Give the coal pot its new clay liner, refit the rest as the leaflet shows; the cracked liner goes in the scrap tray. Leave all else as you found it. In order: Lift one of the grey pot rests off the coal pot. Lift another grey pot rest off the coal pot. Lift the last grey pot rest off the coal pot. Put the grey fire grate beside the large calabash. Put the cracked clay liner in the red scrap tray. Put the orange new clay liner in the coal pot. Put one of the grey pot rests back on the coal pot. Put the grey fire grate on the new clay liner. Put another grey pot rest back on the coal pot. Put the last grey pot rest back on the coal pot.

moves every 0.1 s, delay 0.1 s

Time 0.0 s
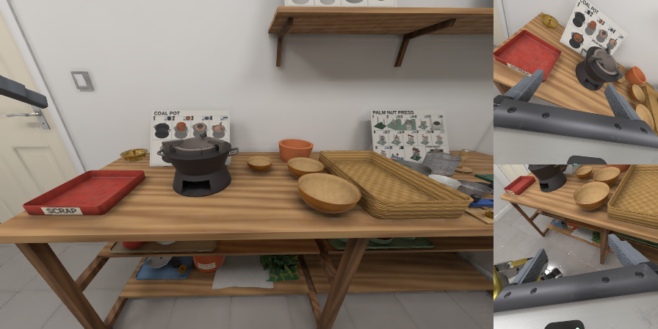C525 R615540275443551565577504564110e617525175 L404511317499548587595474516110e374536229 E512524

hold
R500497500 L500498500
R500491500e500491500 L500491500e500491500
R500483500e500482500 L500483500e500482500
R500477500e500477500 L500476500e500477501
R500473500e500478501 L500473500e499477506
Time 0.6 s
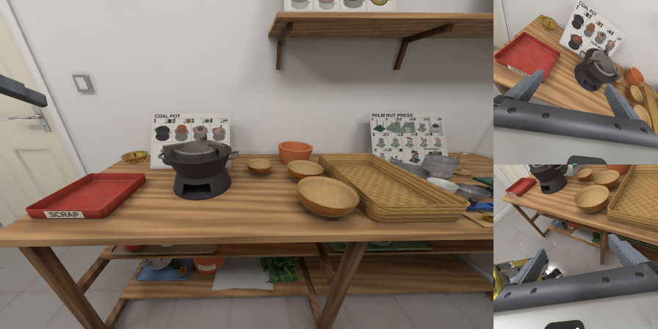C525 R615539275443551565577503564110e617525175 L404511317499548588595474516110e374536229 E512524

R500477500e500480501 L500477500e500479503
R500482500e500483500 L500482500e500482500
R500483500e500483500 L500483500e500483500
R500483500e500483500 L500483500e500483500
R500484500e500483500 L500484500e500483499
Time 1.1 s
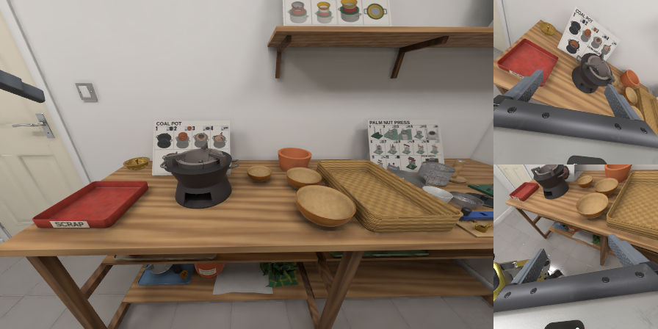C525 R615538275443551565577504564110e617525175 L404509317499548587595474516110e374535230 E512524

R500489500e500483499 L500489500e501484493
R500496500
hold
hold
hold
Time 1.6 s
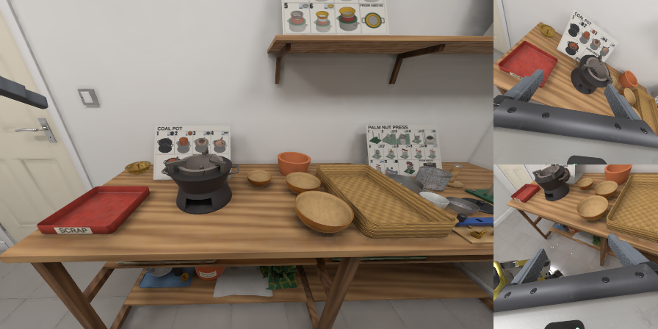C525 R615540275443551565577503564110e617525175 L404511317499548588595474516110e374536228 E512524

hold
R493505504497497500500 L505501502500501500493
R485511510494494499500 L510504505500503501486
R475519516491490498500 L519508511499505502500
R466524519489488498500 L528511515499507502493
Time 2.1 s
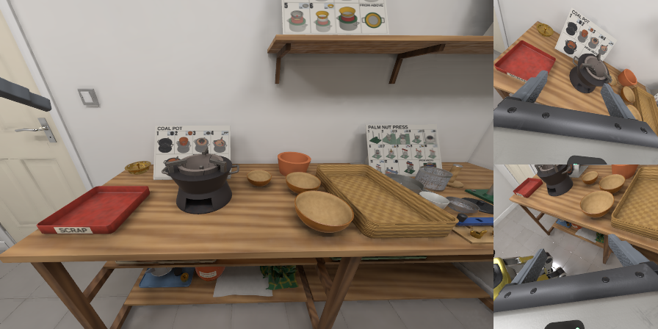C525 R609544279439556556571508570110e620525181 L408513320502549587596475512096e374536231 E512524

R457529523487486496500 L537514519499510503500
R451532524486485493500 L542517520499511503493
R448532524488486490500 L545519520499512504500
R448529525491490488500 L545520519499512504492
R449523529495497485500e504547574 L544521517499512504500
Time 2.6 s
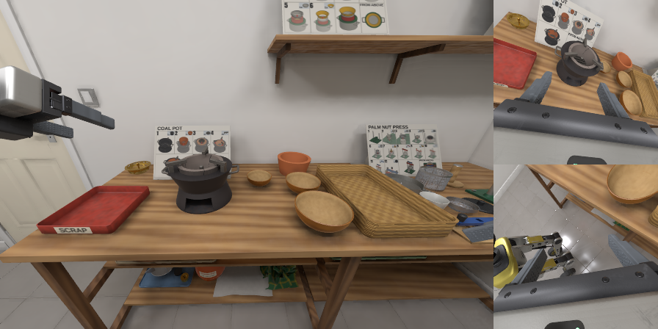C525 R583561291439575525554516583110e631543211 L430522330516551584598482493074e374536249 E512524

R452515535500505483500e495532572 L544523515499511505493
R463501541508519485500 L544523513500511506500
R478487544515533490500 L544524512500511506493
R497475538518540498500 L544525510500511506500
R512468529519541505500 L543527508500511506493
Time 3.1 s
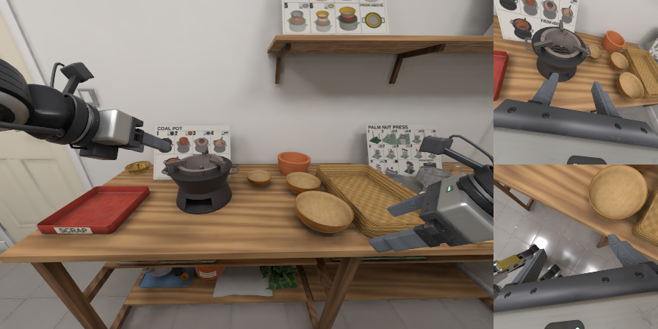C525 R567559312472579555584492554110e628551238 L454535338527555579596492473060e381542271 E512524

R520468519518537508500 L538524505500510506500
R522472512516531509500 L531520504500508505493e515508523
R519478507513523509500 L522515503500505504500e511503516
R513485503509516507500 L513509502500503502500e507501509
R506492501505508504500 L506504500500502501500e503503504
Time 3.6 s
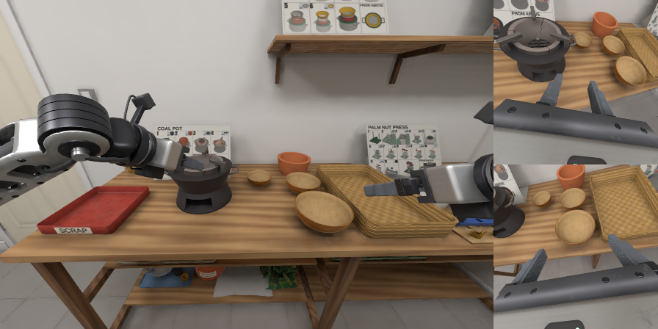C525 R576546318498559581600499503110e628549237 L469545340532557575592500461046e388545283 E512524

R502497500 L501501500
hold
R500501500
hold
hold
B503500497
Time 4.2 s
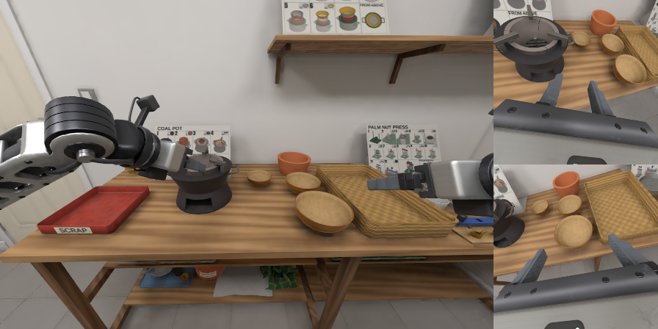C525 R577545318499557582600500501110e628549236 L469545340532557575592500460046e388546283 E512524

B512500489
B526499477
B540499466
R502501501 L502501502 B550498457
B557498450
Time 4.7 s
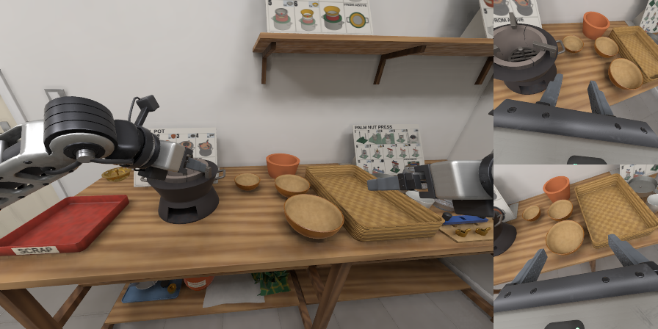C525 R577545318499557582600500501110e629549236 L469545340533557575592500460046e389546283 E512524

L501500501 B562497446
L501500501 B563497445
R500501501500501500500 B560497447
B554497452
R500499499500500500500 B546498460
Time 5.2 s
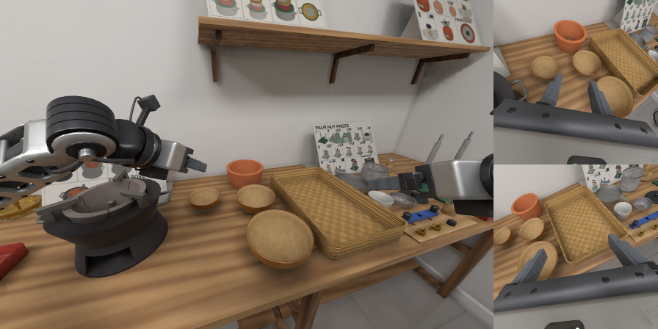C525 R577545318499557582600500501110e628549236 L469545340532558575592500460046e389546283 E512524

B535499469
R499499499 B523500480
L499499498
L498499498 B501500504
R499499499 B499500516
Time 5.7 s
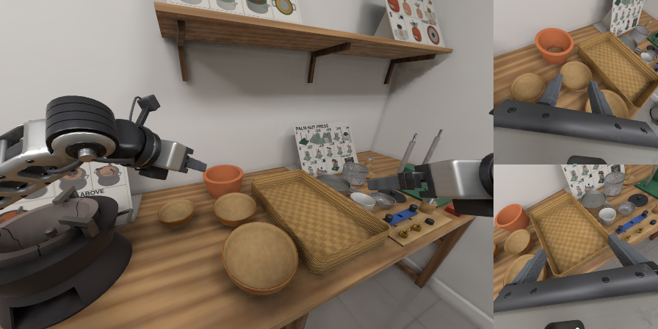C525 R577545318499557582600500501110e628549236 L469545340532558575592500460046e389546284 E512524

B501500527
R499501502 B503500537
L499500500 B504500547
B504500556
B505500563
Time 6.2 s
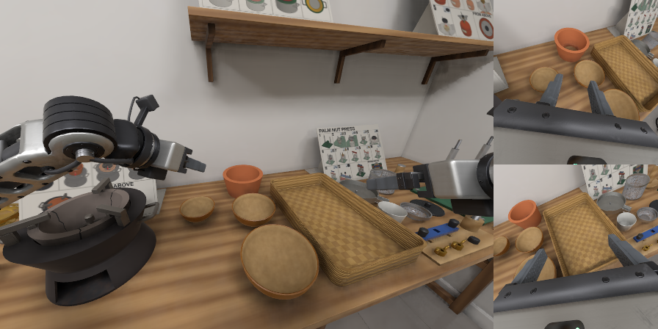C525 R577545318499557582600500501110e628549237 L469545340532557575592500460046e388546283 E512524

R499500500500499500500 L499500500 B505500569
B505500574
B505500578
B505501580
B505501580
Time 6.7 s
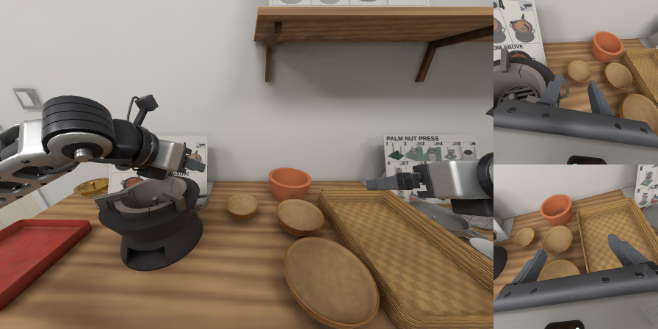C525 R576545318498557582600500502110e628549237 L469545340532557575592500460046e388546283 E512524

B505501578
B504500575
B504500570
B504500564
B504500557
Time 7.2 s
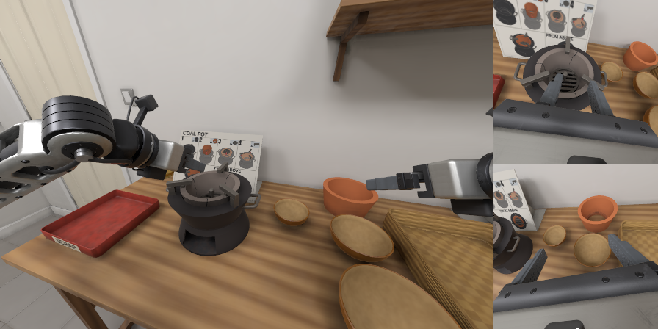C525 R576545318498557582600500502110e628549237 L469545340533557575592500460046e388546283 E512524

B503500549
B502500540
L501500500 B502500529
R501500499 B501500518
B501500508
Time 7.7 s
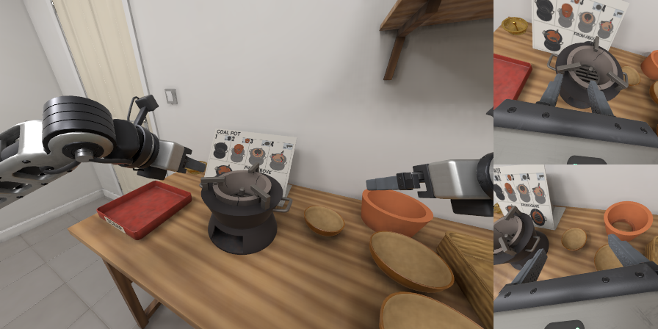C525 R577545318498557582600500502110e628549236 L469545340533557575592500460046e388546283 E512524

R501500499500501500500 L501500500
hold
hold
hold
R494501502500498500497 L504501505499500500500
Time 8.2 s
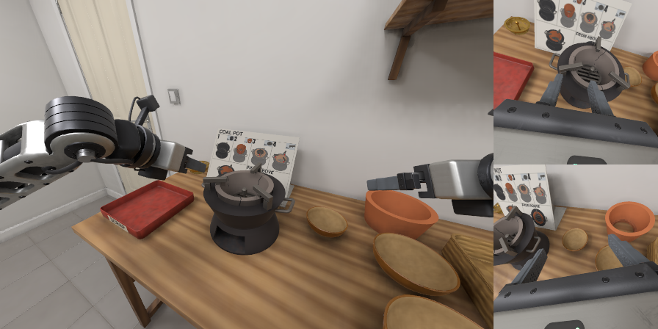C525 R577545318499557582600500501110e628549236 L469545340532557575592500460046e388546283 E512524

R486503505501496500490 L510503511498500501500
R477505510501494500500 L518506519497501502500
R470506513501492501489 L525507525496501502500
R461507516502490501500 L531509532495501502500
R454509518503488501489 L535510537495502502500
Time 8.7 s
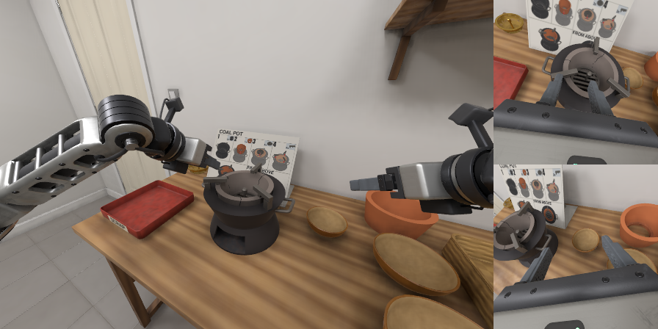C525 R566547323490556582599501511089e626552244 L478548349532562572591500459046e397548293 E512524

R451510519503487500500 L536510539495502503500
R451510519502487501489 L536510538495501503500
R450509518502487501500 L536510538495501503500
R450509518503487501489 L536510538495502503500
R451509518503487501500e475507525 L532509535495502502500
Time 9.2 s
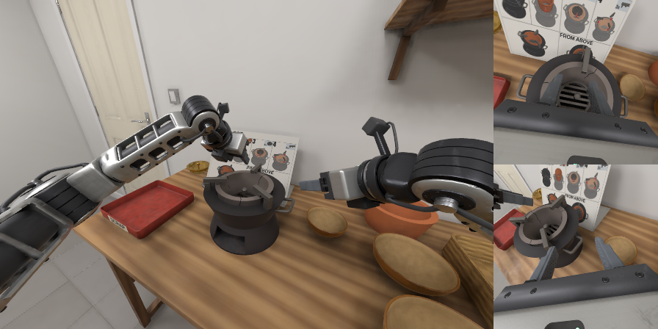C525 R536553334468552579593501537056e611560264 L499554372530572563590501456046e425547309 E512524

R453509518503488501493e477505522 L528508529496501501500
R458508515502489501500e477506519 L520505521497501501500
R465507512502490501497e479506515 L513503514
R475505509502493500500 L505500507500500500500
R483503506501496500500 L501500502
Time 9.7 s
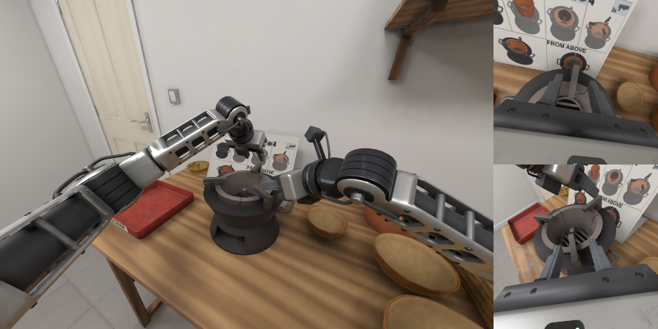C525 R515558341453549574585500553046e600562274 L508557382529576558589500455046e439544312 E512524

R492501503
R498500501500499500500
hold
hold
R499504502 L500503501
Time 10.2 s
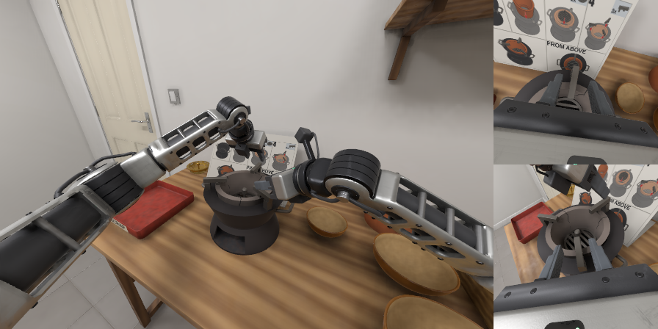C525 R513558342452549573583500555046e599563275 L508557382529576558589500455046e438545312 E512524

R498511504500500501495 L501508502
R496518506 L502514504
R496523507501501500496 L503519505500499500493
R496520507501501500500 L503520505
R497514505 L502519505
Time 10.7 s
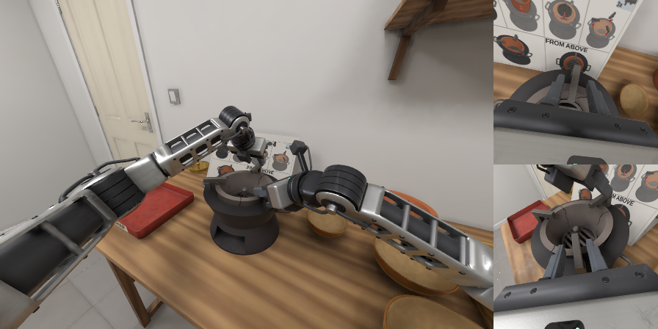C525 R511567345452548574584500554037e597568274 L509565384529576558590500456039e439548312 E512524

R498507502 L502514503
L501510502
R500500500
L500501501500500500497
L500500500500500500497
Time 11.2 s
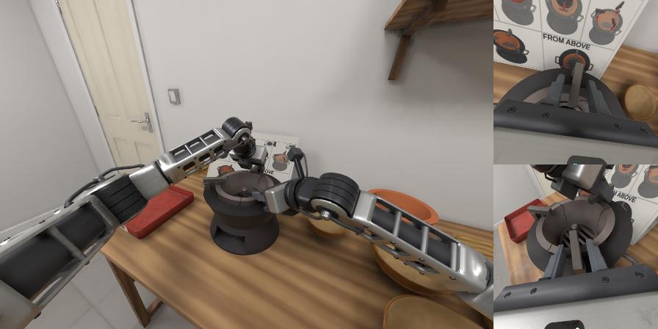C525 R511569346452548574584500554037e596569273 L510569386529576559590500456039e440550312 E512524

R500500500500500500463
hold
hold
L500500500500500500461
hold
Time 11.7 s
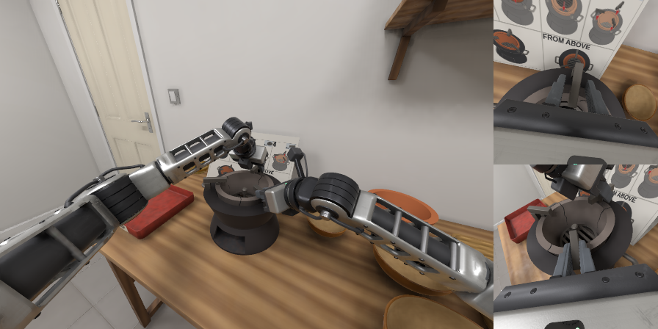C525 R511568346452548574584500554014e596569273 L510569386529576559590500456013e440550312 E512524

hold
L500499500
L500494500
L500487500
L500475500
L498468497500501500500
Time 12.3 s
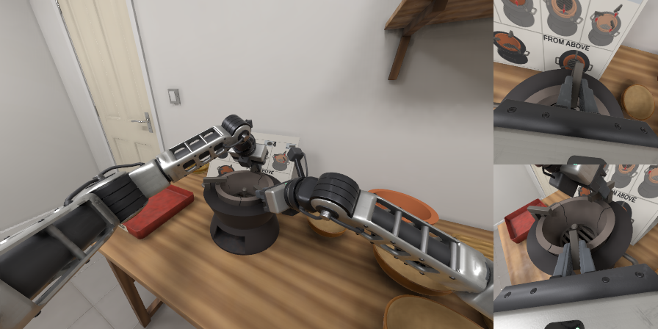C525 R511568346452548574584500554014e596569273 L510566385529576558590500456014e440547312 E512524

L489471484501506498500
L479480469502511497500
L472488460502514496500
L471493456502516495500
L470496455502516495500
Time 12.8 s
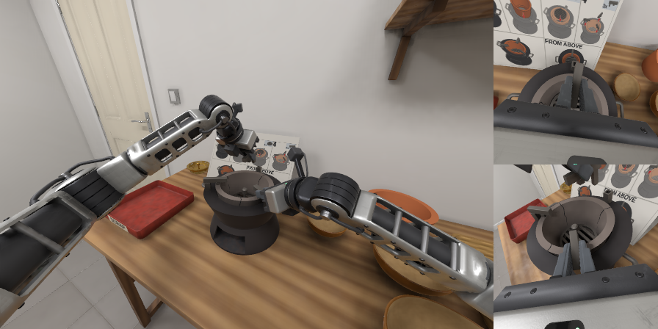C525 R511568346452548574584500554014e596569273 L501554372542572555581498442014e421549308 E512524

L470496455502516495500
L471496454502517495500
R500499500 L471498454502518495500
R500495500 L473503455502518494500
R500488500 L477509457502518494500
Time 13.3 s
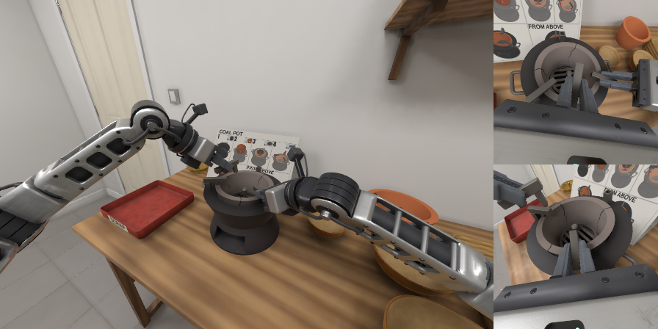C525 R511568346452548574584500554014e596569274 L485552348563565542559494420014e395554290 E512524

R500477500 L482518462502518494500
R501472497 L487525466502518494500
R505479484498499498500 L492533472503518494500
R510493469495498497500 L497539476503518495500
R514507459494498496500e520493487 L503546481502518495500
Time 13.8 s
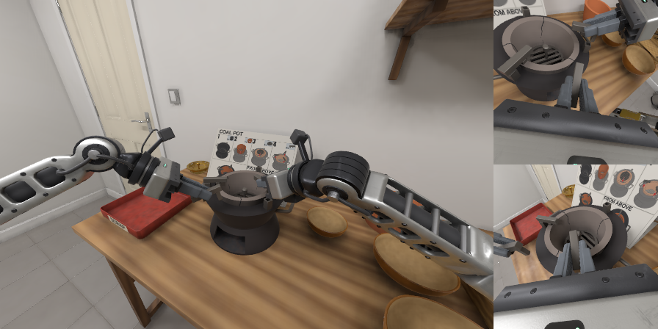C525 R512558341452550572583500555014e599563274 L478565329580556521529494405014e382554271 E512524

R515518456493497495500e523499482 L506550485502517495500
R515530461492497494500 L507552488503516495500e506522500
R515539469491497494500 L508552489503516495500e509526502
R515547481491496494500 L508551489503516495500
R513551492491496494500 L508549489502515496500
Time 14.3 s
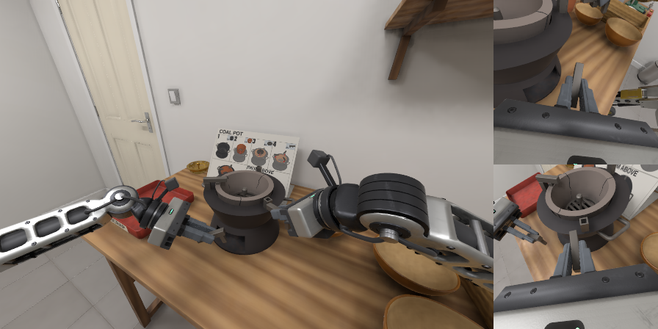C525 R520572321455564562580499559014e609566264 L482592322588547497498497400014e386567270 E512524

R511552502492497494500 L505541492502511497500
R510551507493497494500 L503531495502506498500
R510549508493498495500 L501521498501503499500
R509545508494498496500 L501514500
R506536506496498497500 L500506500
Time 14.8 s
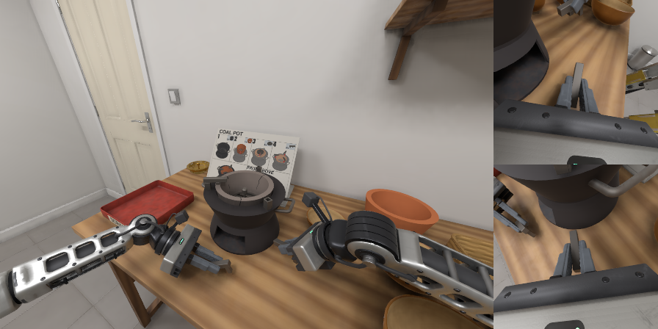C525 R526597323458576550577500564014e609571260 L484609319589543485484500401014e391576271 E512524

R503527503498499498500
R501518501499500499500 L499500500
R500512500
R500505500
L500500500
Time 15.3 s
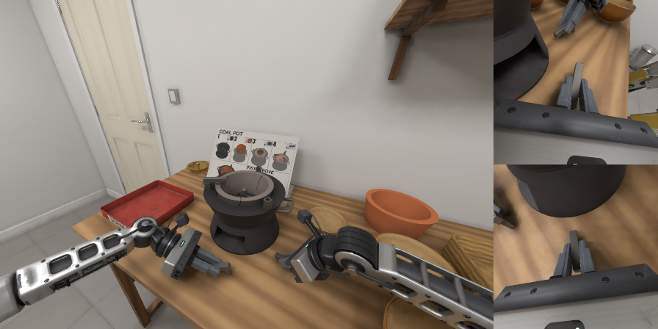C525 R527611325460579546576500565014e608576258 L484611319589543485483500401014e391577271 E512524

hold
hold
R500500500500500500528 L500500500500500500528
hold
hold
hold
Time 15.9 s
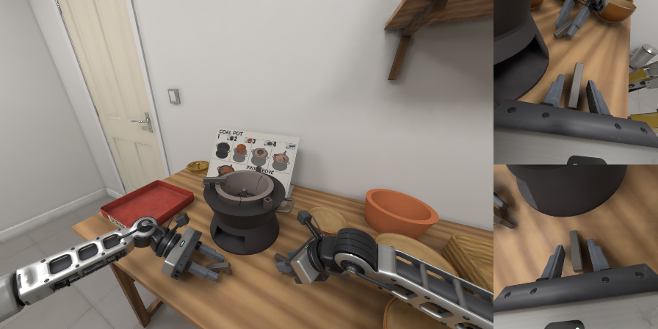C525 R527611325460579546576500565042e608576258 L484611319589543485483500401042e391577271 E512524

L499497500
L497492501
L494482501
L492470500500499500500
L492458499500498501500
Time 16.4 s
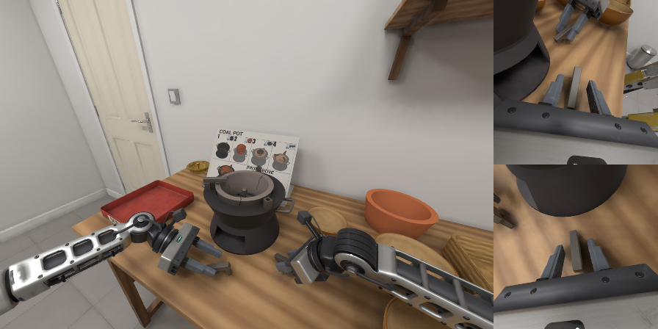C525 R527611325460579546576500565042e608576258 L482605319589543485484500401042e390575271 E512524

L496450497500497501500
L499447498500496501500
L500447501500496501500
L499450512500495501503
L497455525500495502500
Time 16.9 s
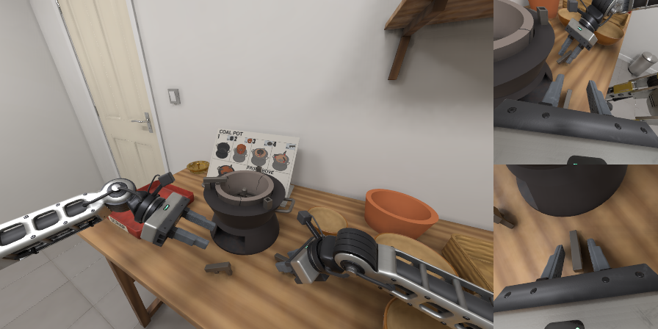C525 R527611325460579546576500565042e608576258 L480576321589546493492500400045e384561271 E512524

L495463538500495502500
L493473547500495501500
L492480551500495501500
L492485553500495501500
L493489551500495501500
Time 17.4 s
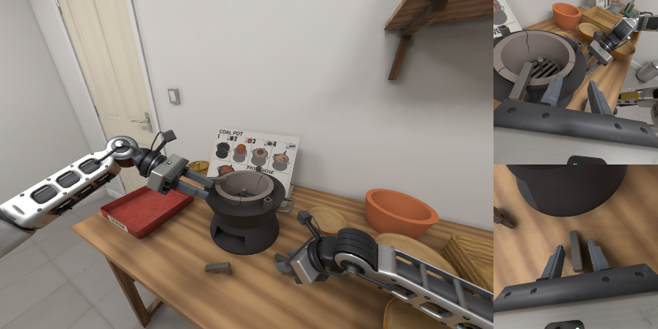C525 R527611325460579546576500565042e608576258 L476562342588548500500499400045e392562283 E512524

L493491546500496501500
L494493536501497502500
L496496524
L498499513
L499500506500499500500
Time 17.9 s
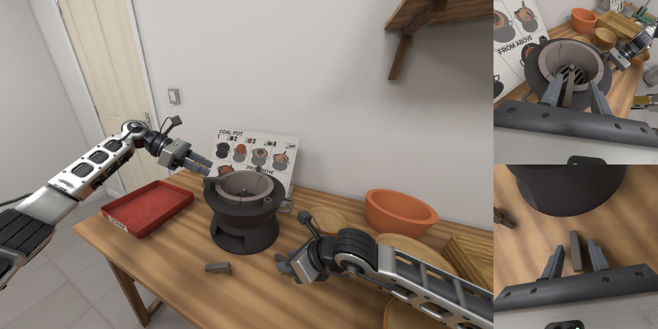C525 R527611325460579546576500565042e608576258 L473558361587550504505500400045e404558296 E512524

L500500501
hold
hold
L502505501501499500500
L504512501501499500497
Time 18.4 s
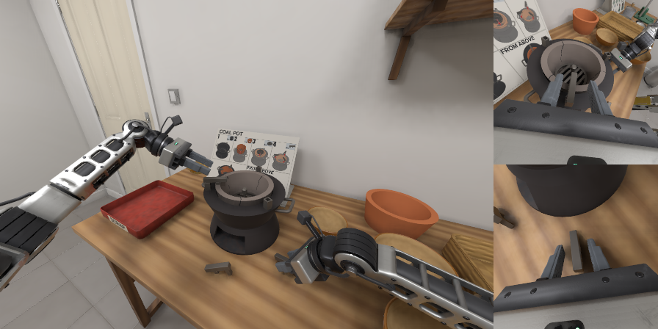C525 R527611325460579546576500565042e608576258 L474558362587550505506500400045e404559296 E512524

L507519501
L509523500500499500495
L508521500
L505515501
L503507501
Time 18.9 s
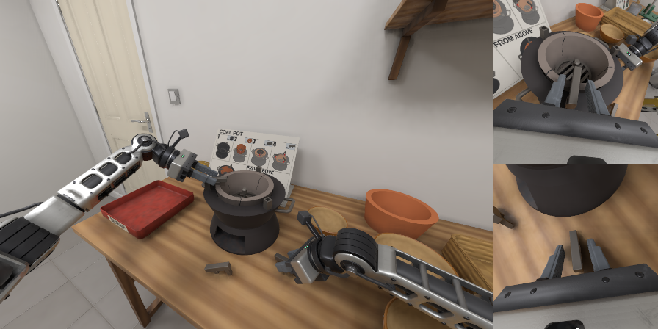C525 R527611325460579546576500565042e608576258 L477568362586550506507500400037e404563295 E512524

hold
hold
L500500499500500500463
hold
L500500500
hold
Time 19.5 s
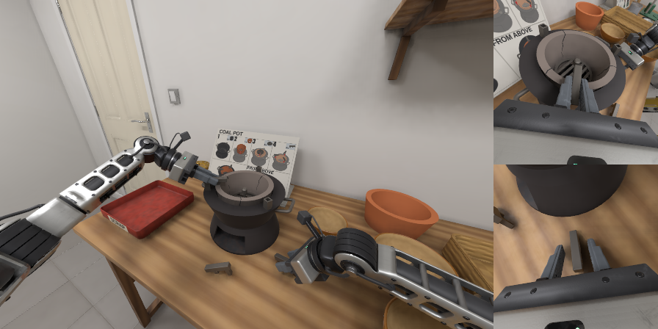C525 R527611325460579546576500565042e608576258 L478569362586550506507500400013e405564295 E512524

R501498500 L500497500
R501493499e503493502 L500492500
R502483497 L500482500
R503471495 L500472500
R503461496 L490474499500498501500
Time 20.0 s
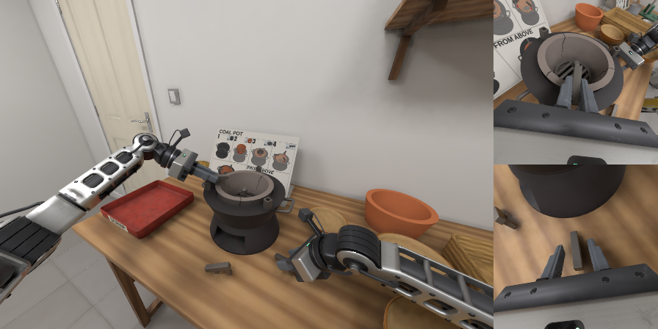C525 R528606324460579546576500565042e610572259 L478564362586550506507500400014e405561296 E512524

R501453499499500499500 L473487497499493504500
R499450501499499498503 L459502496497489506500
R498448502499499499500 L453514495496487507500
R496450506498500499500 L455523497496486508500
R491452512498500499500 L462531501496486509500
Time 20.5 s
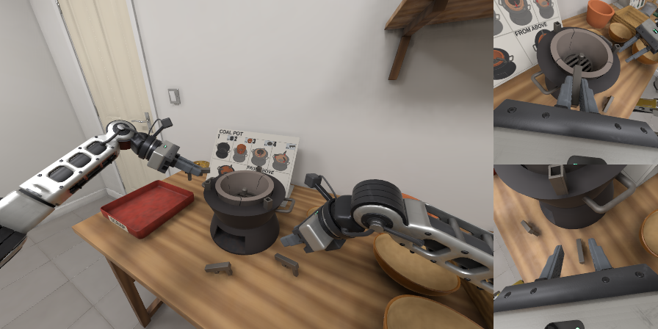C525 R528580324461580545576500565045e608560268 L460563360579558518524498403014e393557286 E512524

R485459520498500499500 L472539505496486510500
R479468529499499498500 L482545509496485510500
R474479536499499498503 L491549512497485509500
R471490540499500499500 L498551514497486508500
R470499542499500499503 L502550514497487508500
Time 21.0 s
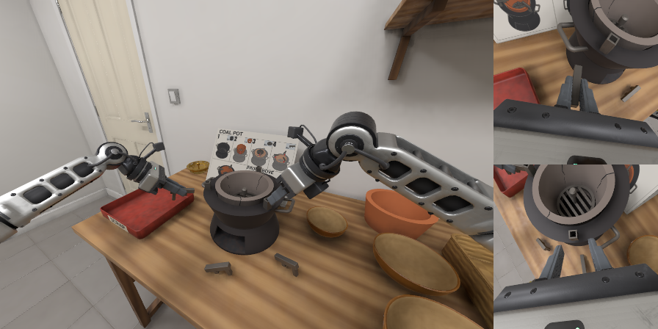C525 R518563338463583542575500566048e591548283 L449586365561572533550497413014e389559281 E512524

R470504543 L503549514497487508500
R471505540500500499500 L503542511497489507500e509507508
R475505535500500499500 L502533507498493504500e507506505
R481505527 L501522504500497502500
R488504519 L500516500500499501500
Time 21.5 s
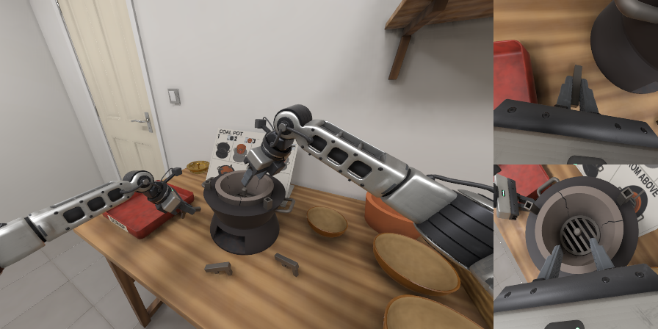C525 R503564357464584540575500567049e573544289 L450607370546580539565500424014e393564284 E512524

R494503511 L500509500
hold
R500500501500500500500 L500500500
hold
hold
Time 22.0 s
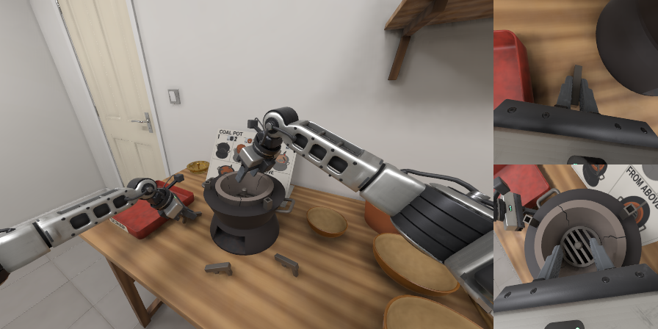C525 R500565362464584540575500566049e566543291 L450612371545580539565500424014e394565284 E512524

R499504500
R499510501
R499519503
R498525504500500500495
R497526504
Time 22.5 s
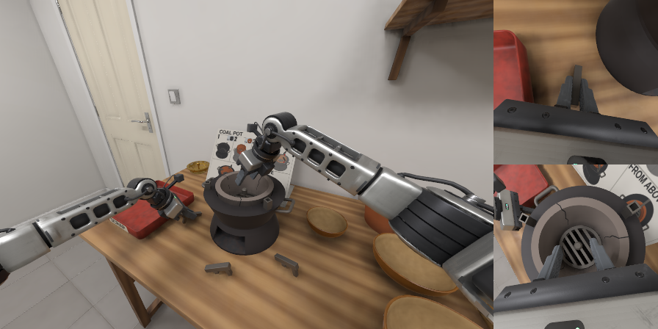C525 R500571363464584540575500566046e566546290 L450612370545580539565500424014e394565284 E512524

R497524503500501500497
R498518502
R499512502
R500506501
hold
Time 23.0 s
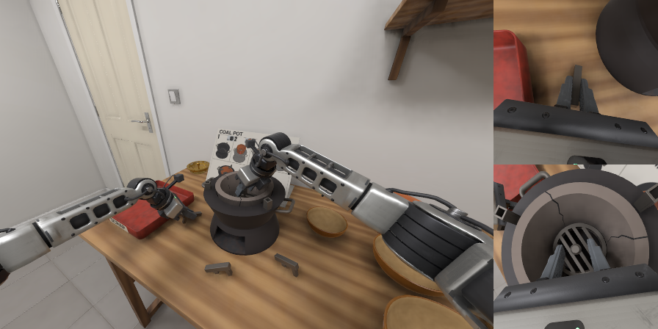C525 R498581365464584540575500566041e565550290 L450612370545580539565500424014e394565284 E512524

hold
R500500500500500500460 L500500500500500500528
hold
hold
hold
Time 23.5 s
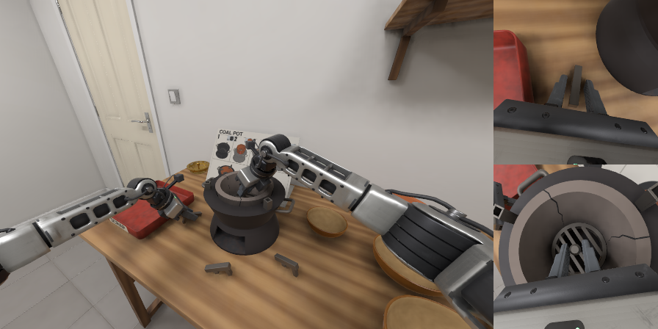C525 R498581365464584540575500566017e565550290 L450612371545580539565500424042e394565284 E512524

R500499500
R500494500 L500495499
R500486500 L498489498
R499471500 L496478497
R499457500 L495469496498499502496
R500448499 L494460496495499506500
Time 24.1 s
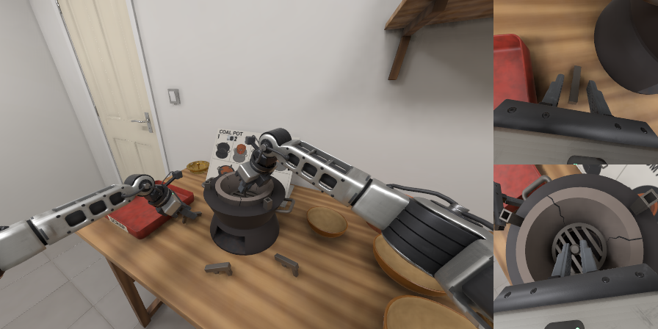C525 R498576365465584540575500566017e565547290 L449607370545580539565500424042e393563283 E512524

R505447499 L495456497491499509491
R520457498 L498455496489498511500
R536471496 L501455495488498513495
R550484494 L506457491488498513500
R554492493 L511458488488498513495
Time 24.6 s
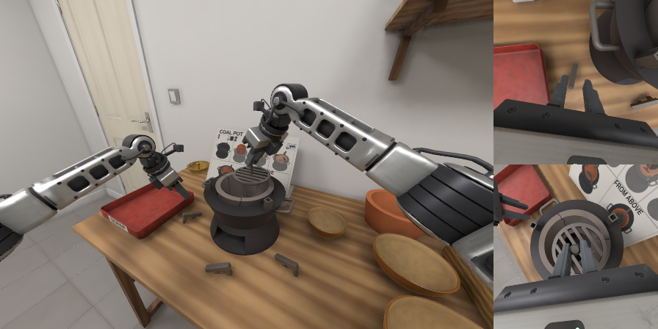C525 R509552363464584540575500566017e572535289 L448581367528593525568499426028e400552295 E512524

R555496493 L514460486488498513500
R555496493 L516461485489498513497
R556496493 L516466485490498512500
R555496493 L514471486491498509500e519461509
R550497494 L510480490494499506500e510464503
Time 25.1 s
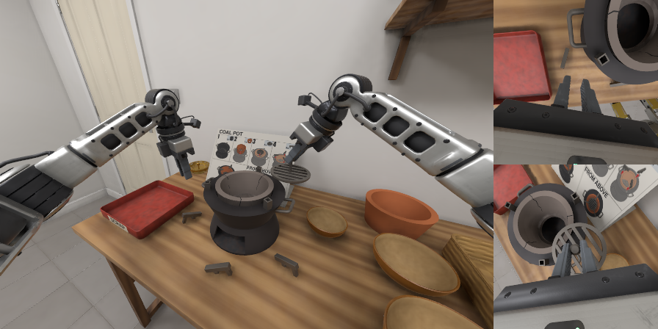C525 R539550360464584540575500566017e593538282 L456561360505600506571500429020e415536305 E512524

R543496494e520505488 L505487494496499504500e508479501
R530497496 L503495497
R519498498
R508498499
hold
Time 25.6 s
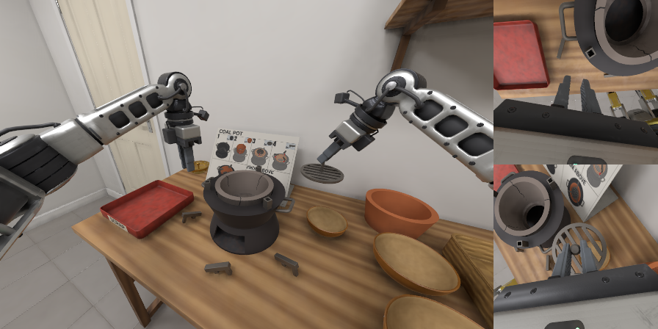C525 R556548358464584540575500566017e599539278 L458556357500600500572500430020e417530305 E512524

R500499500
hold
B500500499
B500500490
B500500473
R502499499 L502500500 B500500456
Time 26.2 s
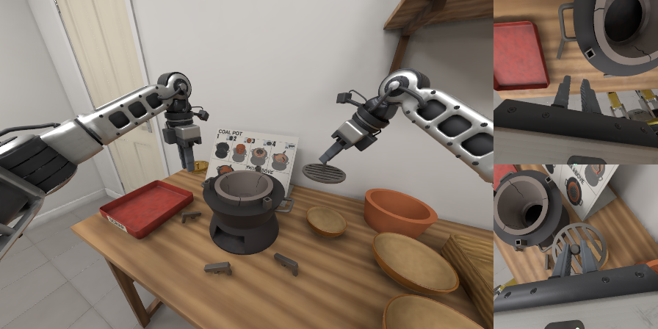C525 R557548358465584540575500566017e599539278 L458556357501600500572500430020e417530305 E512524

B500500444
R502499499 B500500438
B500500439
B500500447
B500500461
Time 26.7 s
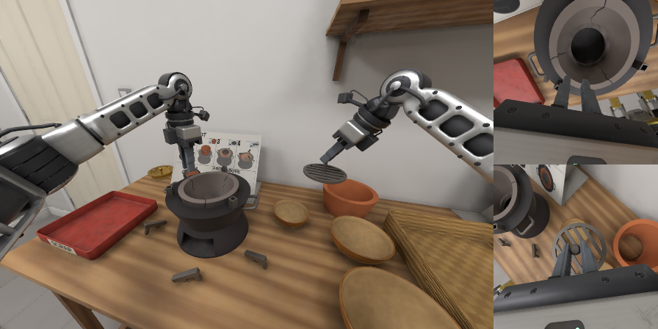C525 R557549358464584540575500566017e601539276 L458556357500600500571500430020e418530307 E512524

R498498500 B500500479
hold
R497499500 L498500499
R499499500
hold
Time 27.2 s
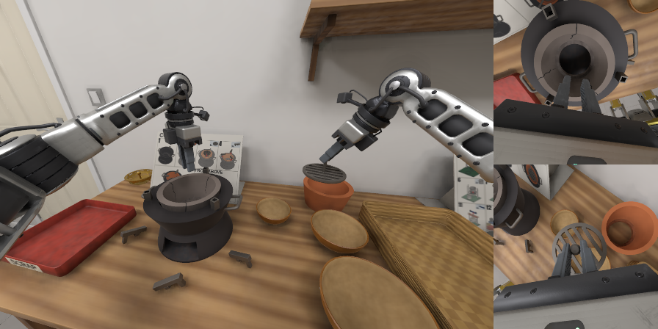C525 R556548358464584540575500566017e599539278 L458556357500600500572500430020e417530305 E512524

hold
hold
hold
E510502
E536506
E569512
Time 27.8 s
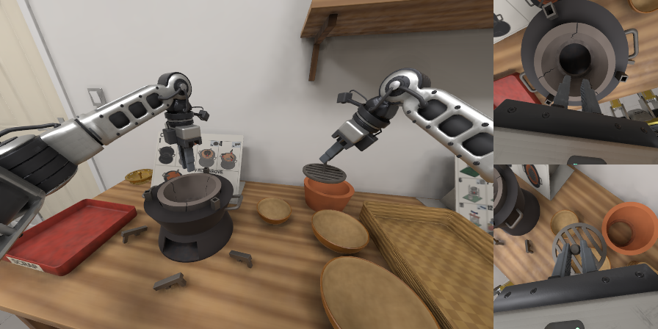C525 R559548357465584541577500564017e600539276 L461556358500600500570500429020e418530307 E513525

E596516
E605518
E592516
E561511
hold
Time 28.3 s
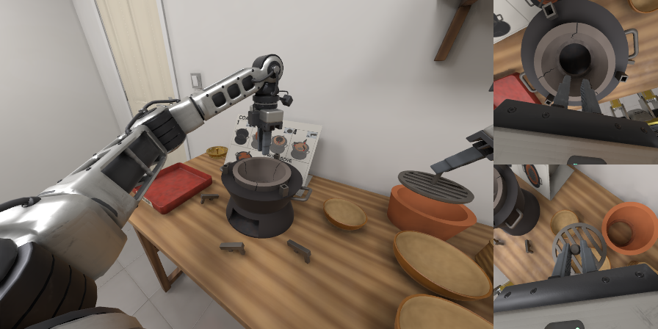C530 R613546316488584552597500522017e613537226 L526554363501600500530500405020e465528336 E540529

hold
hold
hold
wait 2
L500504500
L499510500e496501501
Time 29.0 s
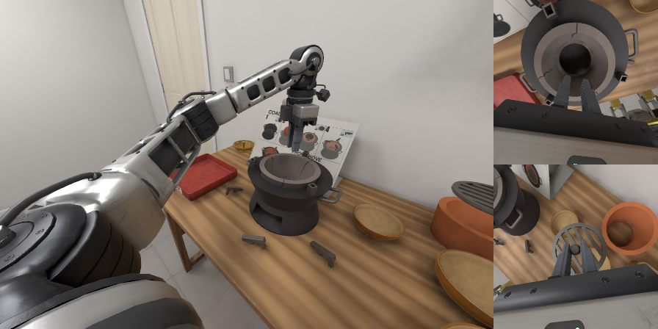C530 R619546308491584553599500516017e612536218 L535554361501600500523500403020e472528339 E544530

L499520500e491500501
L499528501e488500501
L499538501
L499544500500500500518
L499547500
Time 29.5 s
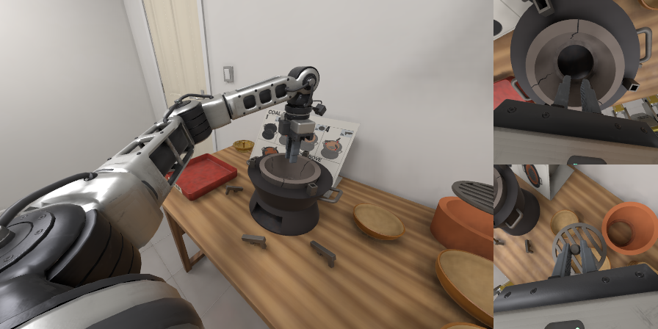C530 R619546308491584553599500516017e612536218 L535569361500600500523500403020e467532340 E544530

L499545500500501500540
L499538500500501500530
L499530500
L500520500
L500512500
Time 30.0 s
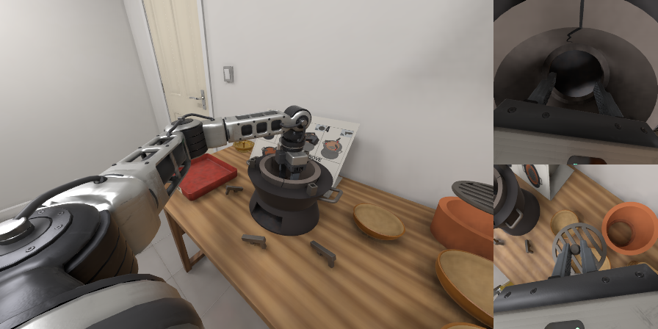C530 R619546308491584553599500516017e612536218 L534588361500600500522500403068e466539340 E544530

L500506500
L499502500500500500532
hold
L500500500
hold
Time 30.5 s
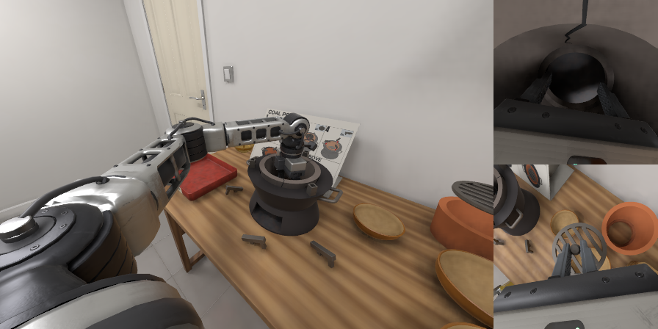C530 R619546308491584553599500516017e612536218 L535591361500600500522500403082e465540340 E544530

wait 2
R499500500
R496502499 L500495500
R492506498 L500487500
R484513495 L500472500
R475519493 L501456499
R469525491 L501446499
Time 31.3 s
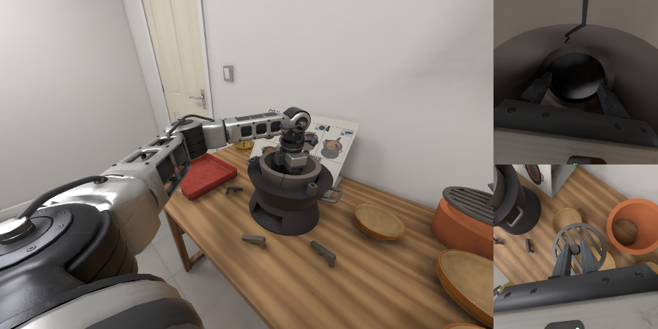C530 R612552307492584553599500515017e614541215 L534583361500600500522500403082e466537340 E544530

R465530491 L499443500
R465534491 L491445504
R465535491 L480452509500499500500e490474497
R467536492 L466466516e477478497
R468538492 L457478520e471490498
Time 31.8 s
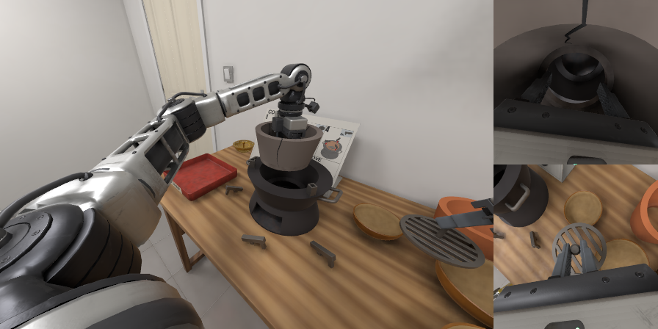C530 R594571303492584553599500515017e614553209 L526560365500600500523500403082e462526339 E544530

R473541493 L452485523500499500500e468496497
R477543494 L452486523e469492495
R481541494 L452489522501499500500e471494495
R484538495 L453493522501499500500e474500495
R490530497 L453500522500498500500e476504495
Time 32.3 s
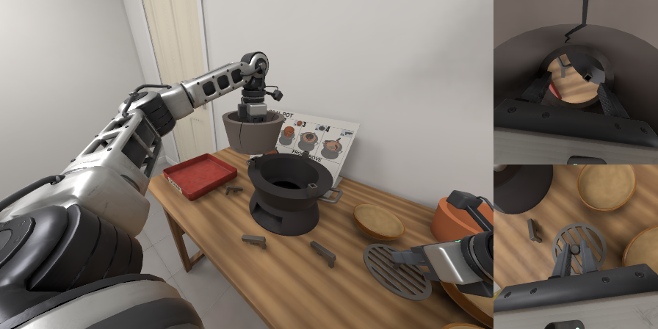C530 R582593300492584553599500515017e612564205 L500556377500600500524500403082e446525336 E544530

R495522498 L453507522
R499514499 L455514521
R500510498 L457519520501499500500
R500505499 L460523519501498500500
L462527518
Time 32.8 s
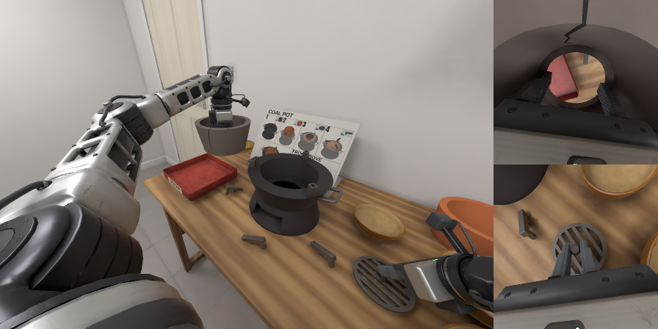C530 R581601300491584553599500516017e611568204 L476566389500600500526500403082e434530333 E544530

L464529517
L464530517500499501500
L464530517500498501500
L465530516
L468527515501499500500
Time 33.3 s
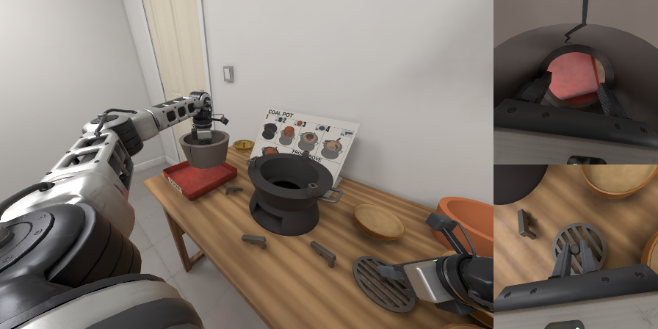C530 R581601300491584553599500516017e611568204 L459583397500600499528499404082e430534332 E544530

L473522512
L482514508
L489506505
L496499502
hold
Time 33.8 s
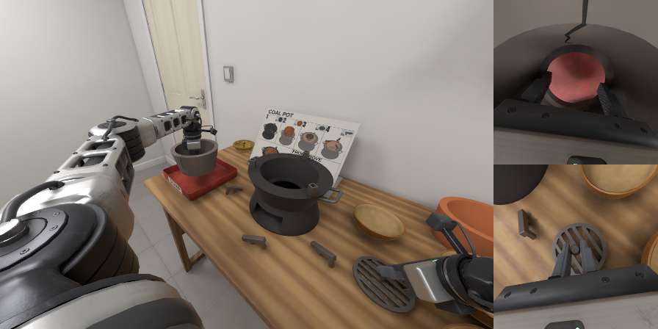C530 R581601300491584553599500516017e611568204 L447594402500600500528500404082e431538332 E544530

L501495500
L501495500500499500500
hold
hold
hold
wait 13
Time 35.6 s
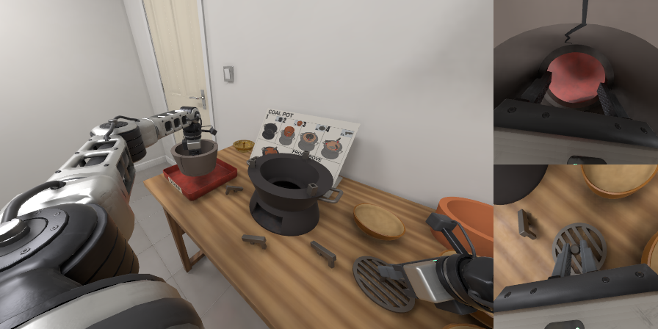C530 R581601300491584553599500516017e611568204 L447595403500600500529500404082e431538332 E544530

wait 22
L500495499
L500500499
L500507498
L500517498
L500524499
L501523499
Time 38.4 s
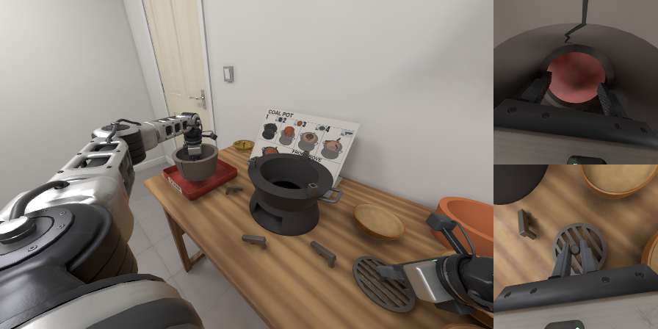C530 R581601300491584553599500516017e611568204 L447602402500600500529500404082e431539332 E544530

L501516499
L500509499
L500505499
L500501500
hold
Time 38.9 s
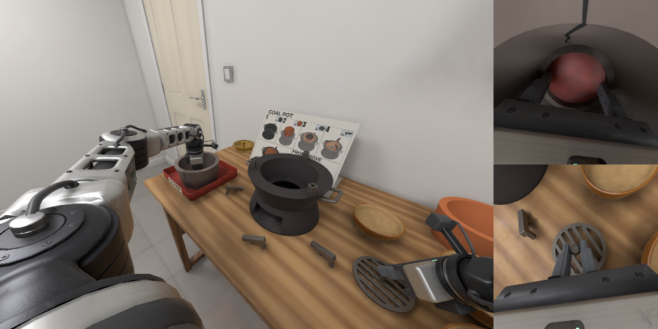C530 R581602300491584553599500516017e611568204 L447610403500600500529500404082e432543333 E544530

hold
R500500500500500500527 L500499499500500500490
L500499499500500500490
L500500499500500500490
R500500500 L500501500500501500488
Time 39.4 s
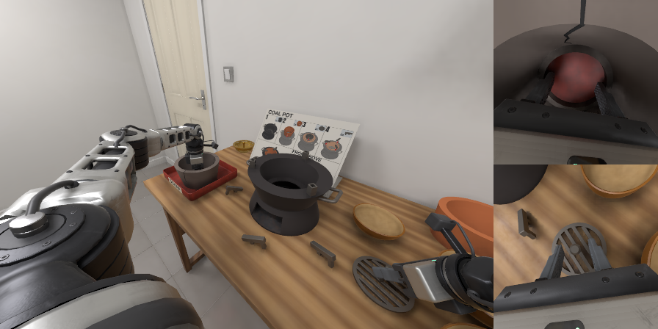C530 R581602300491584553599500516044e611568204 L447610403500600500529500404067e432543333 E544530

hold
hold
R500499500 L500499499
R500494499 L499494500
R501486498 L499487500
R501473496 L500475500
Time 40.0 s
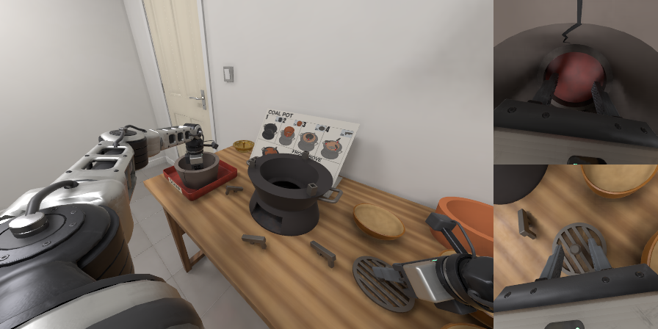C530 R581601300491584553599500516044e611568204 L447609402500600500528500404060e432542333 E544530

R503464492500500500497 L500464500
R511463479498501500500 L500454500
R519469466497502500500 L502450498
R524475458496502500497 L511453490499502496500
R527481455495502500494 L521461482499506492497
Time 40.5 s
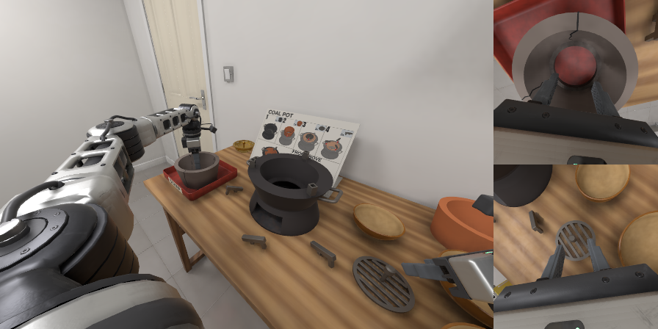C530 R587583289493586551599500514038e616558194 L448587402501600500528500404060e429536332 E544530

R528483454495503500500 L530472474499509489500
R528484453494503500496 L536480469498510486497
R528483453494503501500 L538484467498511485500
R528483453495503501497 L539484467498511484500
R528484453495503500500 L539484467498511484500
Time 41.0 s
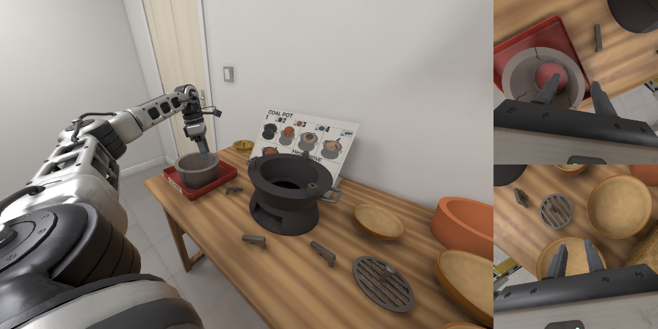C530 R602573264495590543600502508028e616549171 L466573387523597496510494401055e420536326 E544530

R527484453494502500497 L539483466497511484497
R527483453494502500500 L539484466497511484500
R528483453495503500496 L539484466498511484500
R528483454495503500500 L538484466498511484500
R527484455495503500500 L538485466498511485497
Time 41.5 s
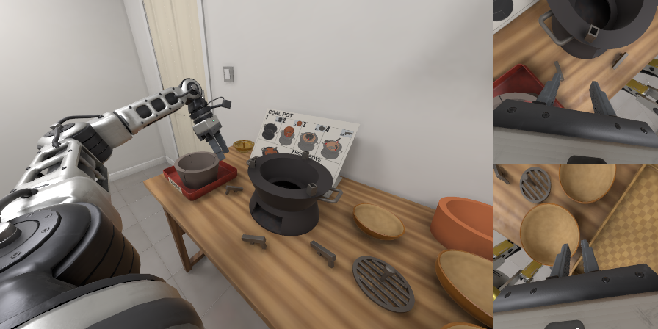C530 R617564238497594535600502503021e609542152 L486564369548587487487492401052e416537323 E544530

R524486460495503500500 L539487466498511485500
R520488466496502500497 L539488465498511484500
R515491474497501500500 L538489465497511484500
R511493482498501500500 L537491466498511485497
R506497491 L534493469498509486500
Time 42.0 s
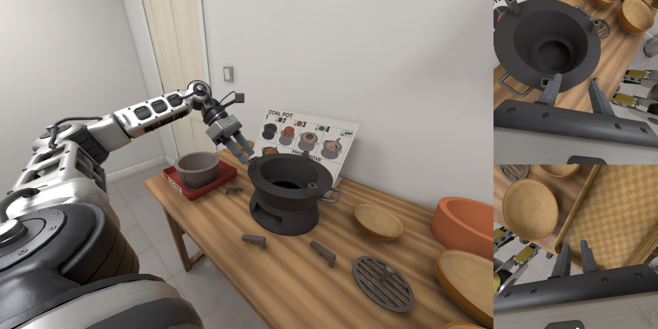C530 R627558221498596529600502499018e604538145 L505558352564572474468494406049e416537323 E544530

R502499497 L529496474498508488500
L521497481499506491500
Re500501500 L513499488499504494500e502497501
L506499494
hold
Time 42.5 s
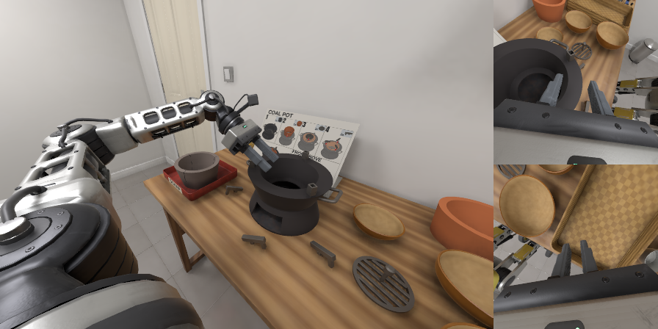C530 R629557219498596529600502499018e604538145 L518556340572558463455500411046e417537324 E544530

hold
hold
B500500501
B500500505
B500500513
B500500524
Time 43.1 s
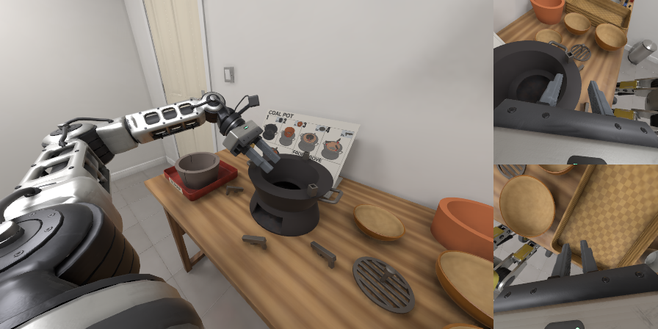C530 R629558219498596528600502499018e604538145 L519556339573558463454500411046e417537324 E544530

R500500501 L499500500 B500500534
B500500543
L499500500 B500500551
B500500559
R500500501 B500500565
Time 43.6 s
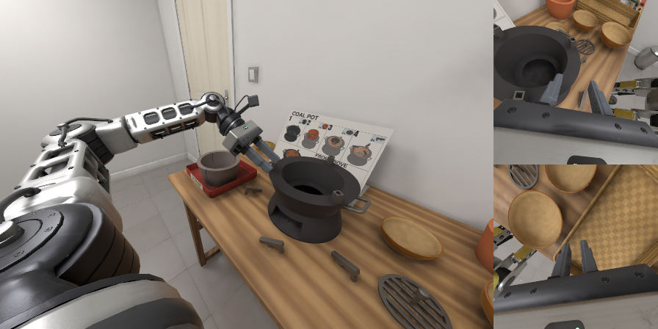C530 R629558219498596528600502499018e606539148 L519556339573558463455500411046e415537322 E544530

B500500571
L499500501 B500500575
B500500578
B501500580
B501500581
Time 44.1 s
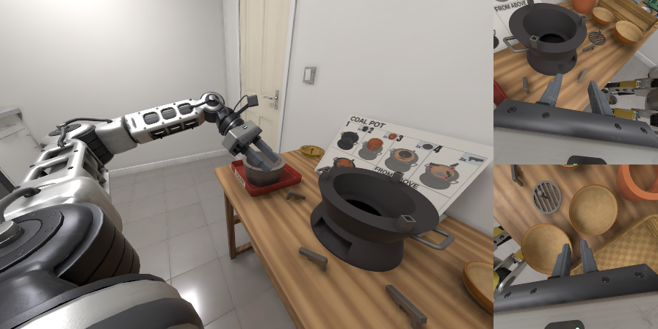C530 R629558219498596528600502499018e607539149 L518556340573558463455500411046e414537322 E544530

B500500581
B500500579
L500500499 B500500575
B500500571
B500500566
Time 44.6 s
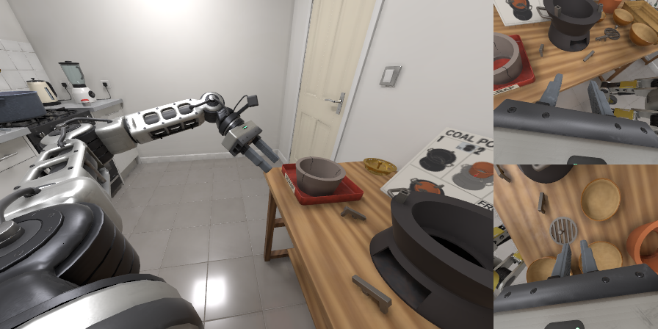C530 R629558219498596528600502499018e606539148 L518556339573558463455500411046e414537322 E544530

B500500560
B500500552
L501500500 B500500543
R500500499 B500500534
B500500525
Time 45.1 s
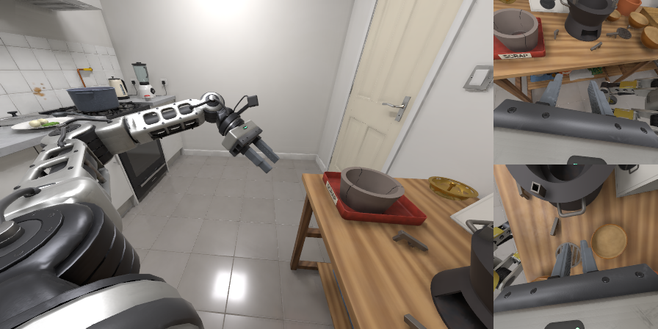C530 R629558219498596528600502499018e604539145 L518556339573558463455500411046e417537324 E544530

R500500499 B500500516
R500500499 L501500500
hold
hold
hold
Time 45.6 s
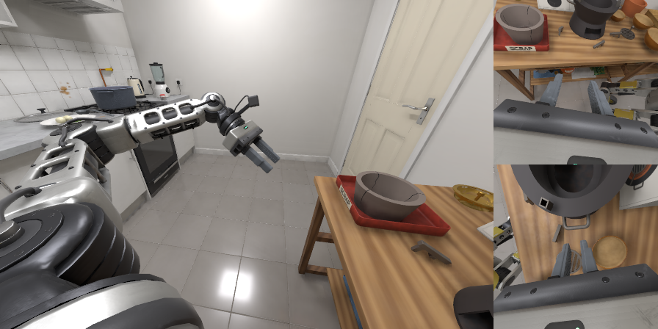C530 R629558219498596528600502499018e604539145 L519556340573558463455500411046e417537324 E544530

hold
E493500
E474500
E446500
E415500
E386500
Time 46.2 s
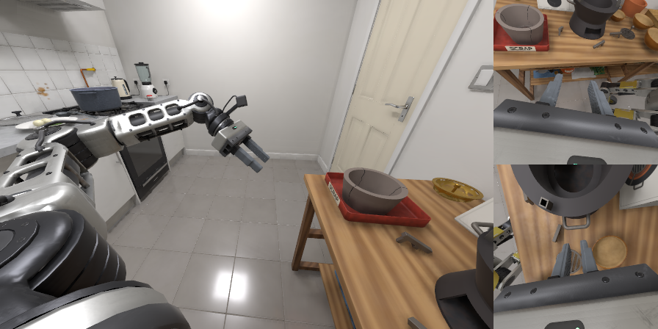C530 R629558236494596528599502512018e614539159 L503556341577558473467500406046e405537312 E536530

E362500
E346500
E337500
E337500
E345500
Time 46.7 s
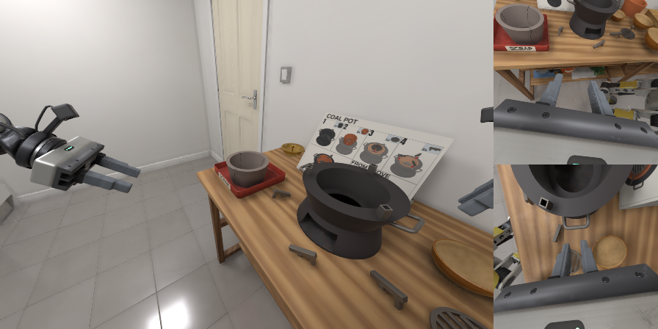C530 R594558313478596518570502572018e631538244 L431556316577558527533500406046e372537232 E497530

E362500
E385500
E414500
E447500
hold
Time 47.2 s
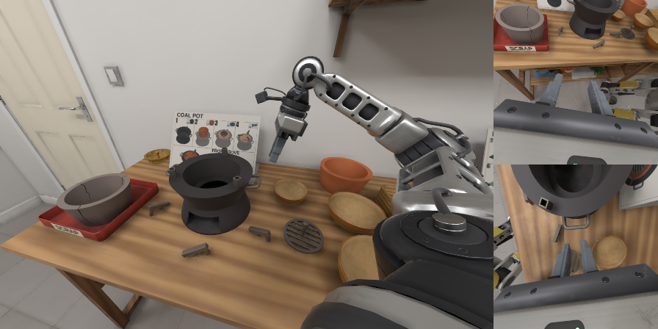C530 R514558352472596499505502600018e587538324 L389556247540558571587500451046e400537145 E456530

hold
hold
hold
hold
hold
R507502504500500499500
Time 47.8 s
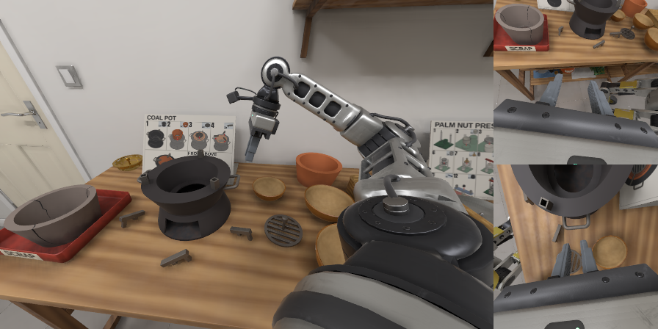C530 R502558352472596497496502600018e577538332 L387556236533558575591500459046e408537136 E451530

R514505509500501498500
R521507514500502498500
R526509519500502497500
R534512524500502496500
R541514528500502496500
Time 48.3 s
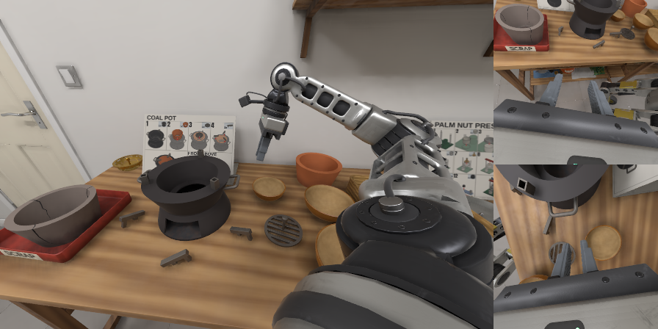C530 R512561360476597497498503600018e582536328 L387556236533558575591500459046e408537136 E451530

R544515529501502496500
R544515529501503495500
R543515530501503494500
R543515530500503495500
R544515530500502495500
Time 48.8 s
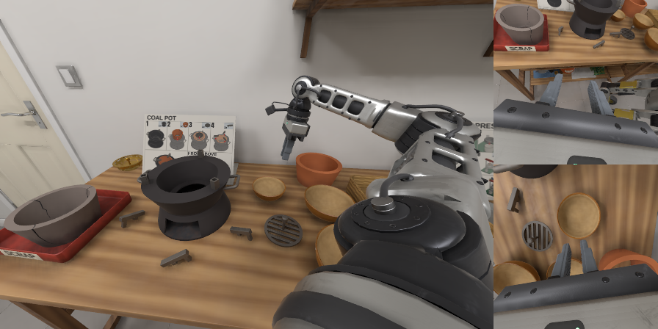C530 R535569376484599499503502600018e589531322 L387556236533558575591500459046e408537136 E451530

R544515530501502495500
R543515530501503495500
R543515530500503495500
R543515530500503494500
R542515529501502494500
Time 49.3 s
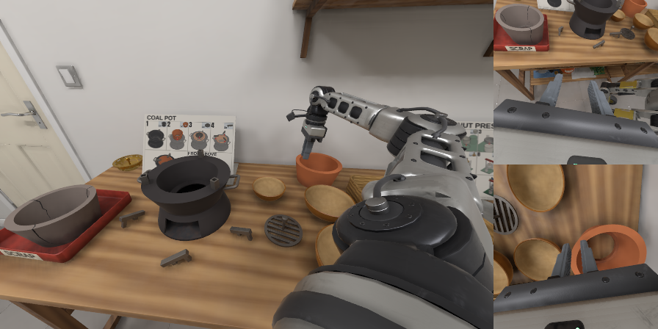C530 R562578394494600499509502600018e585534326 L387556236533558575591500459046e408537136 E451530

R536513526501502495500
R529510521501502496500
R522508516
R516506512500501498500
R508503507
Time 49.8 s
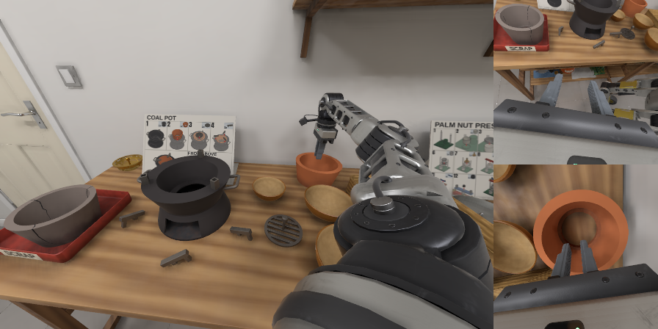C530 R576583403499600500511500599018e577540332 L387556236533558575591500459046e408537136 E451530

hold
hold
hold
R499505501
R500511500
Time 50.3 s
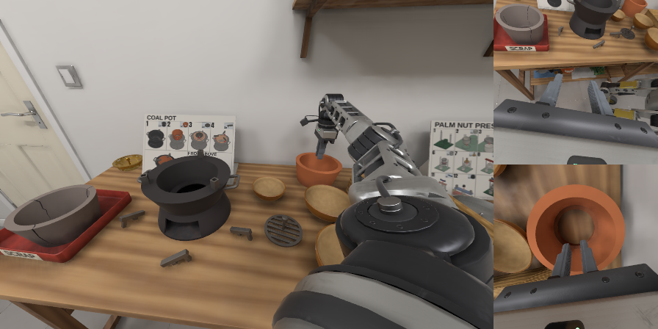C530 R577584404500600500512500599018e574542334 L387556236533558575591500459046e408537136 E451530

R500520500501500500500
R501528500501500500519
R501537500
R501542500500500500532
R500539500
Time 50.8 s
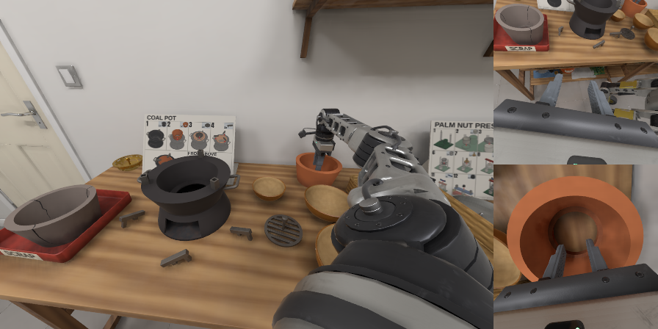C530 R578599404500600500512500599052e576543332 L387556236533558575591500459046e408537136 E451530

R500531500
R500521500
R500513501
hold
R500501500501500500532
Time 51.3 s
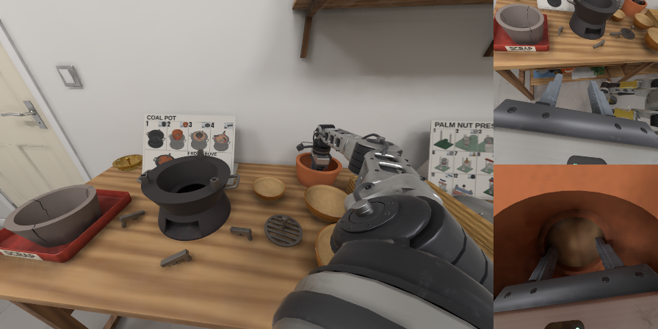C530 R578611404500600500512500599068e574548333 L387556236533558575591500459046e408537136 E451530

R500500500
R500501500
hold
R500501501500500500500
hold
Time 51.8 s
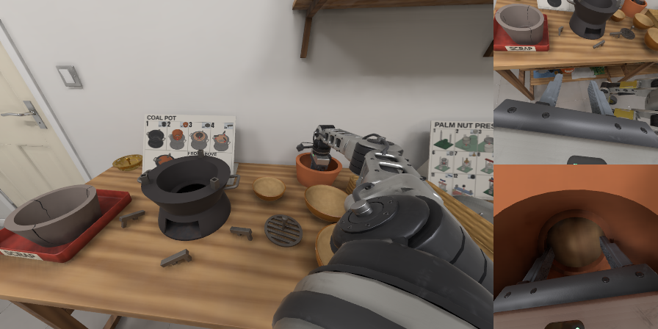C530 R578611404500600500512500599082e575548333 L387556236533558575591500459046e408537136 E451530

hold
R500496500
R500489500
R498474499
R494459497
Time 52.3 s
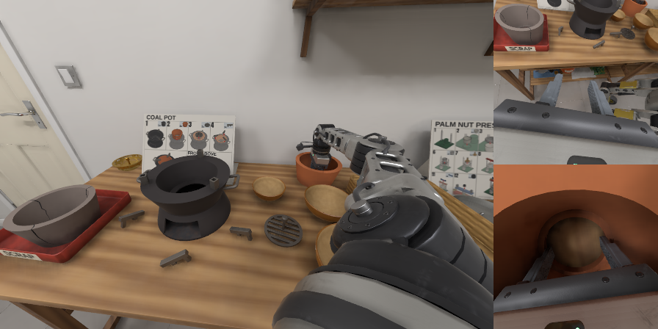C530 R577608404500600500512500599082e575546331 L387556236533558574591500459046e407537135 E451530

R483453493
R472456489
R465459486
R462460484
R461460484
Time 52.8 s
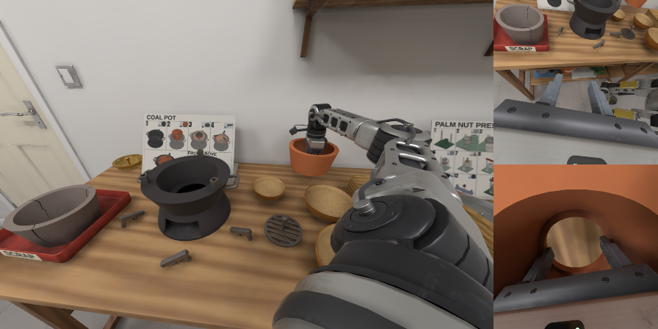C530 R563588398501600500512499599082e581537328 L387556236533558574591500459046e408537136 E451530

R461461485
R461461485
R462463485
R470470488e488507509
R478478492e489504508
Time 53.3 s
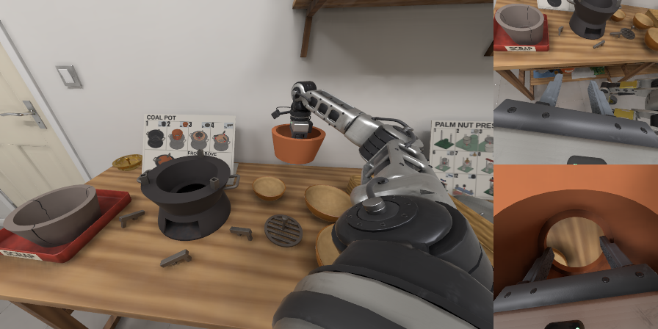C530 R544571391501600501512499599082e577540331 L387556236533558574591500459046e408537136 E451530

R483482493e491501507
R483482493e492498506
R483481493e493492504 Le500499500
R483481493
R484481493
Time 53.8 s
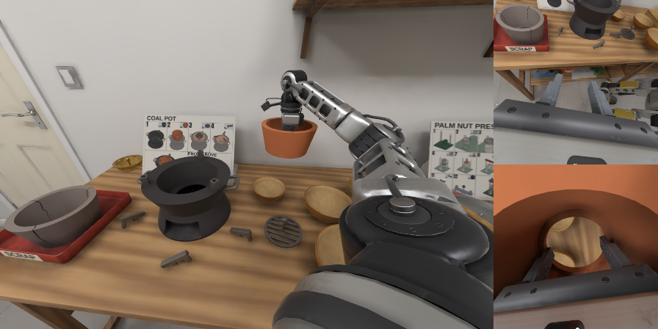C530 R535564388501600500512500599082e573539334 L387557236533558574591500459046e408538136 E451530

R483481493
R483481493
R480478492e491485503
R474472490e488473503
R468465487e485468503
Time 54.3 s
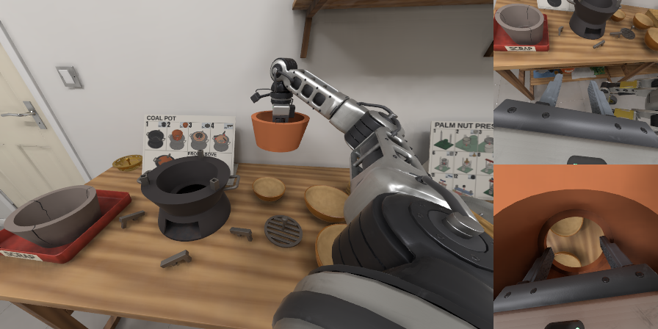C530 R527557384501600500512500599082e570533335 L387556236533558574591500459046e408537135 E451530

R463458485e479463503
R461457484e476464502
R462460485e473467501
R461461485e470467499
R459465483e468470498
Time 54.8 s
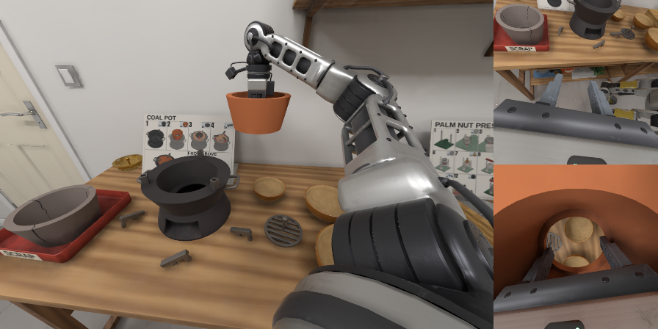C530 R505537376501600500512500599082e556513336 L387556236533558574591500459046e408537136 E451530

R457469482e467473497
R454480482e467475495
R453492482e468480495
R454506482
R457517483
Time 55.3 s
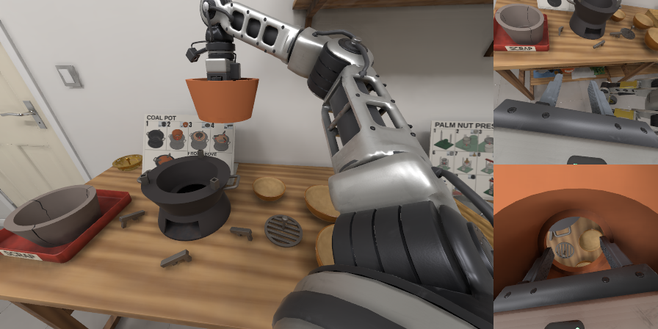C530 R481532367501600500512500599082e540503334 L387556236533558575591500459046e408537136 E451530

R462527485
R466533487
R469536488
R471536488
R474533489
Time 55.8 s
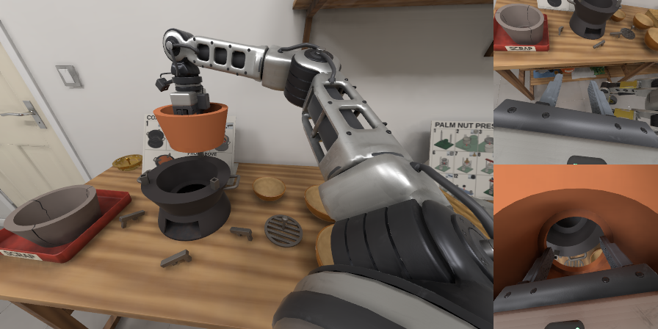C530 R464549360501600500512500599082e531507336 L387556236533558574591500459046e408537136 E451530

R478527491
R485518494
R491509497
R497501498
R499496499
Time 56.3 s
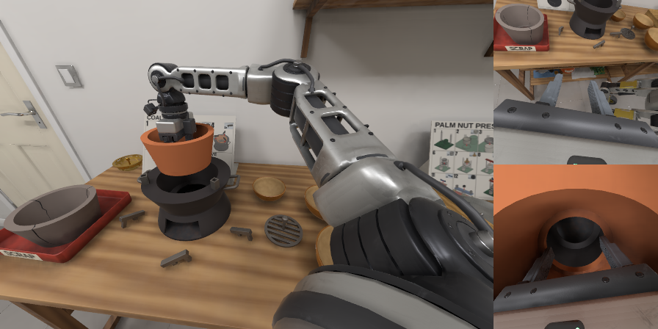C530 R455563356501600500512500599082e524512337 L387556236533558575591500459046e408537136 E451530

hold
hold
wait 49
R501501499
R501509499
R502523498
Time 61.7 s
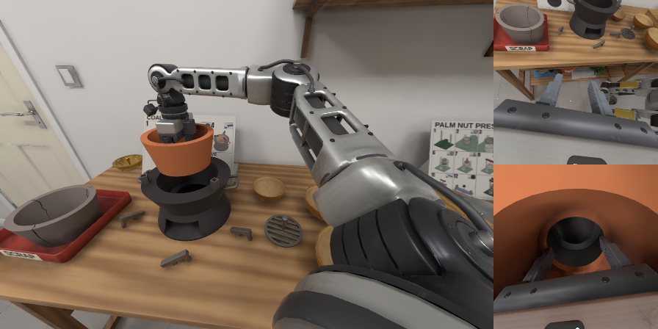C530 R455564356500600500512500599082e524513338 L387556236533558575591500459046e408538136 E451530

R502534498
R502542499
R500541499
R500532499
R500521499
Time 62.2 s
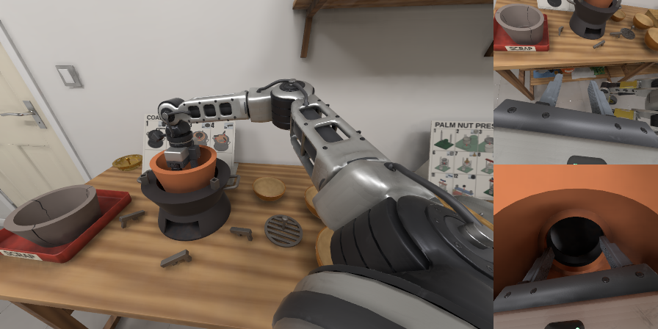C530 R455584356500600500512500599082e525520340 L387556236533558574591500459046e408537136 E451530

R501512499
R501507499
R500501500
R500500500500500500490
R500500500500500500490
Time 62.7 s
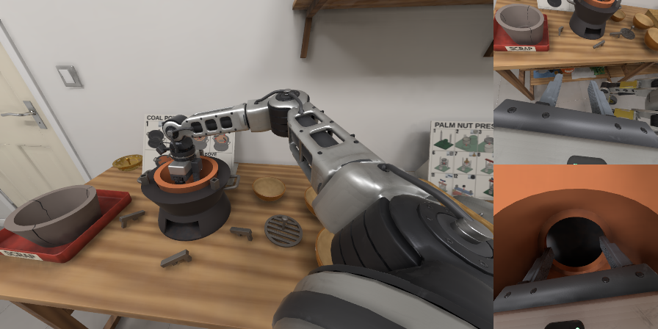C530 R455592356500600501512499599082e524524341 L387556236533558575591500459046e408538136 E451530

R500500500500500500490
R501501499500500500488
hold
hold
hold
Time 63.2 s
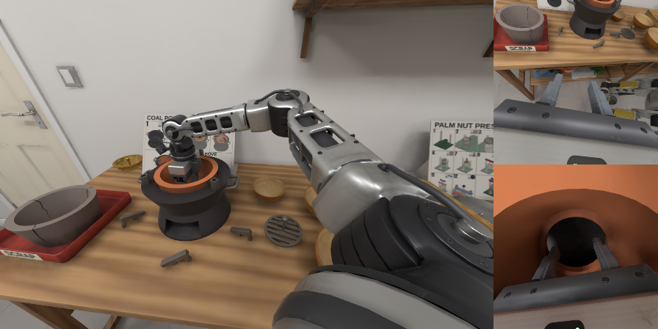C530 R455592356500600501512499599060e524524341 L387556236533558575591500459046e408538136 E451530

R500495500
R500487500
R500475500
R500464500e501483496
R500455500e500479494
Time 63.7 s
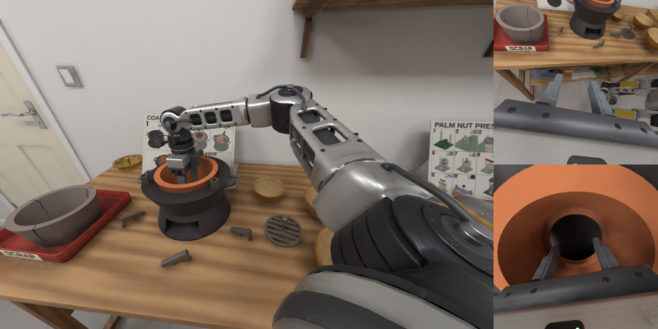C530 R455582356500600501512499599060e525519340 L387556236533558575591500459046e408538136 E451530

R501450498500500500500
R504453491501501505500
R507460482501502510500
R510472478502502512500
R509482478502502512500
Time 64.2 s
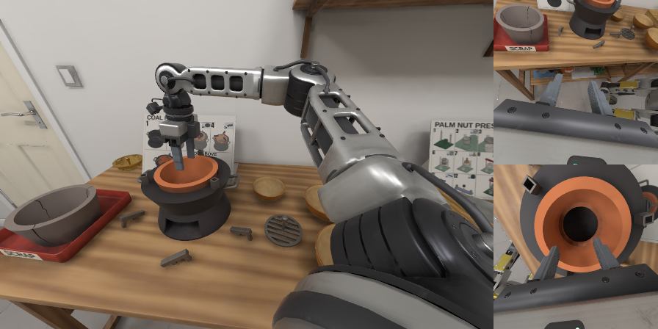C530 R458559350488599503514499599060e535512339 L387556236533558575591500459046e408538136 E451530

R507491483501502509500
R504495489501501506500
R501498495
hold
hold
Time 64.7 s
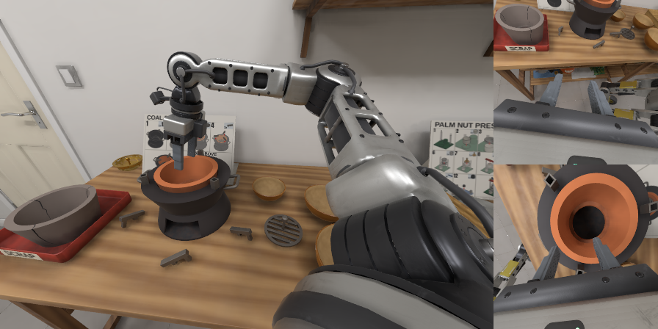C530 R460556345478597505516499599060e543512339 L387556236533558575591500459046e408537136 E451530

R500500500
B500500499
B500500493
B500500481
R501500501 B500500466
L500500501 B500500453
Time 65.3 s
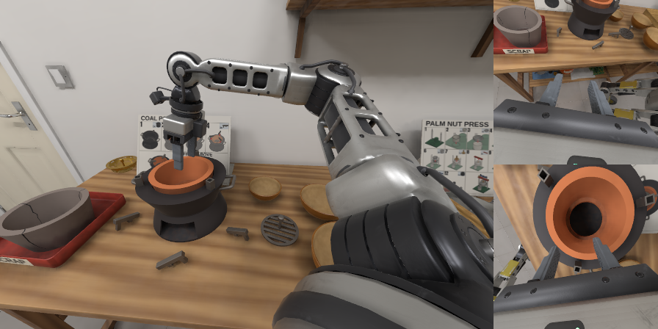C530 R460556345478597505516499599060e543512339 L387556236533558575591500459046e408538136 E451530

B500500443
R501500500 L501500501 B500500435
L501500501 B500500429
R501500500 B500500426
B500500426
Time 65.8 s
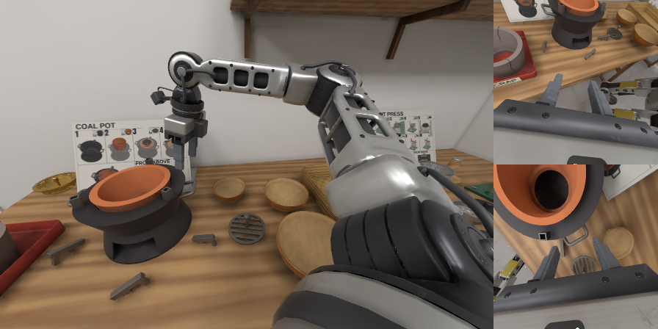C530 R460556345478597505516499599060e544512339 L387556237533558575591500459046e407537136 E451530

B500500429
B500500435
B500500443
B500500453
B500500466
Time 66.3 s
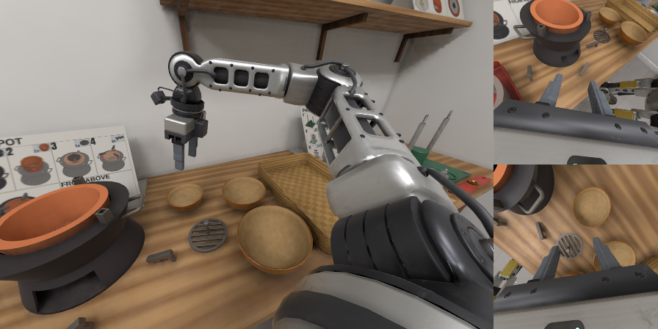C530 R460556345478597505516499599060e541512339 L387556237533558574591500459046e409537134 E451530

R499500500 B500500480
L499500499
R498500499 L499500498
hold
hold
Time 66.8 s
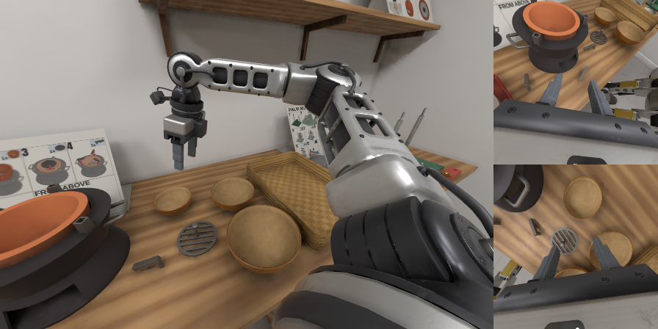C530 R460556345478597505516499599060e543512339 L387556236533558575591500459046e408538136 E451530

hold
E504500
E521500
E551500
E586501
E615502
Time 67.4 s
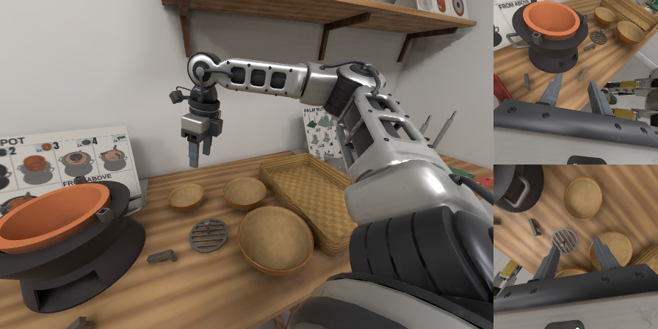C530 R481556350479597509533499594060e562512330 L391556256546558568583500444046e394537154 E461530

E633503
E636503
E624502
E599501
E563501
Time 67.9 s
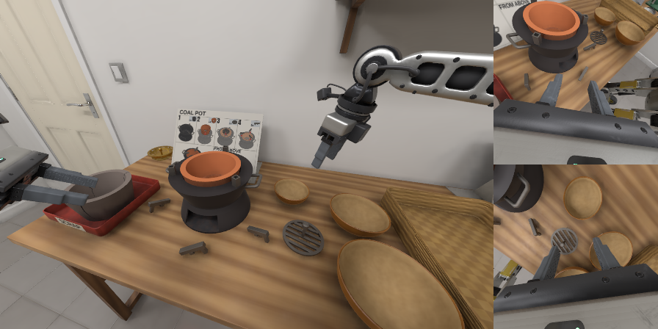C531 R558556339488597519582499557060e612512275 L429556315577558528535500406046e372537231 E497531

hold
hold
hold
hold
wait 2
R498505498501499501500 L504504499500501499500
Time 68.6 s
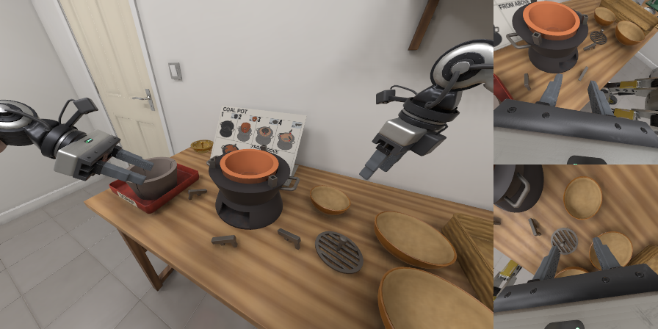C531 R575556329491597521590499544060e618512257 L445556326580558516519500402046e375537251 E506531

R496511495503498502497 L509510499500503499500
R493522490506497504500 L516518498500505498500
R489531485509496505500 L523524497500506497500
R486538481511495507496 L529532496500508496500
R484541479512494508494 L533537495500509496500
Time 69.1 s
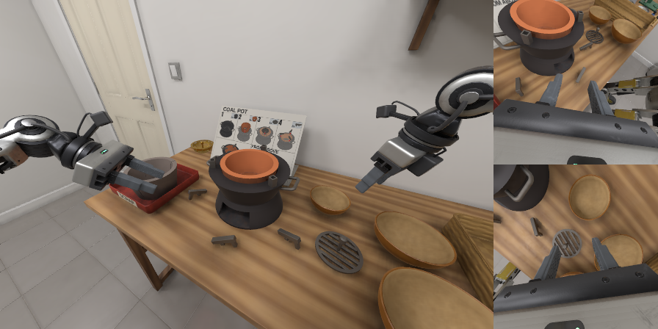C531 R572565324486595528588499547057e623518251 L451563325583555510513499401046e375538254 E506531

R485539480511494507500 L534538494500510496500
R487534483509495506500 L534538494500510495500
R490524487507496505500 L534539495500510495500
R494515492504497503500 L533539495500509496500
R497507496 L530534496500508496500e517516525
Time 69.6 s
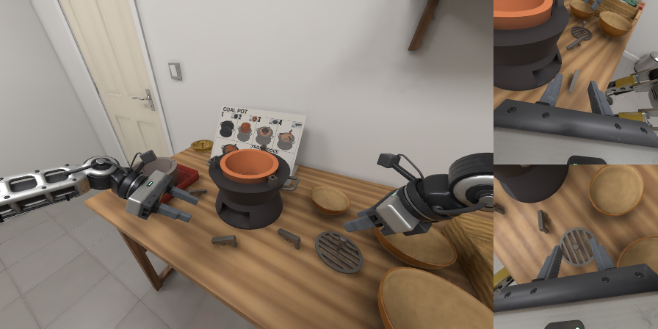C531 R565583315471586543583500555051e630530239 L470583322588548494494499400046e381545267 E506531

L525528497500507497500
R500500500500500500500 L517520497501505498500
L511513497500503499500
L505506499500502499500
L502502500
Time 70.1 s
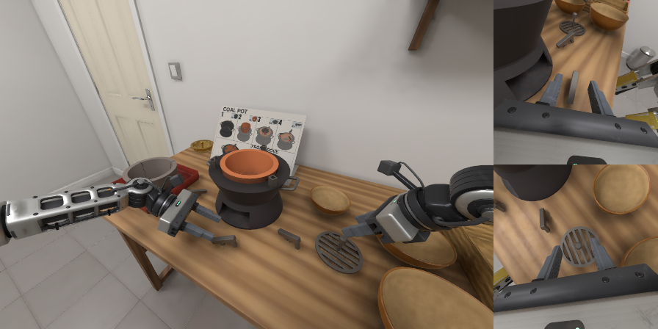C531 R564585314470585544583500556051e630531238 L482597320589543483482500402046e388553277 E506531

hold
hold
hold
R500505500 L501505500
R499510501 L504511499500500500495
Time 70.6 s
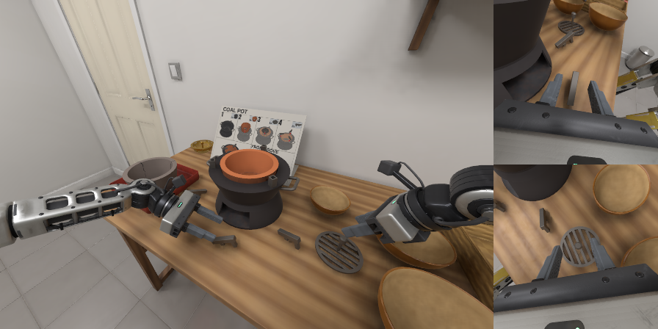C531 R564585314470585544583500556051e630531238 L482597320589543483481500402046e388553277 E506531

R499519502501500501500 L507518498
R499525503501500501493e499501505 L509522498500500501496
R499527503 L508519498
R498523504500500500492 L505514499
R498519502 L502507499
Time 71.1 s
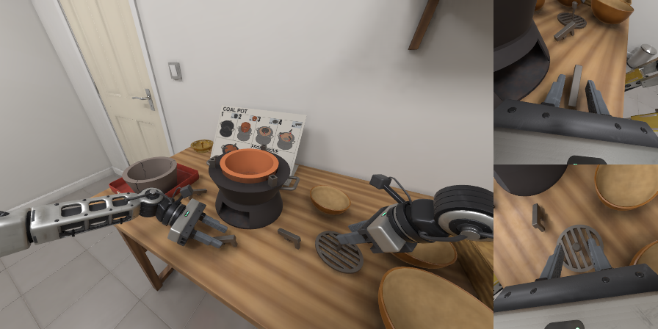C531 R564596315469584544583500557041e629532242 L486606320588544483481500402037e391558279 E506531

R499513502 L501502500
R499506501
hold
hold
R500500500500500500460 L500500500500499500463
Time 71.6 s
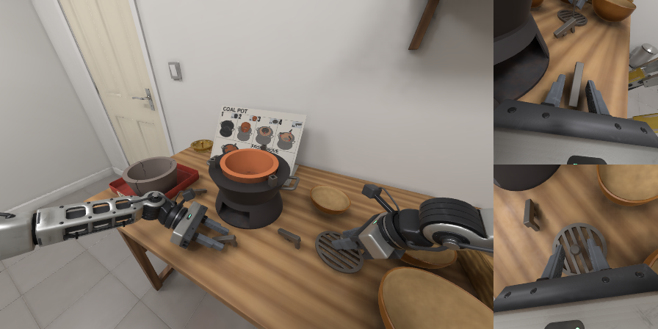C531 R563601316469584544583501556041e629533243 L486607319588544483481500402037e392558279 E506531

hold
hold
hold
R500499500
R500495500
R500488501
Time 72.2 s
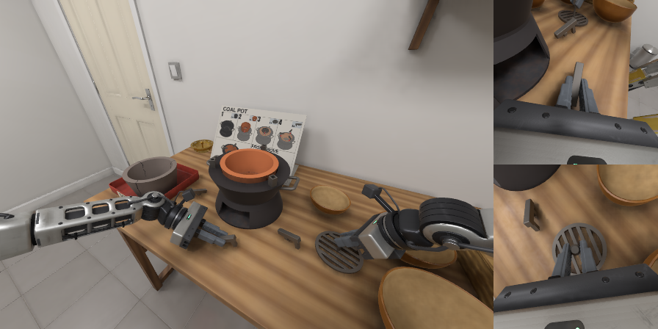C531 R563601316469584544583500556017e629533243 L486607319589544484482500402013e391558279 E506531

R499475503501499500500
R498465506
R495457513500498500500
R493454519500496500500
R491452521501496500500e492480516
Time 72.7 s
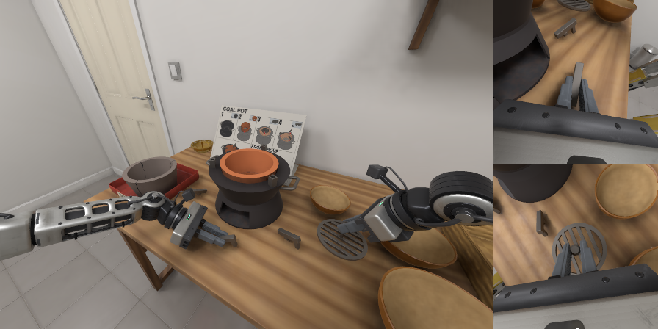C531 R562587319469585543582501558017e628530244 L486607320589544484482500402013e391558279 E506531

R491453521501496500500e490478517
R489454522501496500500e488478519
R486456523501496500500
R479459525501496500500
R473465527500495500500
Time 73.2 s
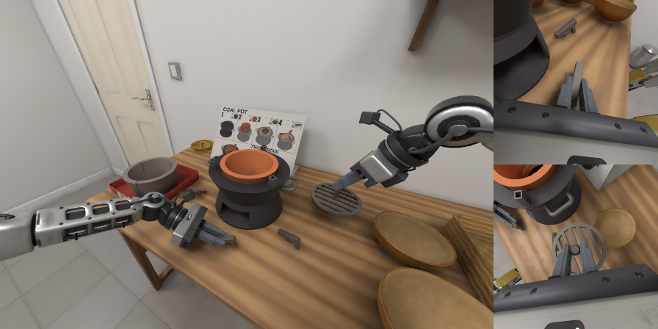C531 R555561332465584541576500565017e620517257 L486608319589544484482500402013e391558279 E506531

R467473528500495500500
R462481528501496500500
R458489527501496500500
R456494526501496501500e464492531
R456499525501496501500e463495529
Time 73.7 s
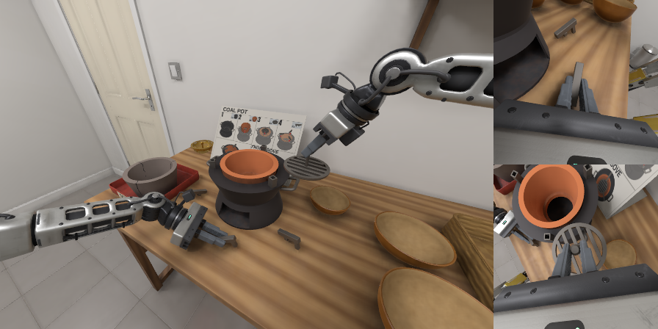C531 R535551346462585537570500571017e603511275 L486608319589544484482500402013e391558279 E506531

R456502525501496500500e460498529
R455504524500496500500
R455503524500496500500
R460503521501497500500
R467503518501498500500
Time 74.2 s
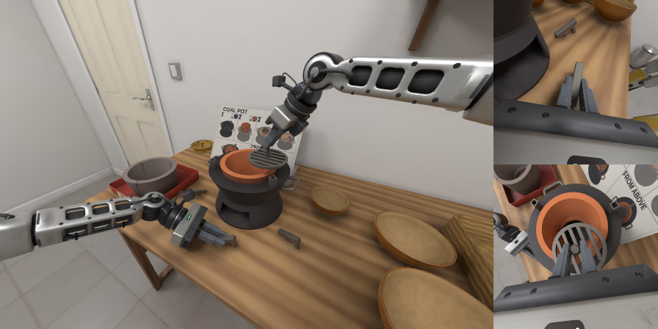C531 R511552359459585534564500577017e580512289 L486608319589544484482500402013e391558279 E506531

R478501513
R487500508501499500500
R495499504
hold
hold
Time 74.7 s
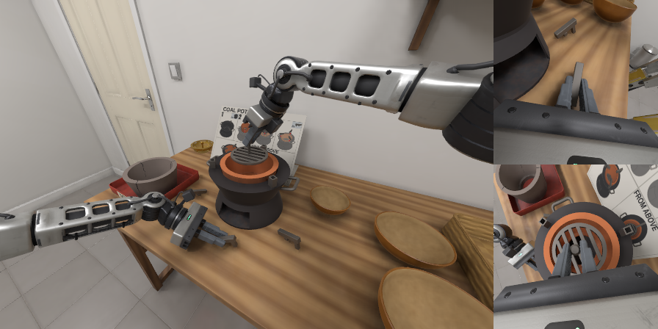C531 R502553364458584534563500578017e572513291 L486608319589544484482500402013e392558279 E506531

hold
R500504500500500501500
R500510500
R501520500
R501528500499500500500
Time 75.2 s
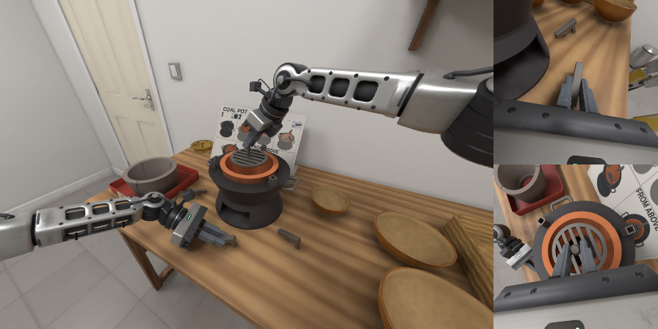C531 R502558364458584534563500578017e573516292 L486608319589544484482500402013e391558279 E506531

R501536500
R500539499
R500533499
R500523499
R501515500
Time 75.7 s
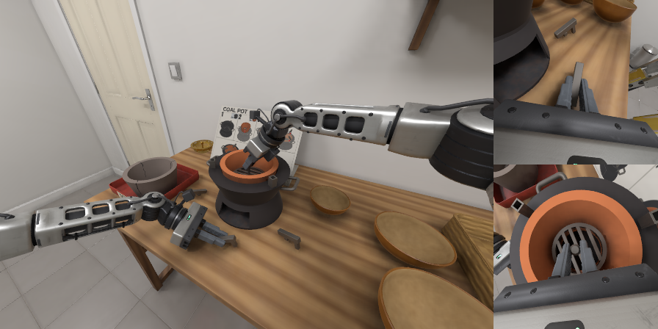C531 R502575364458584533563501578017e574523293 L486608319589544484482500402013e391558279 E506531

R500511500500500500527
R500505500
hold
hold
R500500499 L500499500
R500495499 L500495500
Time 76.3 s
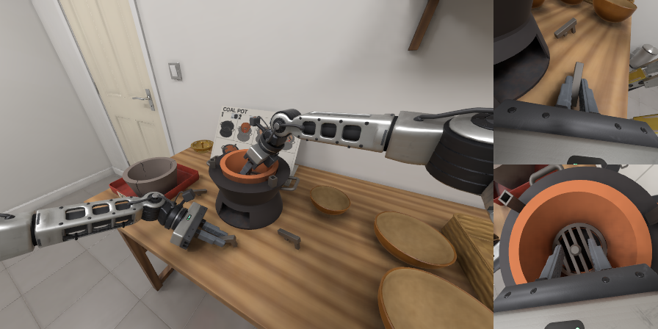C531 R502578364458584533563501578044e575525294 L486608319589544484482500402013e391558279 E506531

R501488499 L500488500
R503476498 L500476501500498500500
R505467495e505481494 L500465502500496501500
R512467484501501501500e519476488 L501456504499491503500
R520474472501502501500 L501452505498486504500
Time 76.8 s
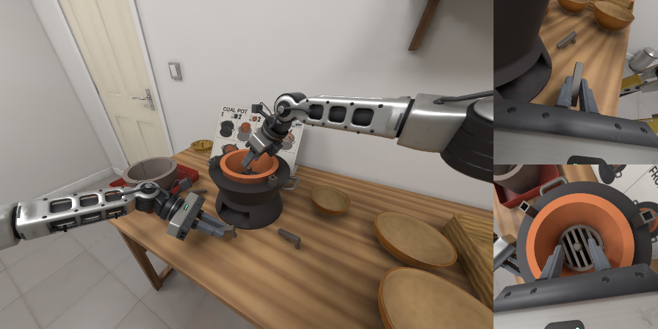C531 R505566361458584534563501578044e579517291 L486594320588546490489499401013e388551277 E506531

R527483463501503501500 L502449506497484504500
R529491459500503501500 L502449507497484504500e492470493
R529496457500504501500 L503452509497484505500
R529499457501504501500 L504455512497483505500
R528507458501504501500 L506460517497483505500
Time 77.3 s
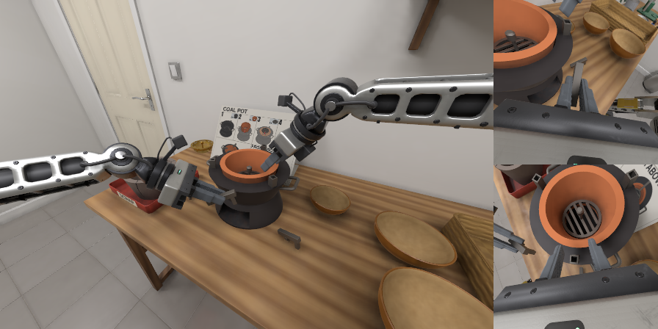C531 R520560340458582539568500573044e601510276 L487567325583554514520495402013e384535274 E506531

R527518461500504501500 L509467522497483505500
R523531468501505501500 L512474528497483505500
R518540475501505501500e518512485 L514479532497483505500
R511547483501504501500e512515494 L516485537497483505500
R507549490501504501503e505520503 L518490540498482505500
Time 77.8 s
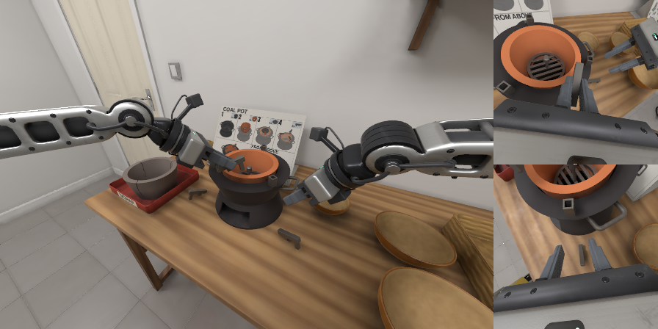C531 R531577324460580544574500567044e614516266 L494554341570563535549493413013e394522284 E506531

R504546495500503501500e502522507 L520495544498482505500
R502539497500503501500e502522507 L522498546498483505500
R501528498e500517506 L523500547497484505500
R501517499501501500500e500510503 L522501547497483505500
R500508500 L522501547498483505500
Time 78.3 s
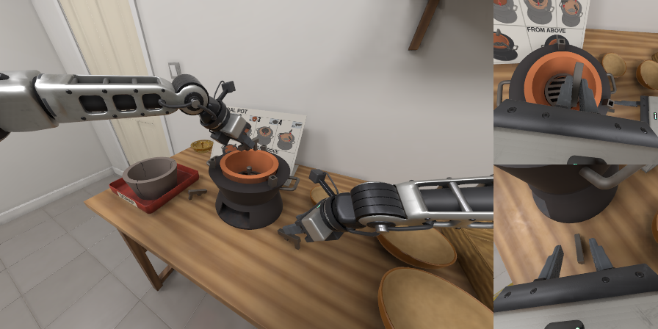C531 R532595322461579547577500564047e614525269 L505553365549571550574496433013e418512297 E506531

L521502546498484505500
L519503541498486504500
L516505533499488503500
L509508520499492502500
L504511508
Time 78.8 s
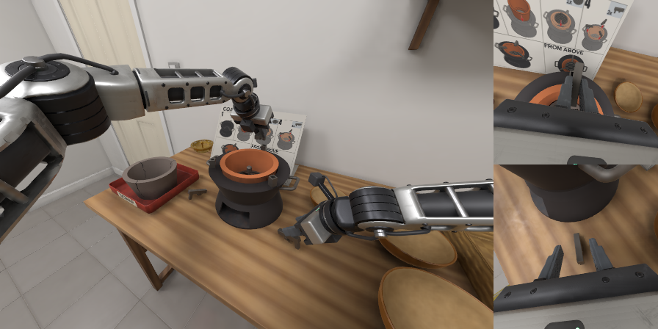C531 R532596322461579547577500564047e614525269 L514554384532575557588500452013e441513303 E506531

L500508502500499500500
hold
hold
hold
R500506501 L499505500
R500513502500500500494 L499509500
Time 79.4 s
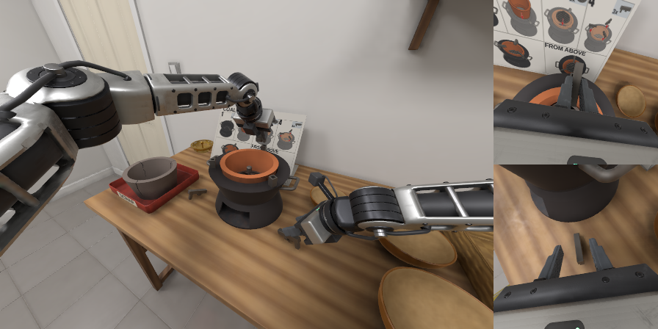C531 R532596322461579547577500564047e614526269 L514556385531576558588500453013e445515304 E506531

R498521503 L500511501e501501501
R497524504500500500496 L500510500
R497522503 L500511500
R498516503 L500515500
R499509501 L500513500
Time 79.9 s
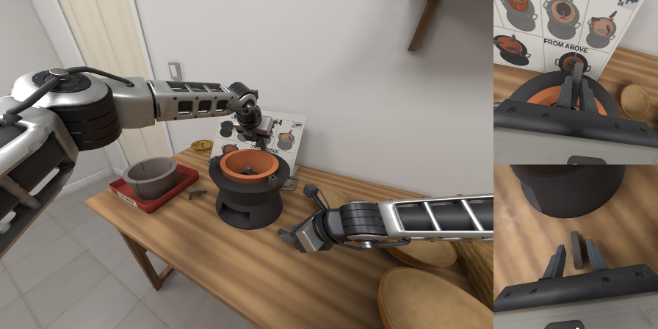C531 R531607324461579547577500564037e612534273 L514563385531576558588500453013e444517305 E506531

L500511500
L500507500
hold
hold
R500500500500500500463 L500504500499500501528
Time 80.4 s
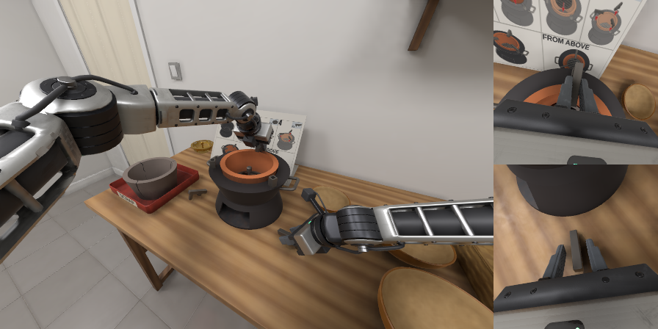C531 R530609324461579547577500564037e612534273 L514566385531575558588500453013e444518305 E506531

hold
hold
hold
R500496501 L500496499
R500491501 L499492498
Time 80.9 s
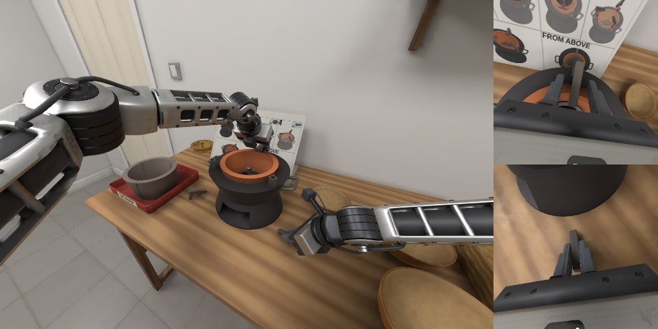C531 R531608324461579547577500564014e612534273 L514566385530576557588500453041e444518305 E506531

R500479500e501484497 L497483496
R500467500502501501500e503479493 L494474494
R499455502504502503500e505478489 L482475492500501500500
R499447503506502504500e509480484 L464487490500504500500
R497443503508502505500e508481483 L452497490499505500500
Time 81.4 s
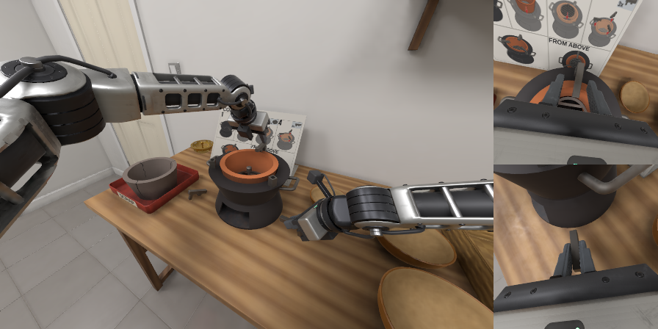C531 R530589325459575552578500562014e615524268 L506557381532576557587500451041e434512302 E506531

R497443503508503506500e507483483 L448501491499506501500
R496443507508503506500e505484486 L449500491499506501500
R493443511509503506500e500484492 L449500490499506501500
R486451519510504507500e493487503 L449503490498506501503
R478463529510504507500 L450505490498506501500
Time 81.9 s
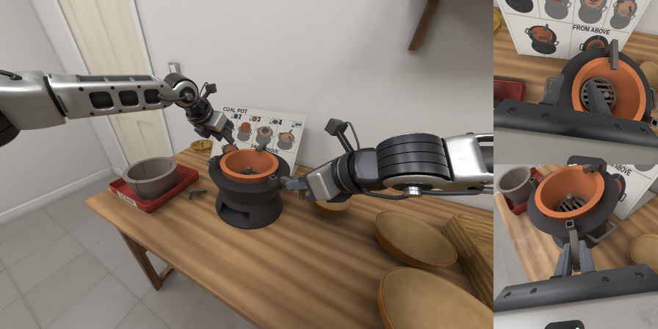C531 R527559330455561565582499557014e616515263 L478557376536577552581501442044e410515294 E506531

R472477536509503507500 L451512491498507501500
R472491536508503506500 L454520491499508501500
R479502528506502504500 L460530492499508501500
R489509515 L469538494499507501500
R496509505 L478545495498507501500e489519494
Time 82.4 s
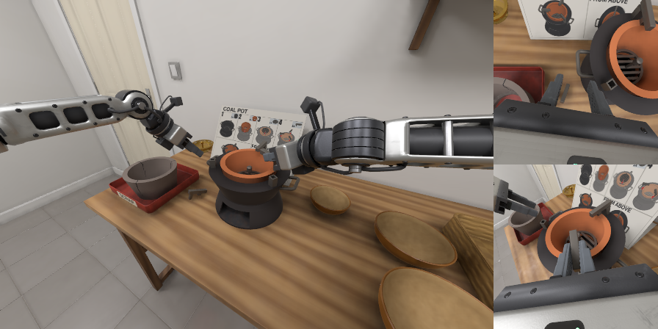C531 R515555345453549574584500554014e606518276 L456569371542579545573501431044e395525285 E506531

L486549496498507501500e495518499
R500502500 L493548498499506501500e499519502
L497544499500505500500e501517503
L499534499500504500500
R501500500501500500500 L499522499
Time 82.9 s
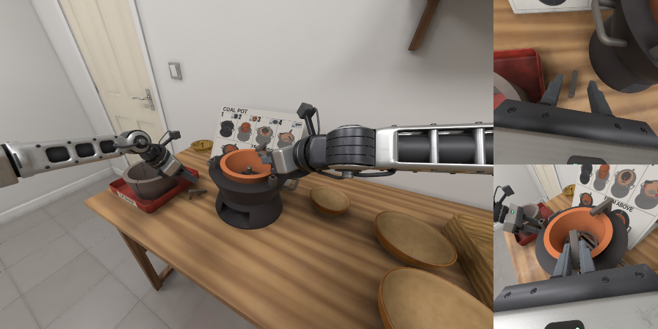C531 R514556345453549574584500554014e606519276 L451593370546580539565500424044e394534286 E506531

L500511499500501501500
L500504500
hold
L500500500
hold
R500501499 L501501500
R500505499500500501500 L501505500
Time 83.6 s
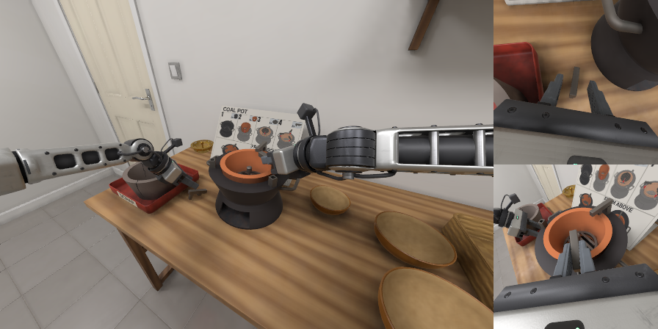C531 R515557345453548574584500554014e606520276 L451596370545581538564500423044e394536286 E506531

R500509499e500503501 L503511501499500499500
R500510499e500503501 L504517502
R500510499 L505520503500500500495
R500513500 L505520502500501500500
R500513500 L504516502
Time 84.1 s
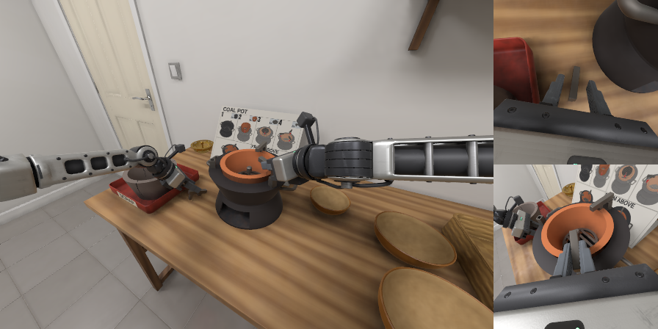C531 R515561345453548574584500554014e606522277 L453603371546581538564499423039e396538288 E506531

R500511500 L502512502
R500508499 L501506501
L501503500
L500500500500499500497
hold
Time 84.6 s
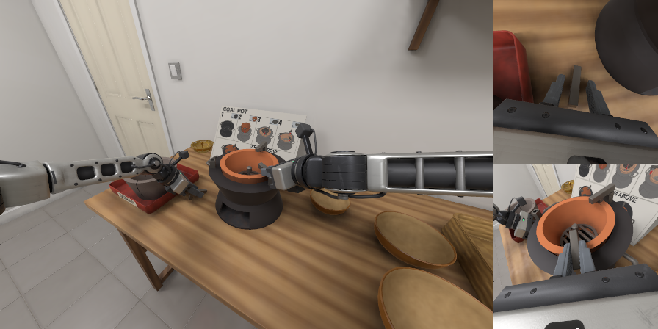C531 R515566345453548574584500554014e606526278 L454609371546580537564499423039e398541290 E506531

L500500500500500500500
hold
L500500500
hold
hold
R500501500499500500528 L500500500500500500463
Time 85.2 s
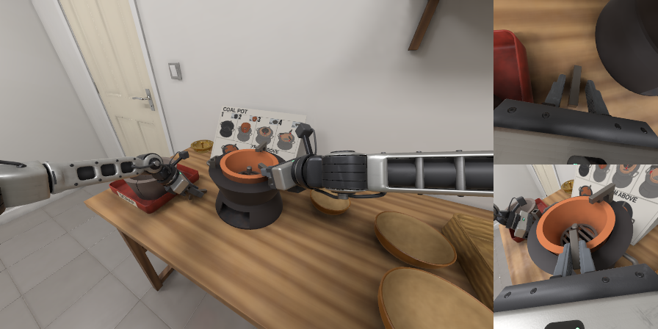C531 R515566345453548574584500554014e606526278 L454608371546580537564499423036e398541290 E506531

hold
R500501500
hold
R500498500 L500497500
R501493498 L500491500
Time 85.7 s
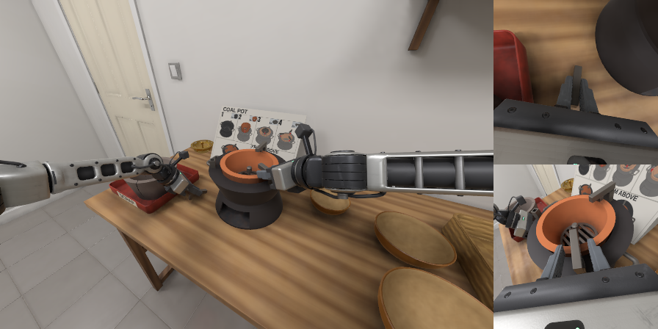C531 R515566345453548574584501554042e606526278 L454608371546581537564499423014e398541290 E506531

R504486495500500500503 L504483498
R507478491e506483489 L511477493501501500500
R511472485499500499521e511476482 L513470484501504498500
R518470477498499498500 L507462475502508495500
R523471472497498497523 L501455469503512492500
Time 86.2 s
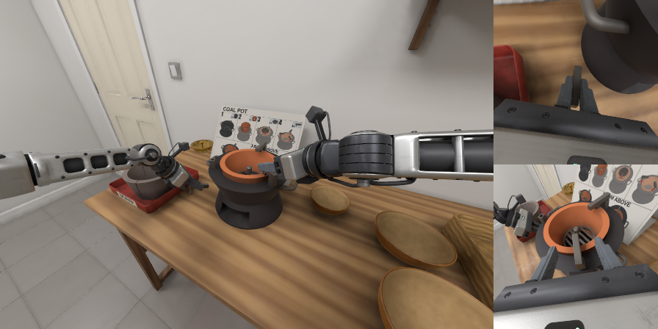C531 R520554338453550573584500554066e611517270 L458594365551578536559499420014e393536285 E506531

R525473470496498497500 L498453467503514491500
R523476472495498498516 L500452469503515491500
R520479476496498498500 L503451472503515491500
R515484482497498498506 L510453481504516490500
R510490488 L519457492504517490500e506495508
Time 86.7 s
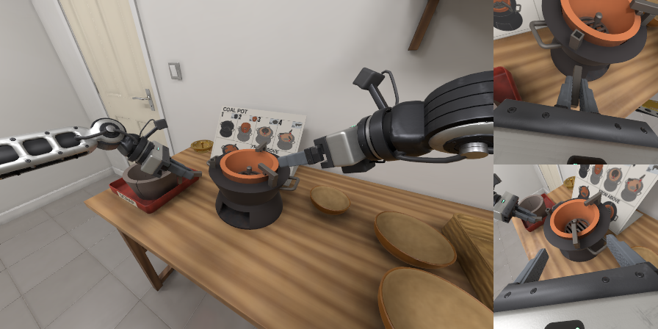C531 R531542325453556568582500557110e620513255 L459571351569568526538497408013e385535275 E506531

R505495494 L528465507503516490500e516495521
R502498498 L536471520503515490500e529496535
L538479526503514491500e537501540
L536484527504512492500e538503535
L527492521503508494500e532505527
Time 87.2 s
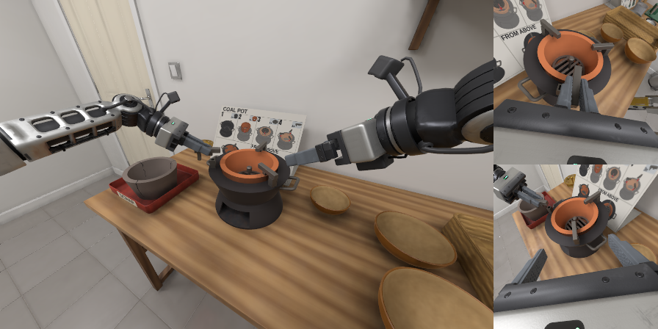C531 R532540323453557567582500557110e622513251 L477555359585552506508499400013e400533291 E506531

L515503511502504497500e518504514
Re499497499 L505508504e507505504
hold
L499500500500500500500
hold
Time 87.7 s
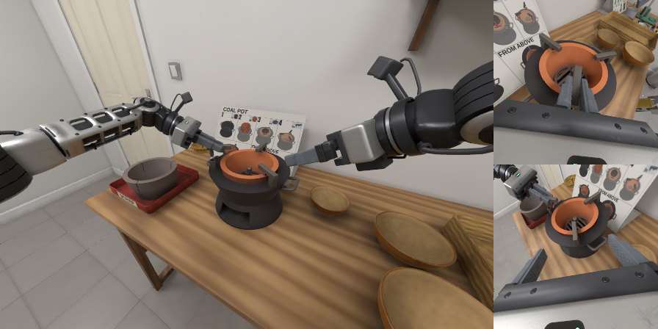C531 R532540323453557567582500557110e621512251 L482556363587550504504501400013e405535295 E506531

L500500500
L500502500
L500506500
L500510500499500500500
L500511500
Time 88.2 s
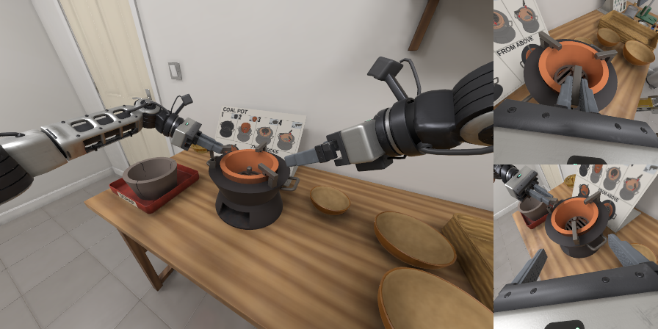C531 R532541323453557567582500557110e621512251 L481559363587550503504500400013e405537295 E506531

L500511500
L500512499
L500513499
L500512500
L500508500
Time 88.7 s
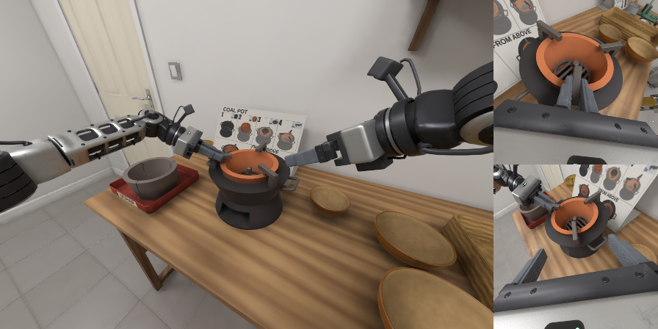C531 R532541323453557567582500557110e621512251 L482565362587550503504500400013e405539295 E506531

hold
L500502500
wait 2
L500502500500500500528
hold
L500501500
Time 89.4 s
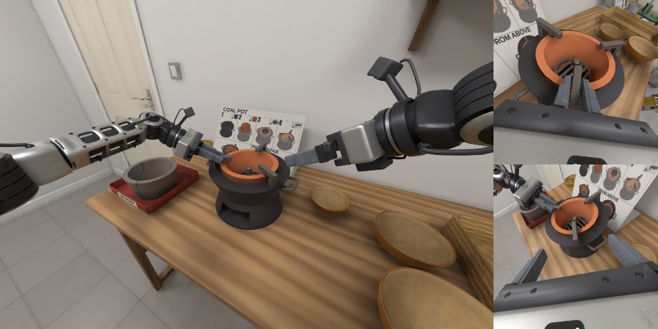C531 R532541323453557567582500557110e621512251 L482566362587550503504500400042e405540295 E506531

hold
L499497500
L497492500
L491484499500500501508
L483476498
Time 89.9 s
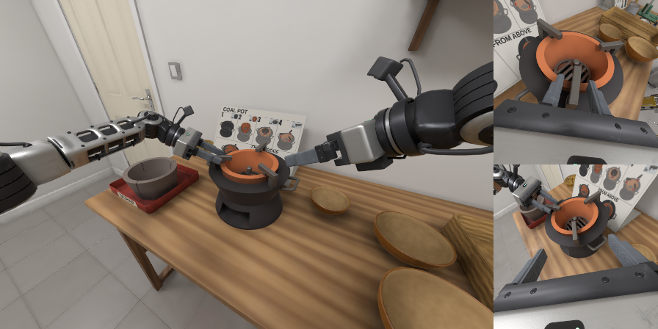C531 R532541323453557567582501557110e621512251 L480563362587550503504500400050e404539294 E506531

L471474496500500502530
L459478493500500504500
L454484491500500505523
L457488491500501504500e486488487
L467491493500501503508e490491490
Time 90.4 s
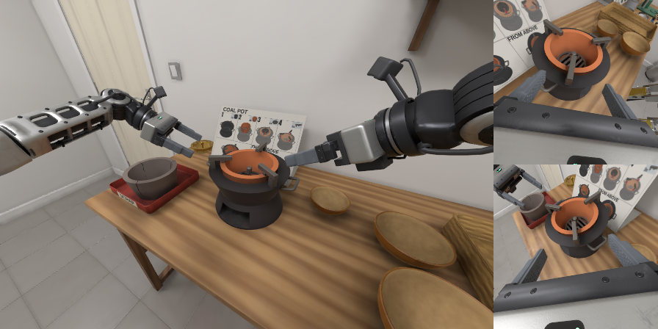C531 R532540323453557567582501557110e621512251 L460552358583555503504500400102e396532288 E506531

L478494495500500503500
L488497497
hold
hold
hold
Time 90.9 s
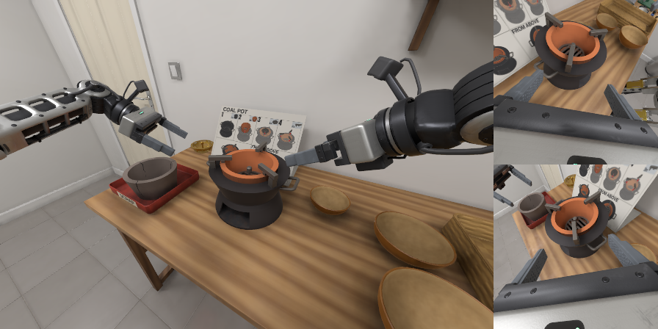C531 R532540323453557567582500557110e621512251 L453551357582558503504500400110e394531285 E506531

hold
hold
hold
hold
hold
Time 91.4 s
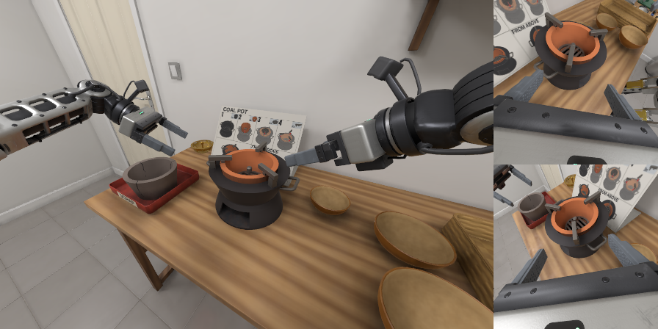C531 R532540323453557567582500557110e621512251 L453551357582558503504500400110e394531286 E506531

hold
hold
hold
hold
hold
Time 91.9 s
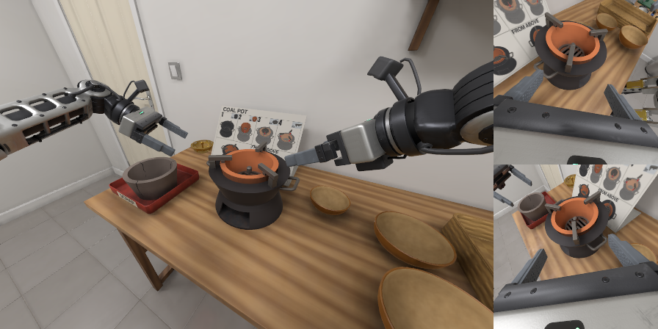C531 R532540323453557567582500557110e621512251 L453551357582558503504500400110e394531286 E506531

done
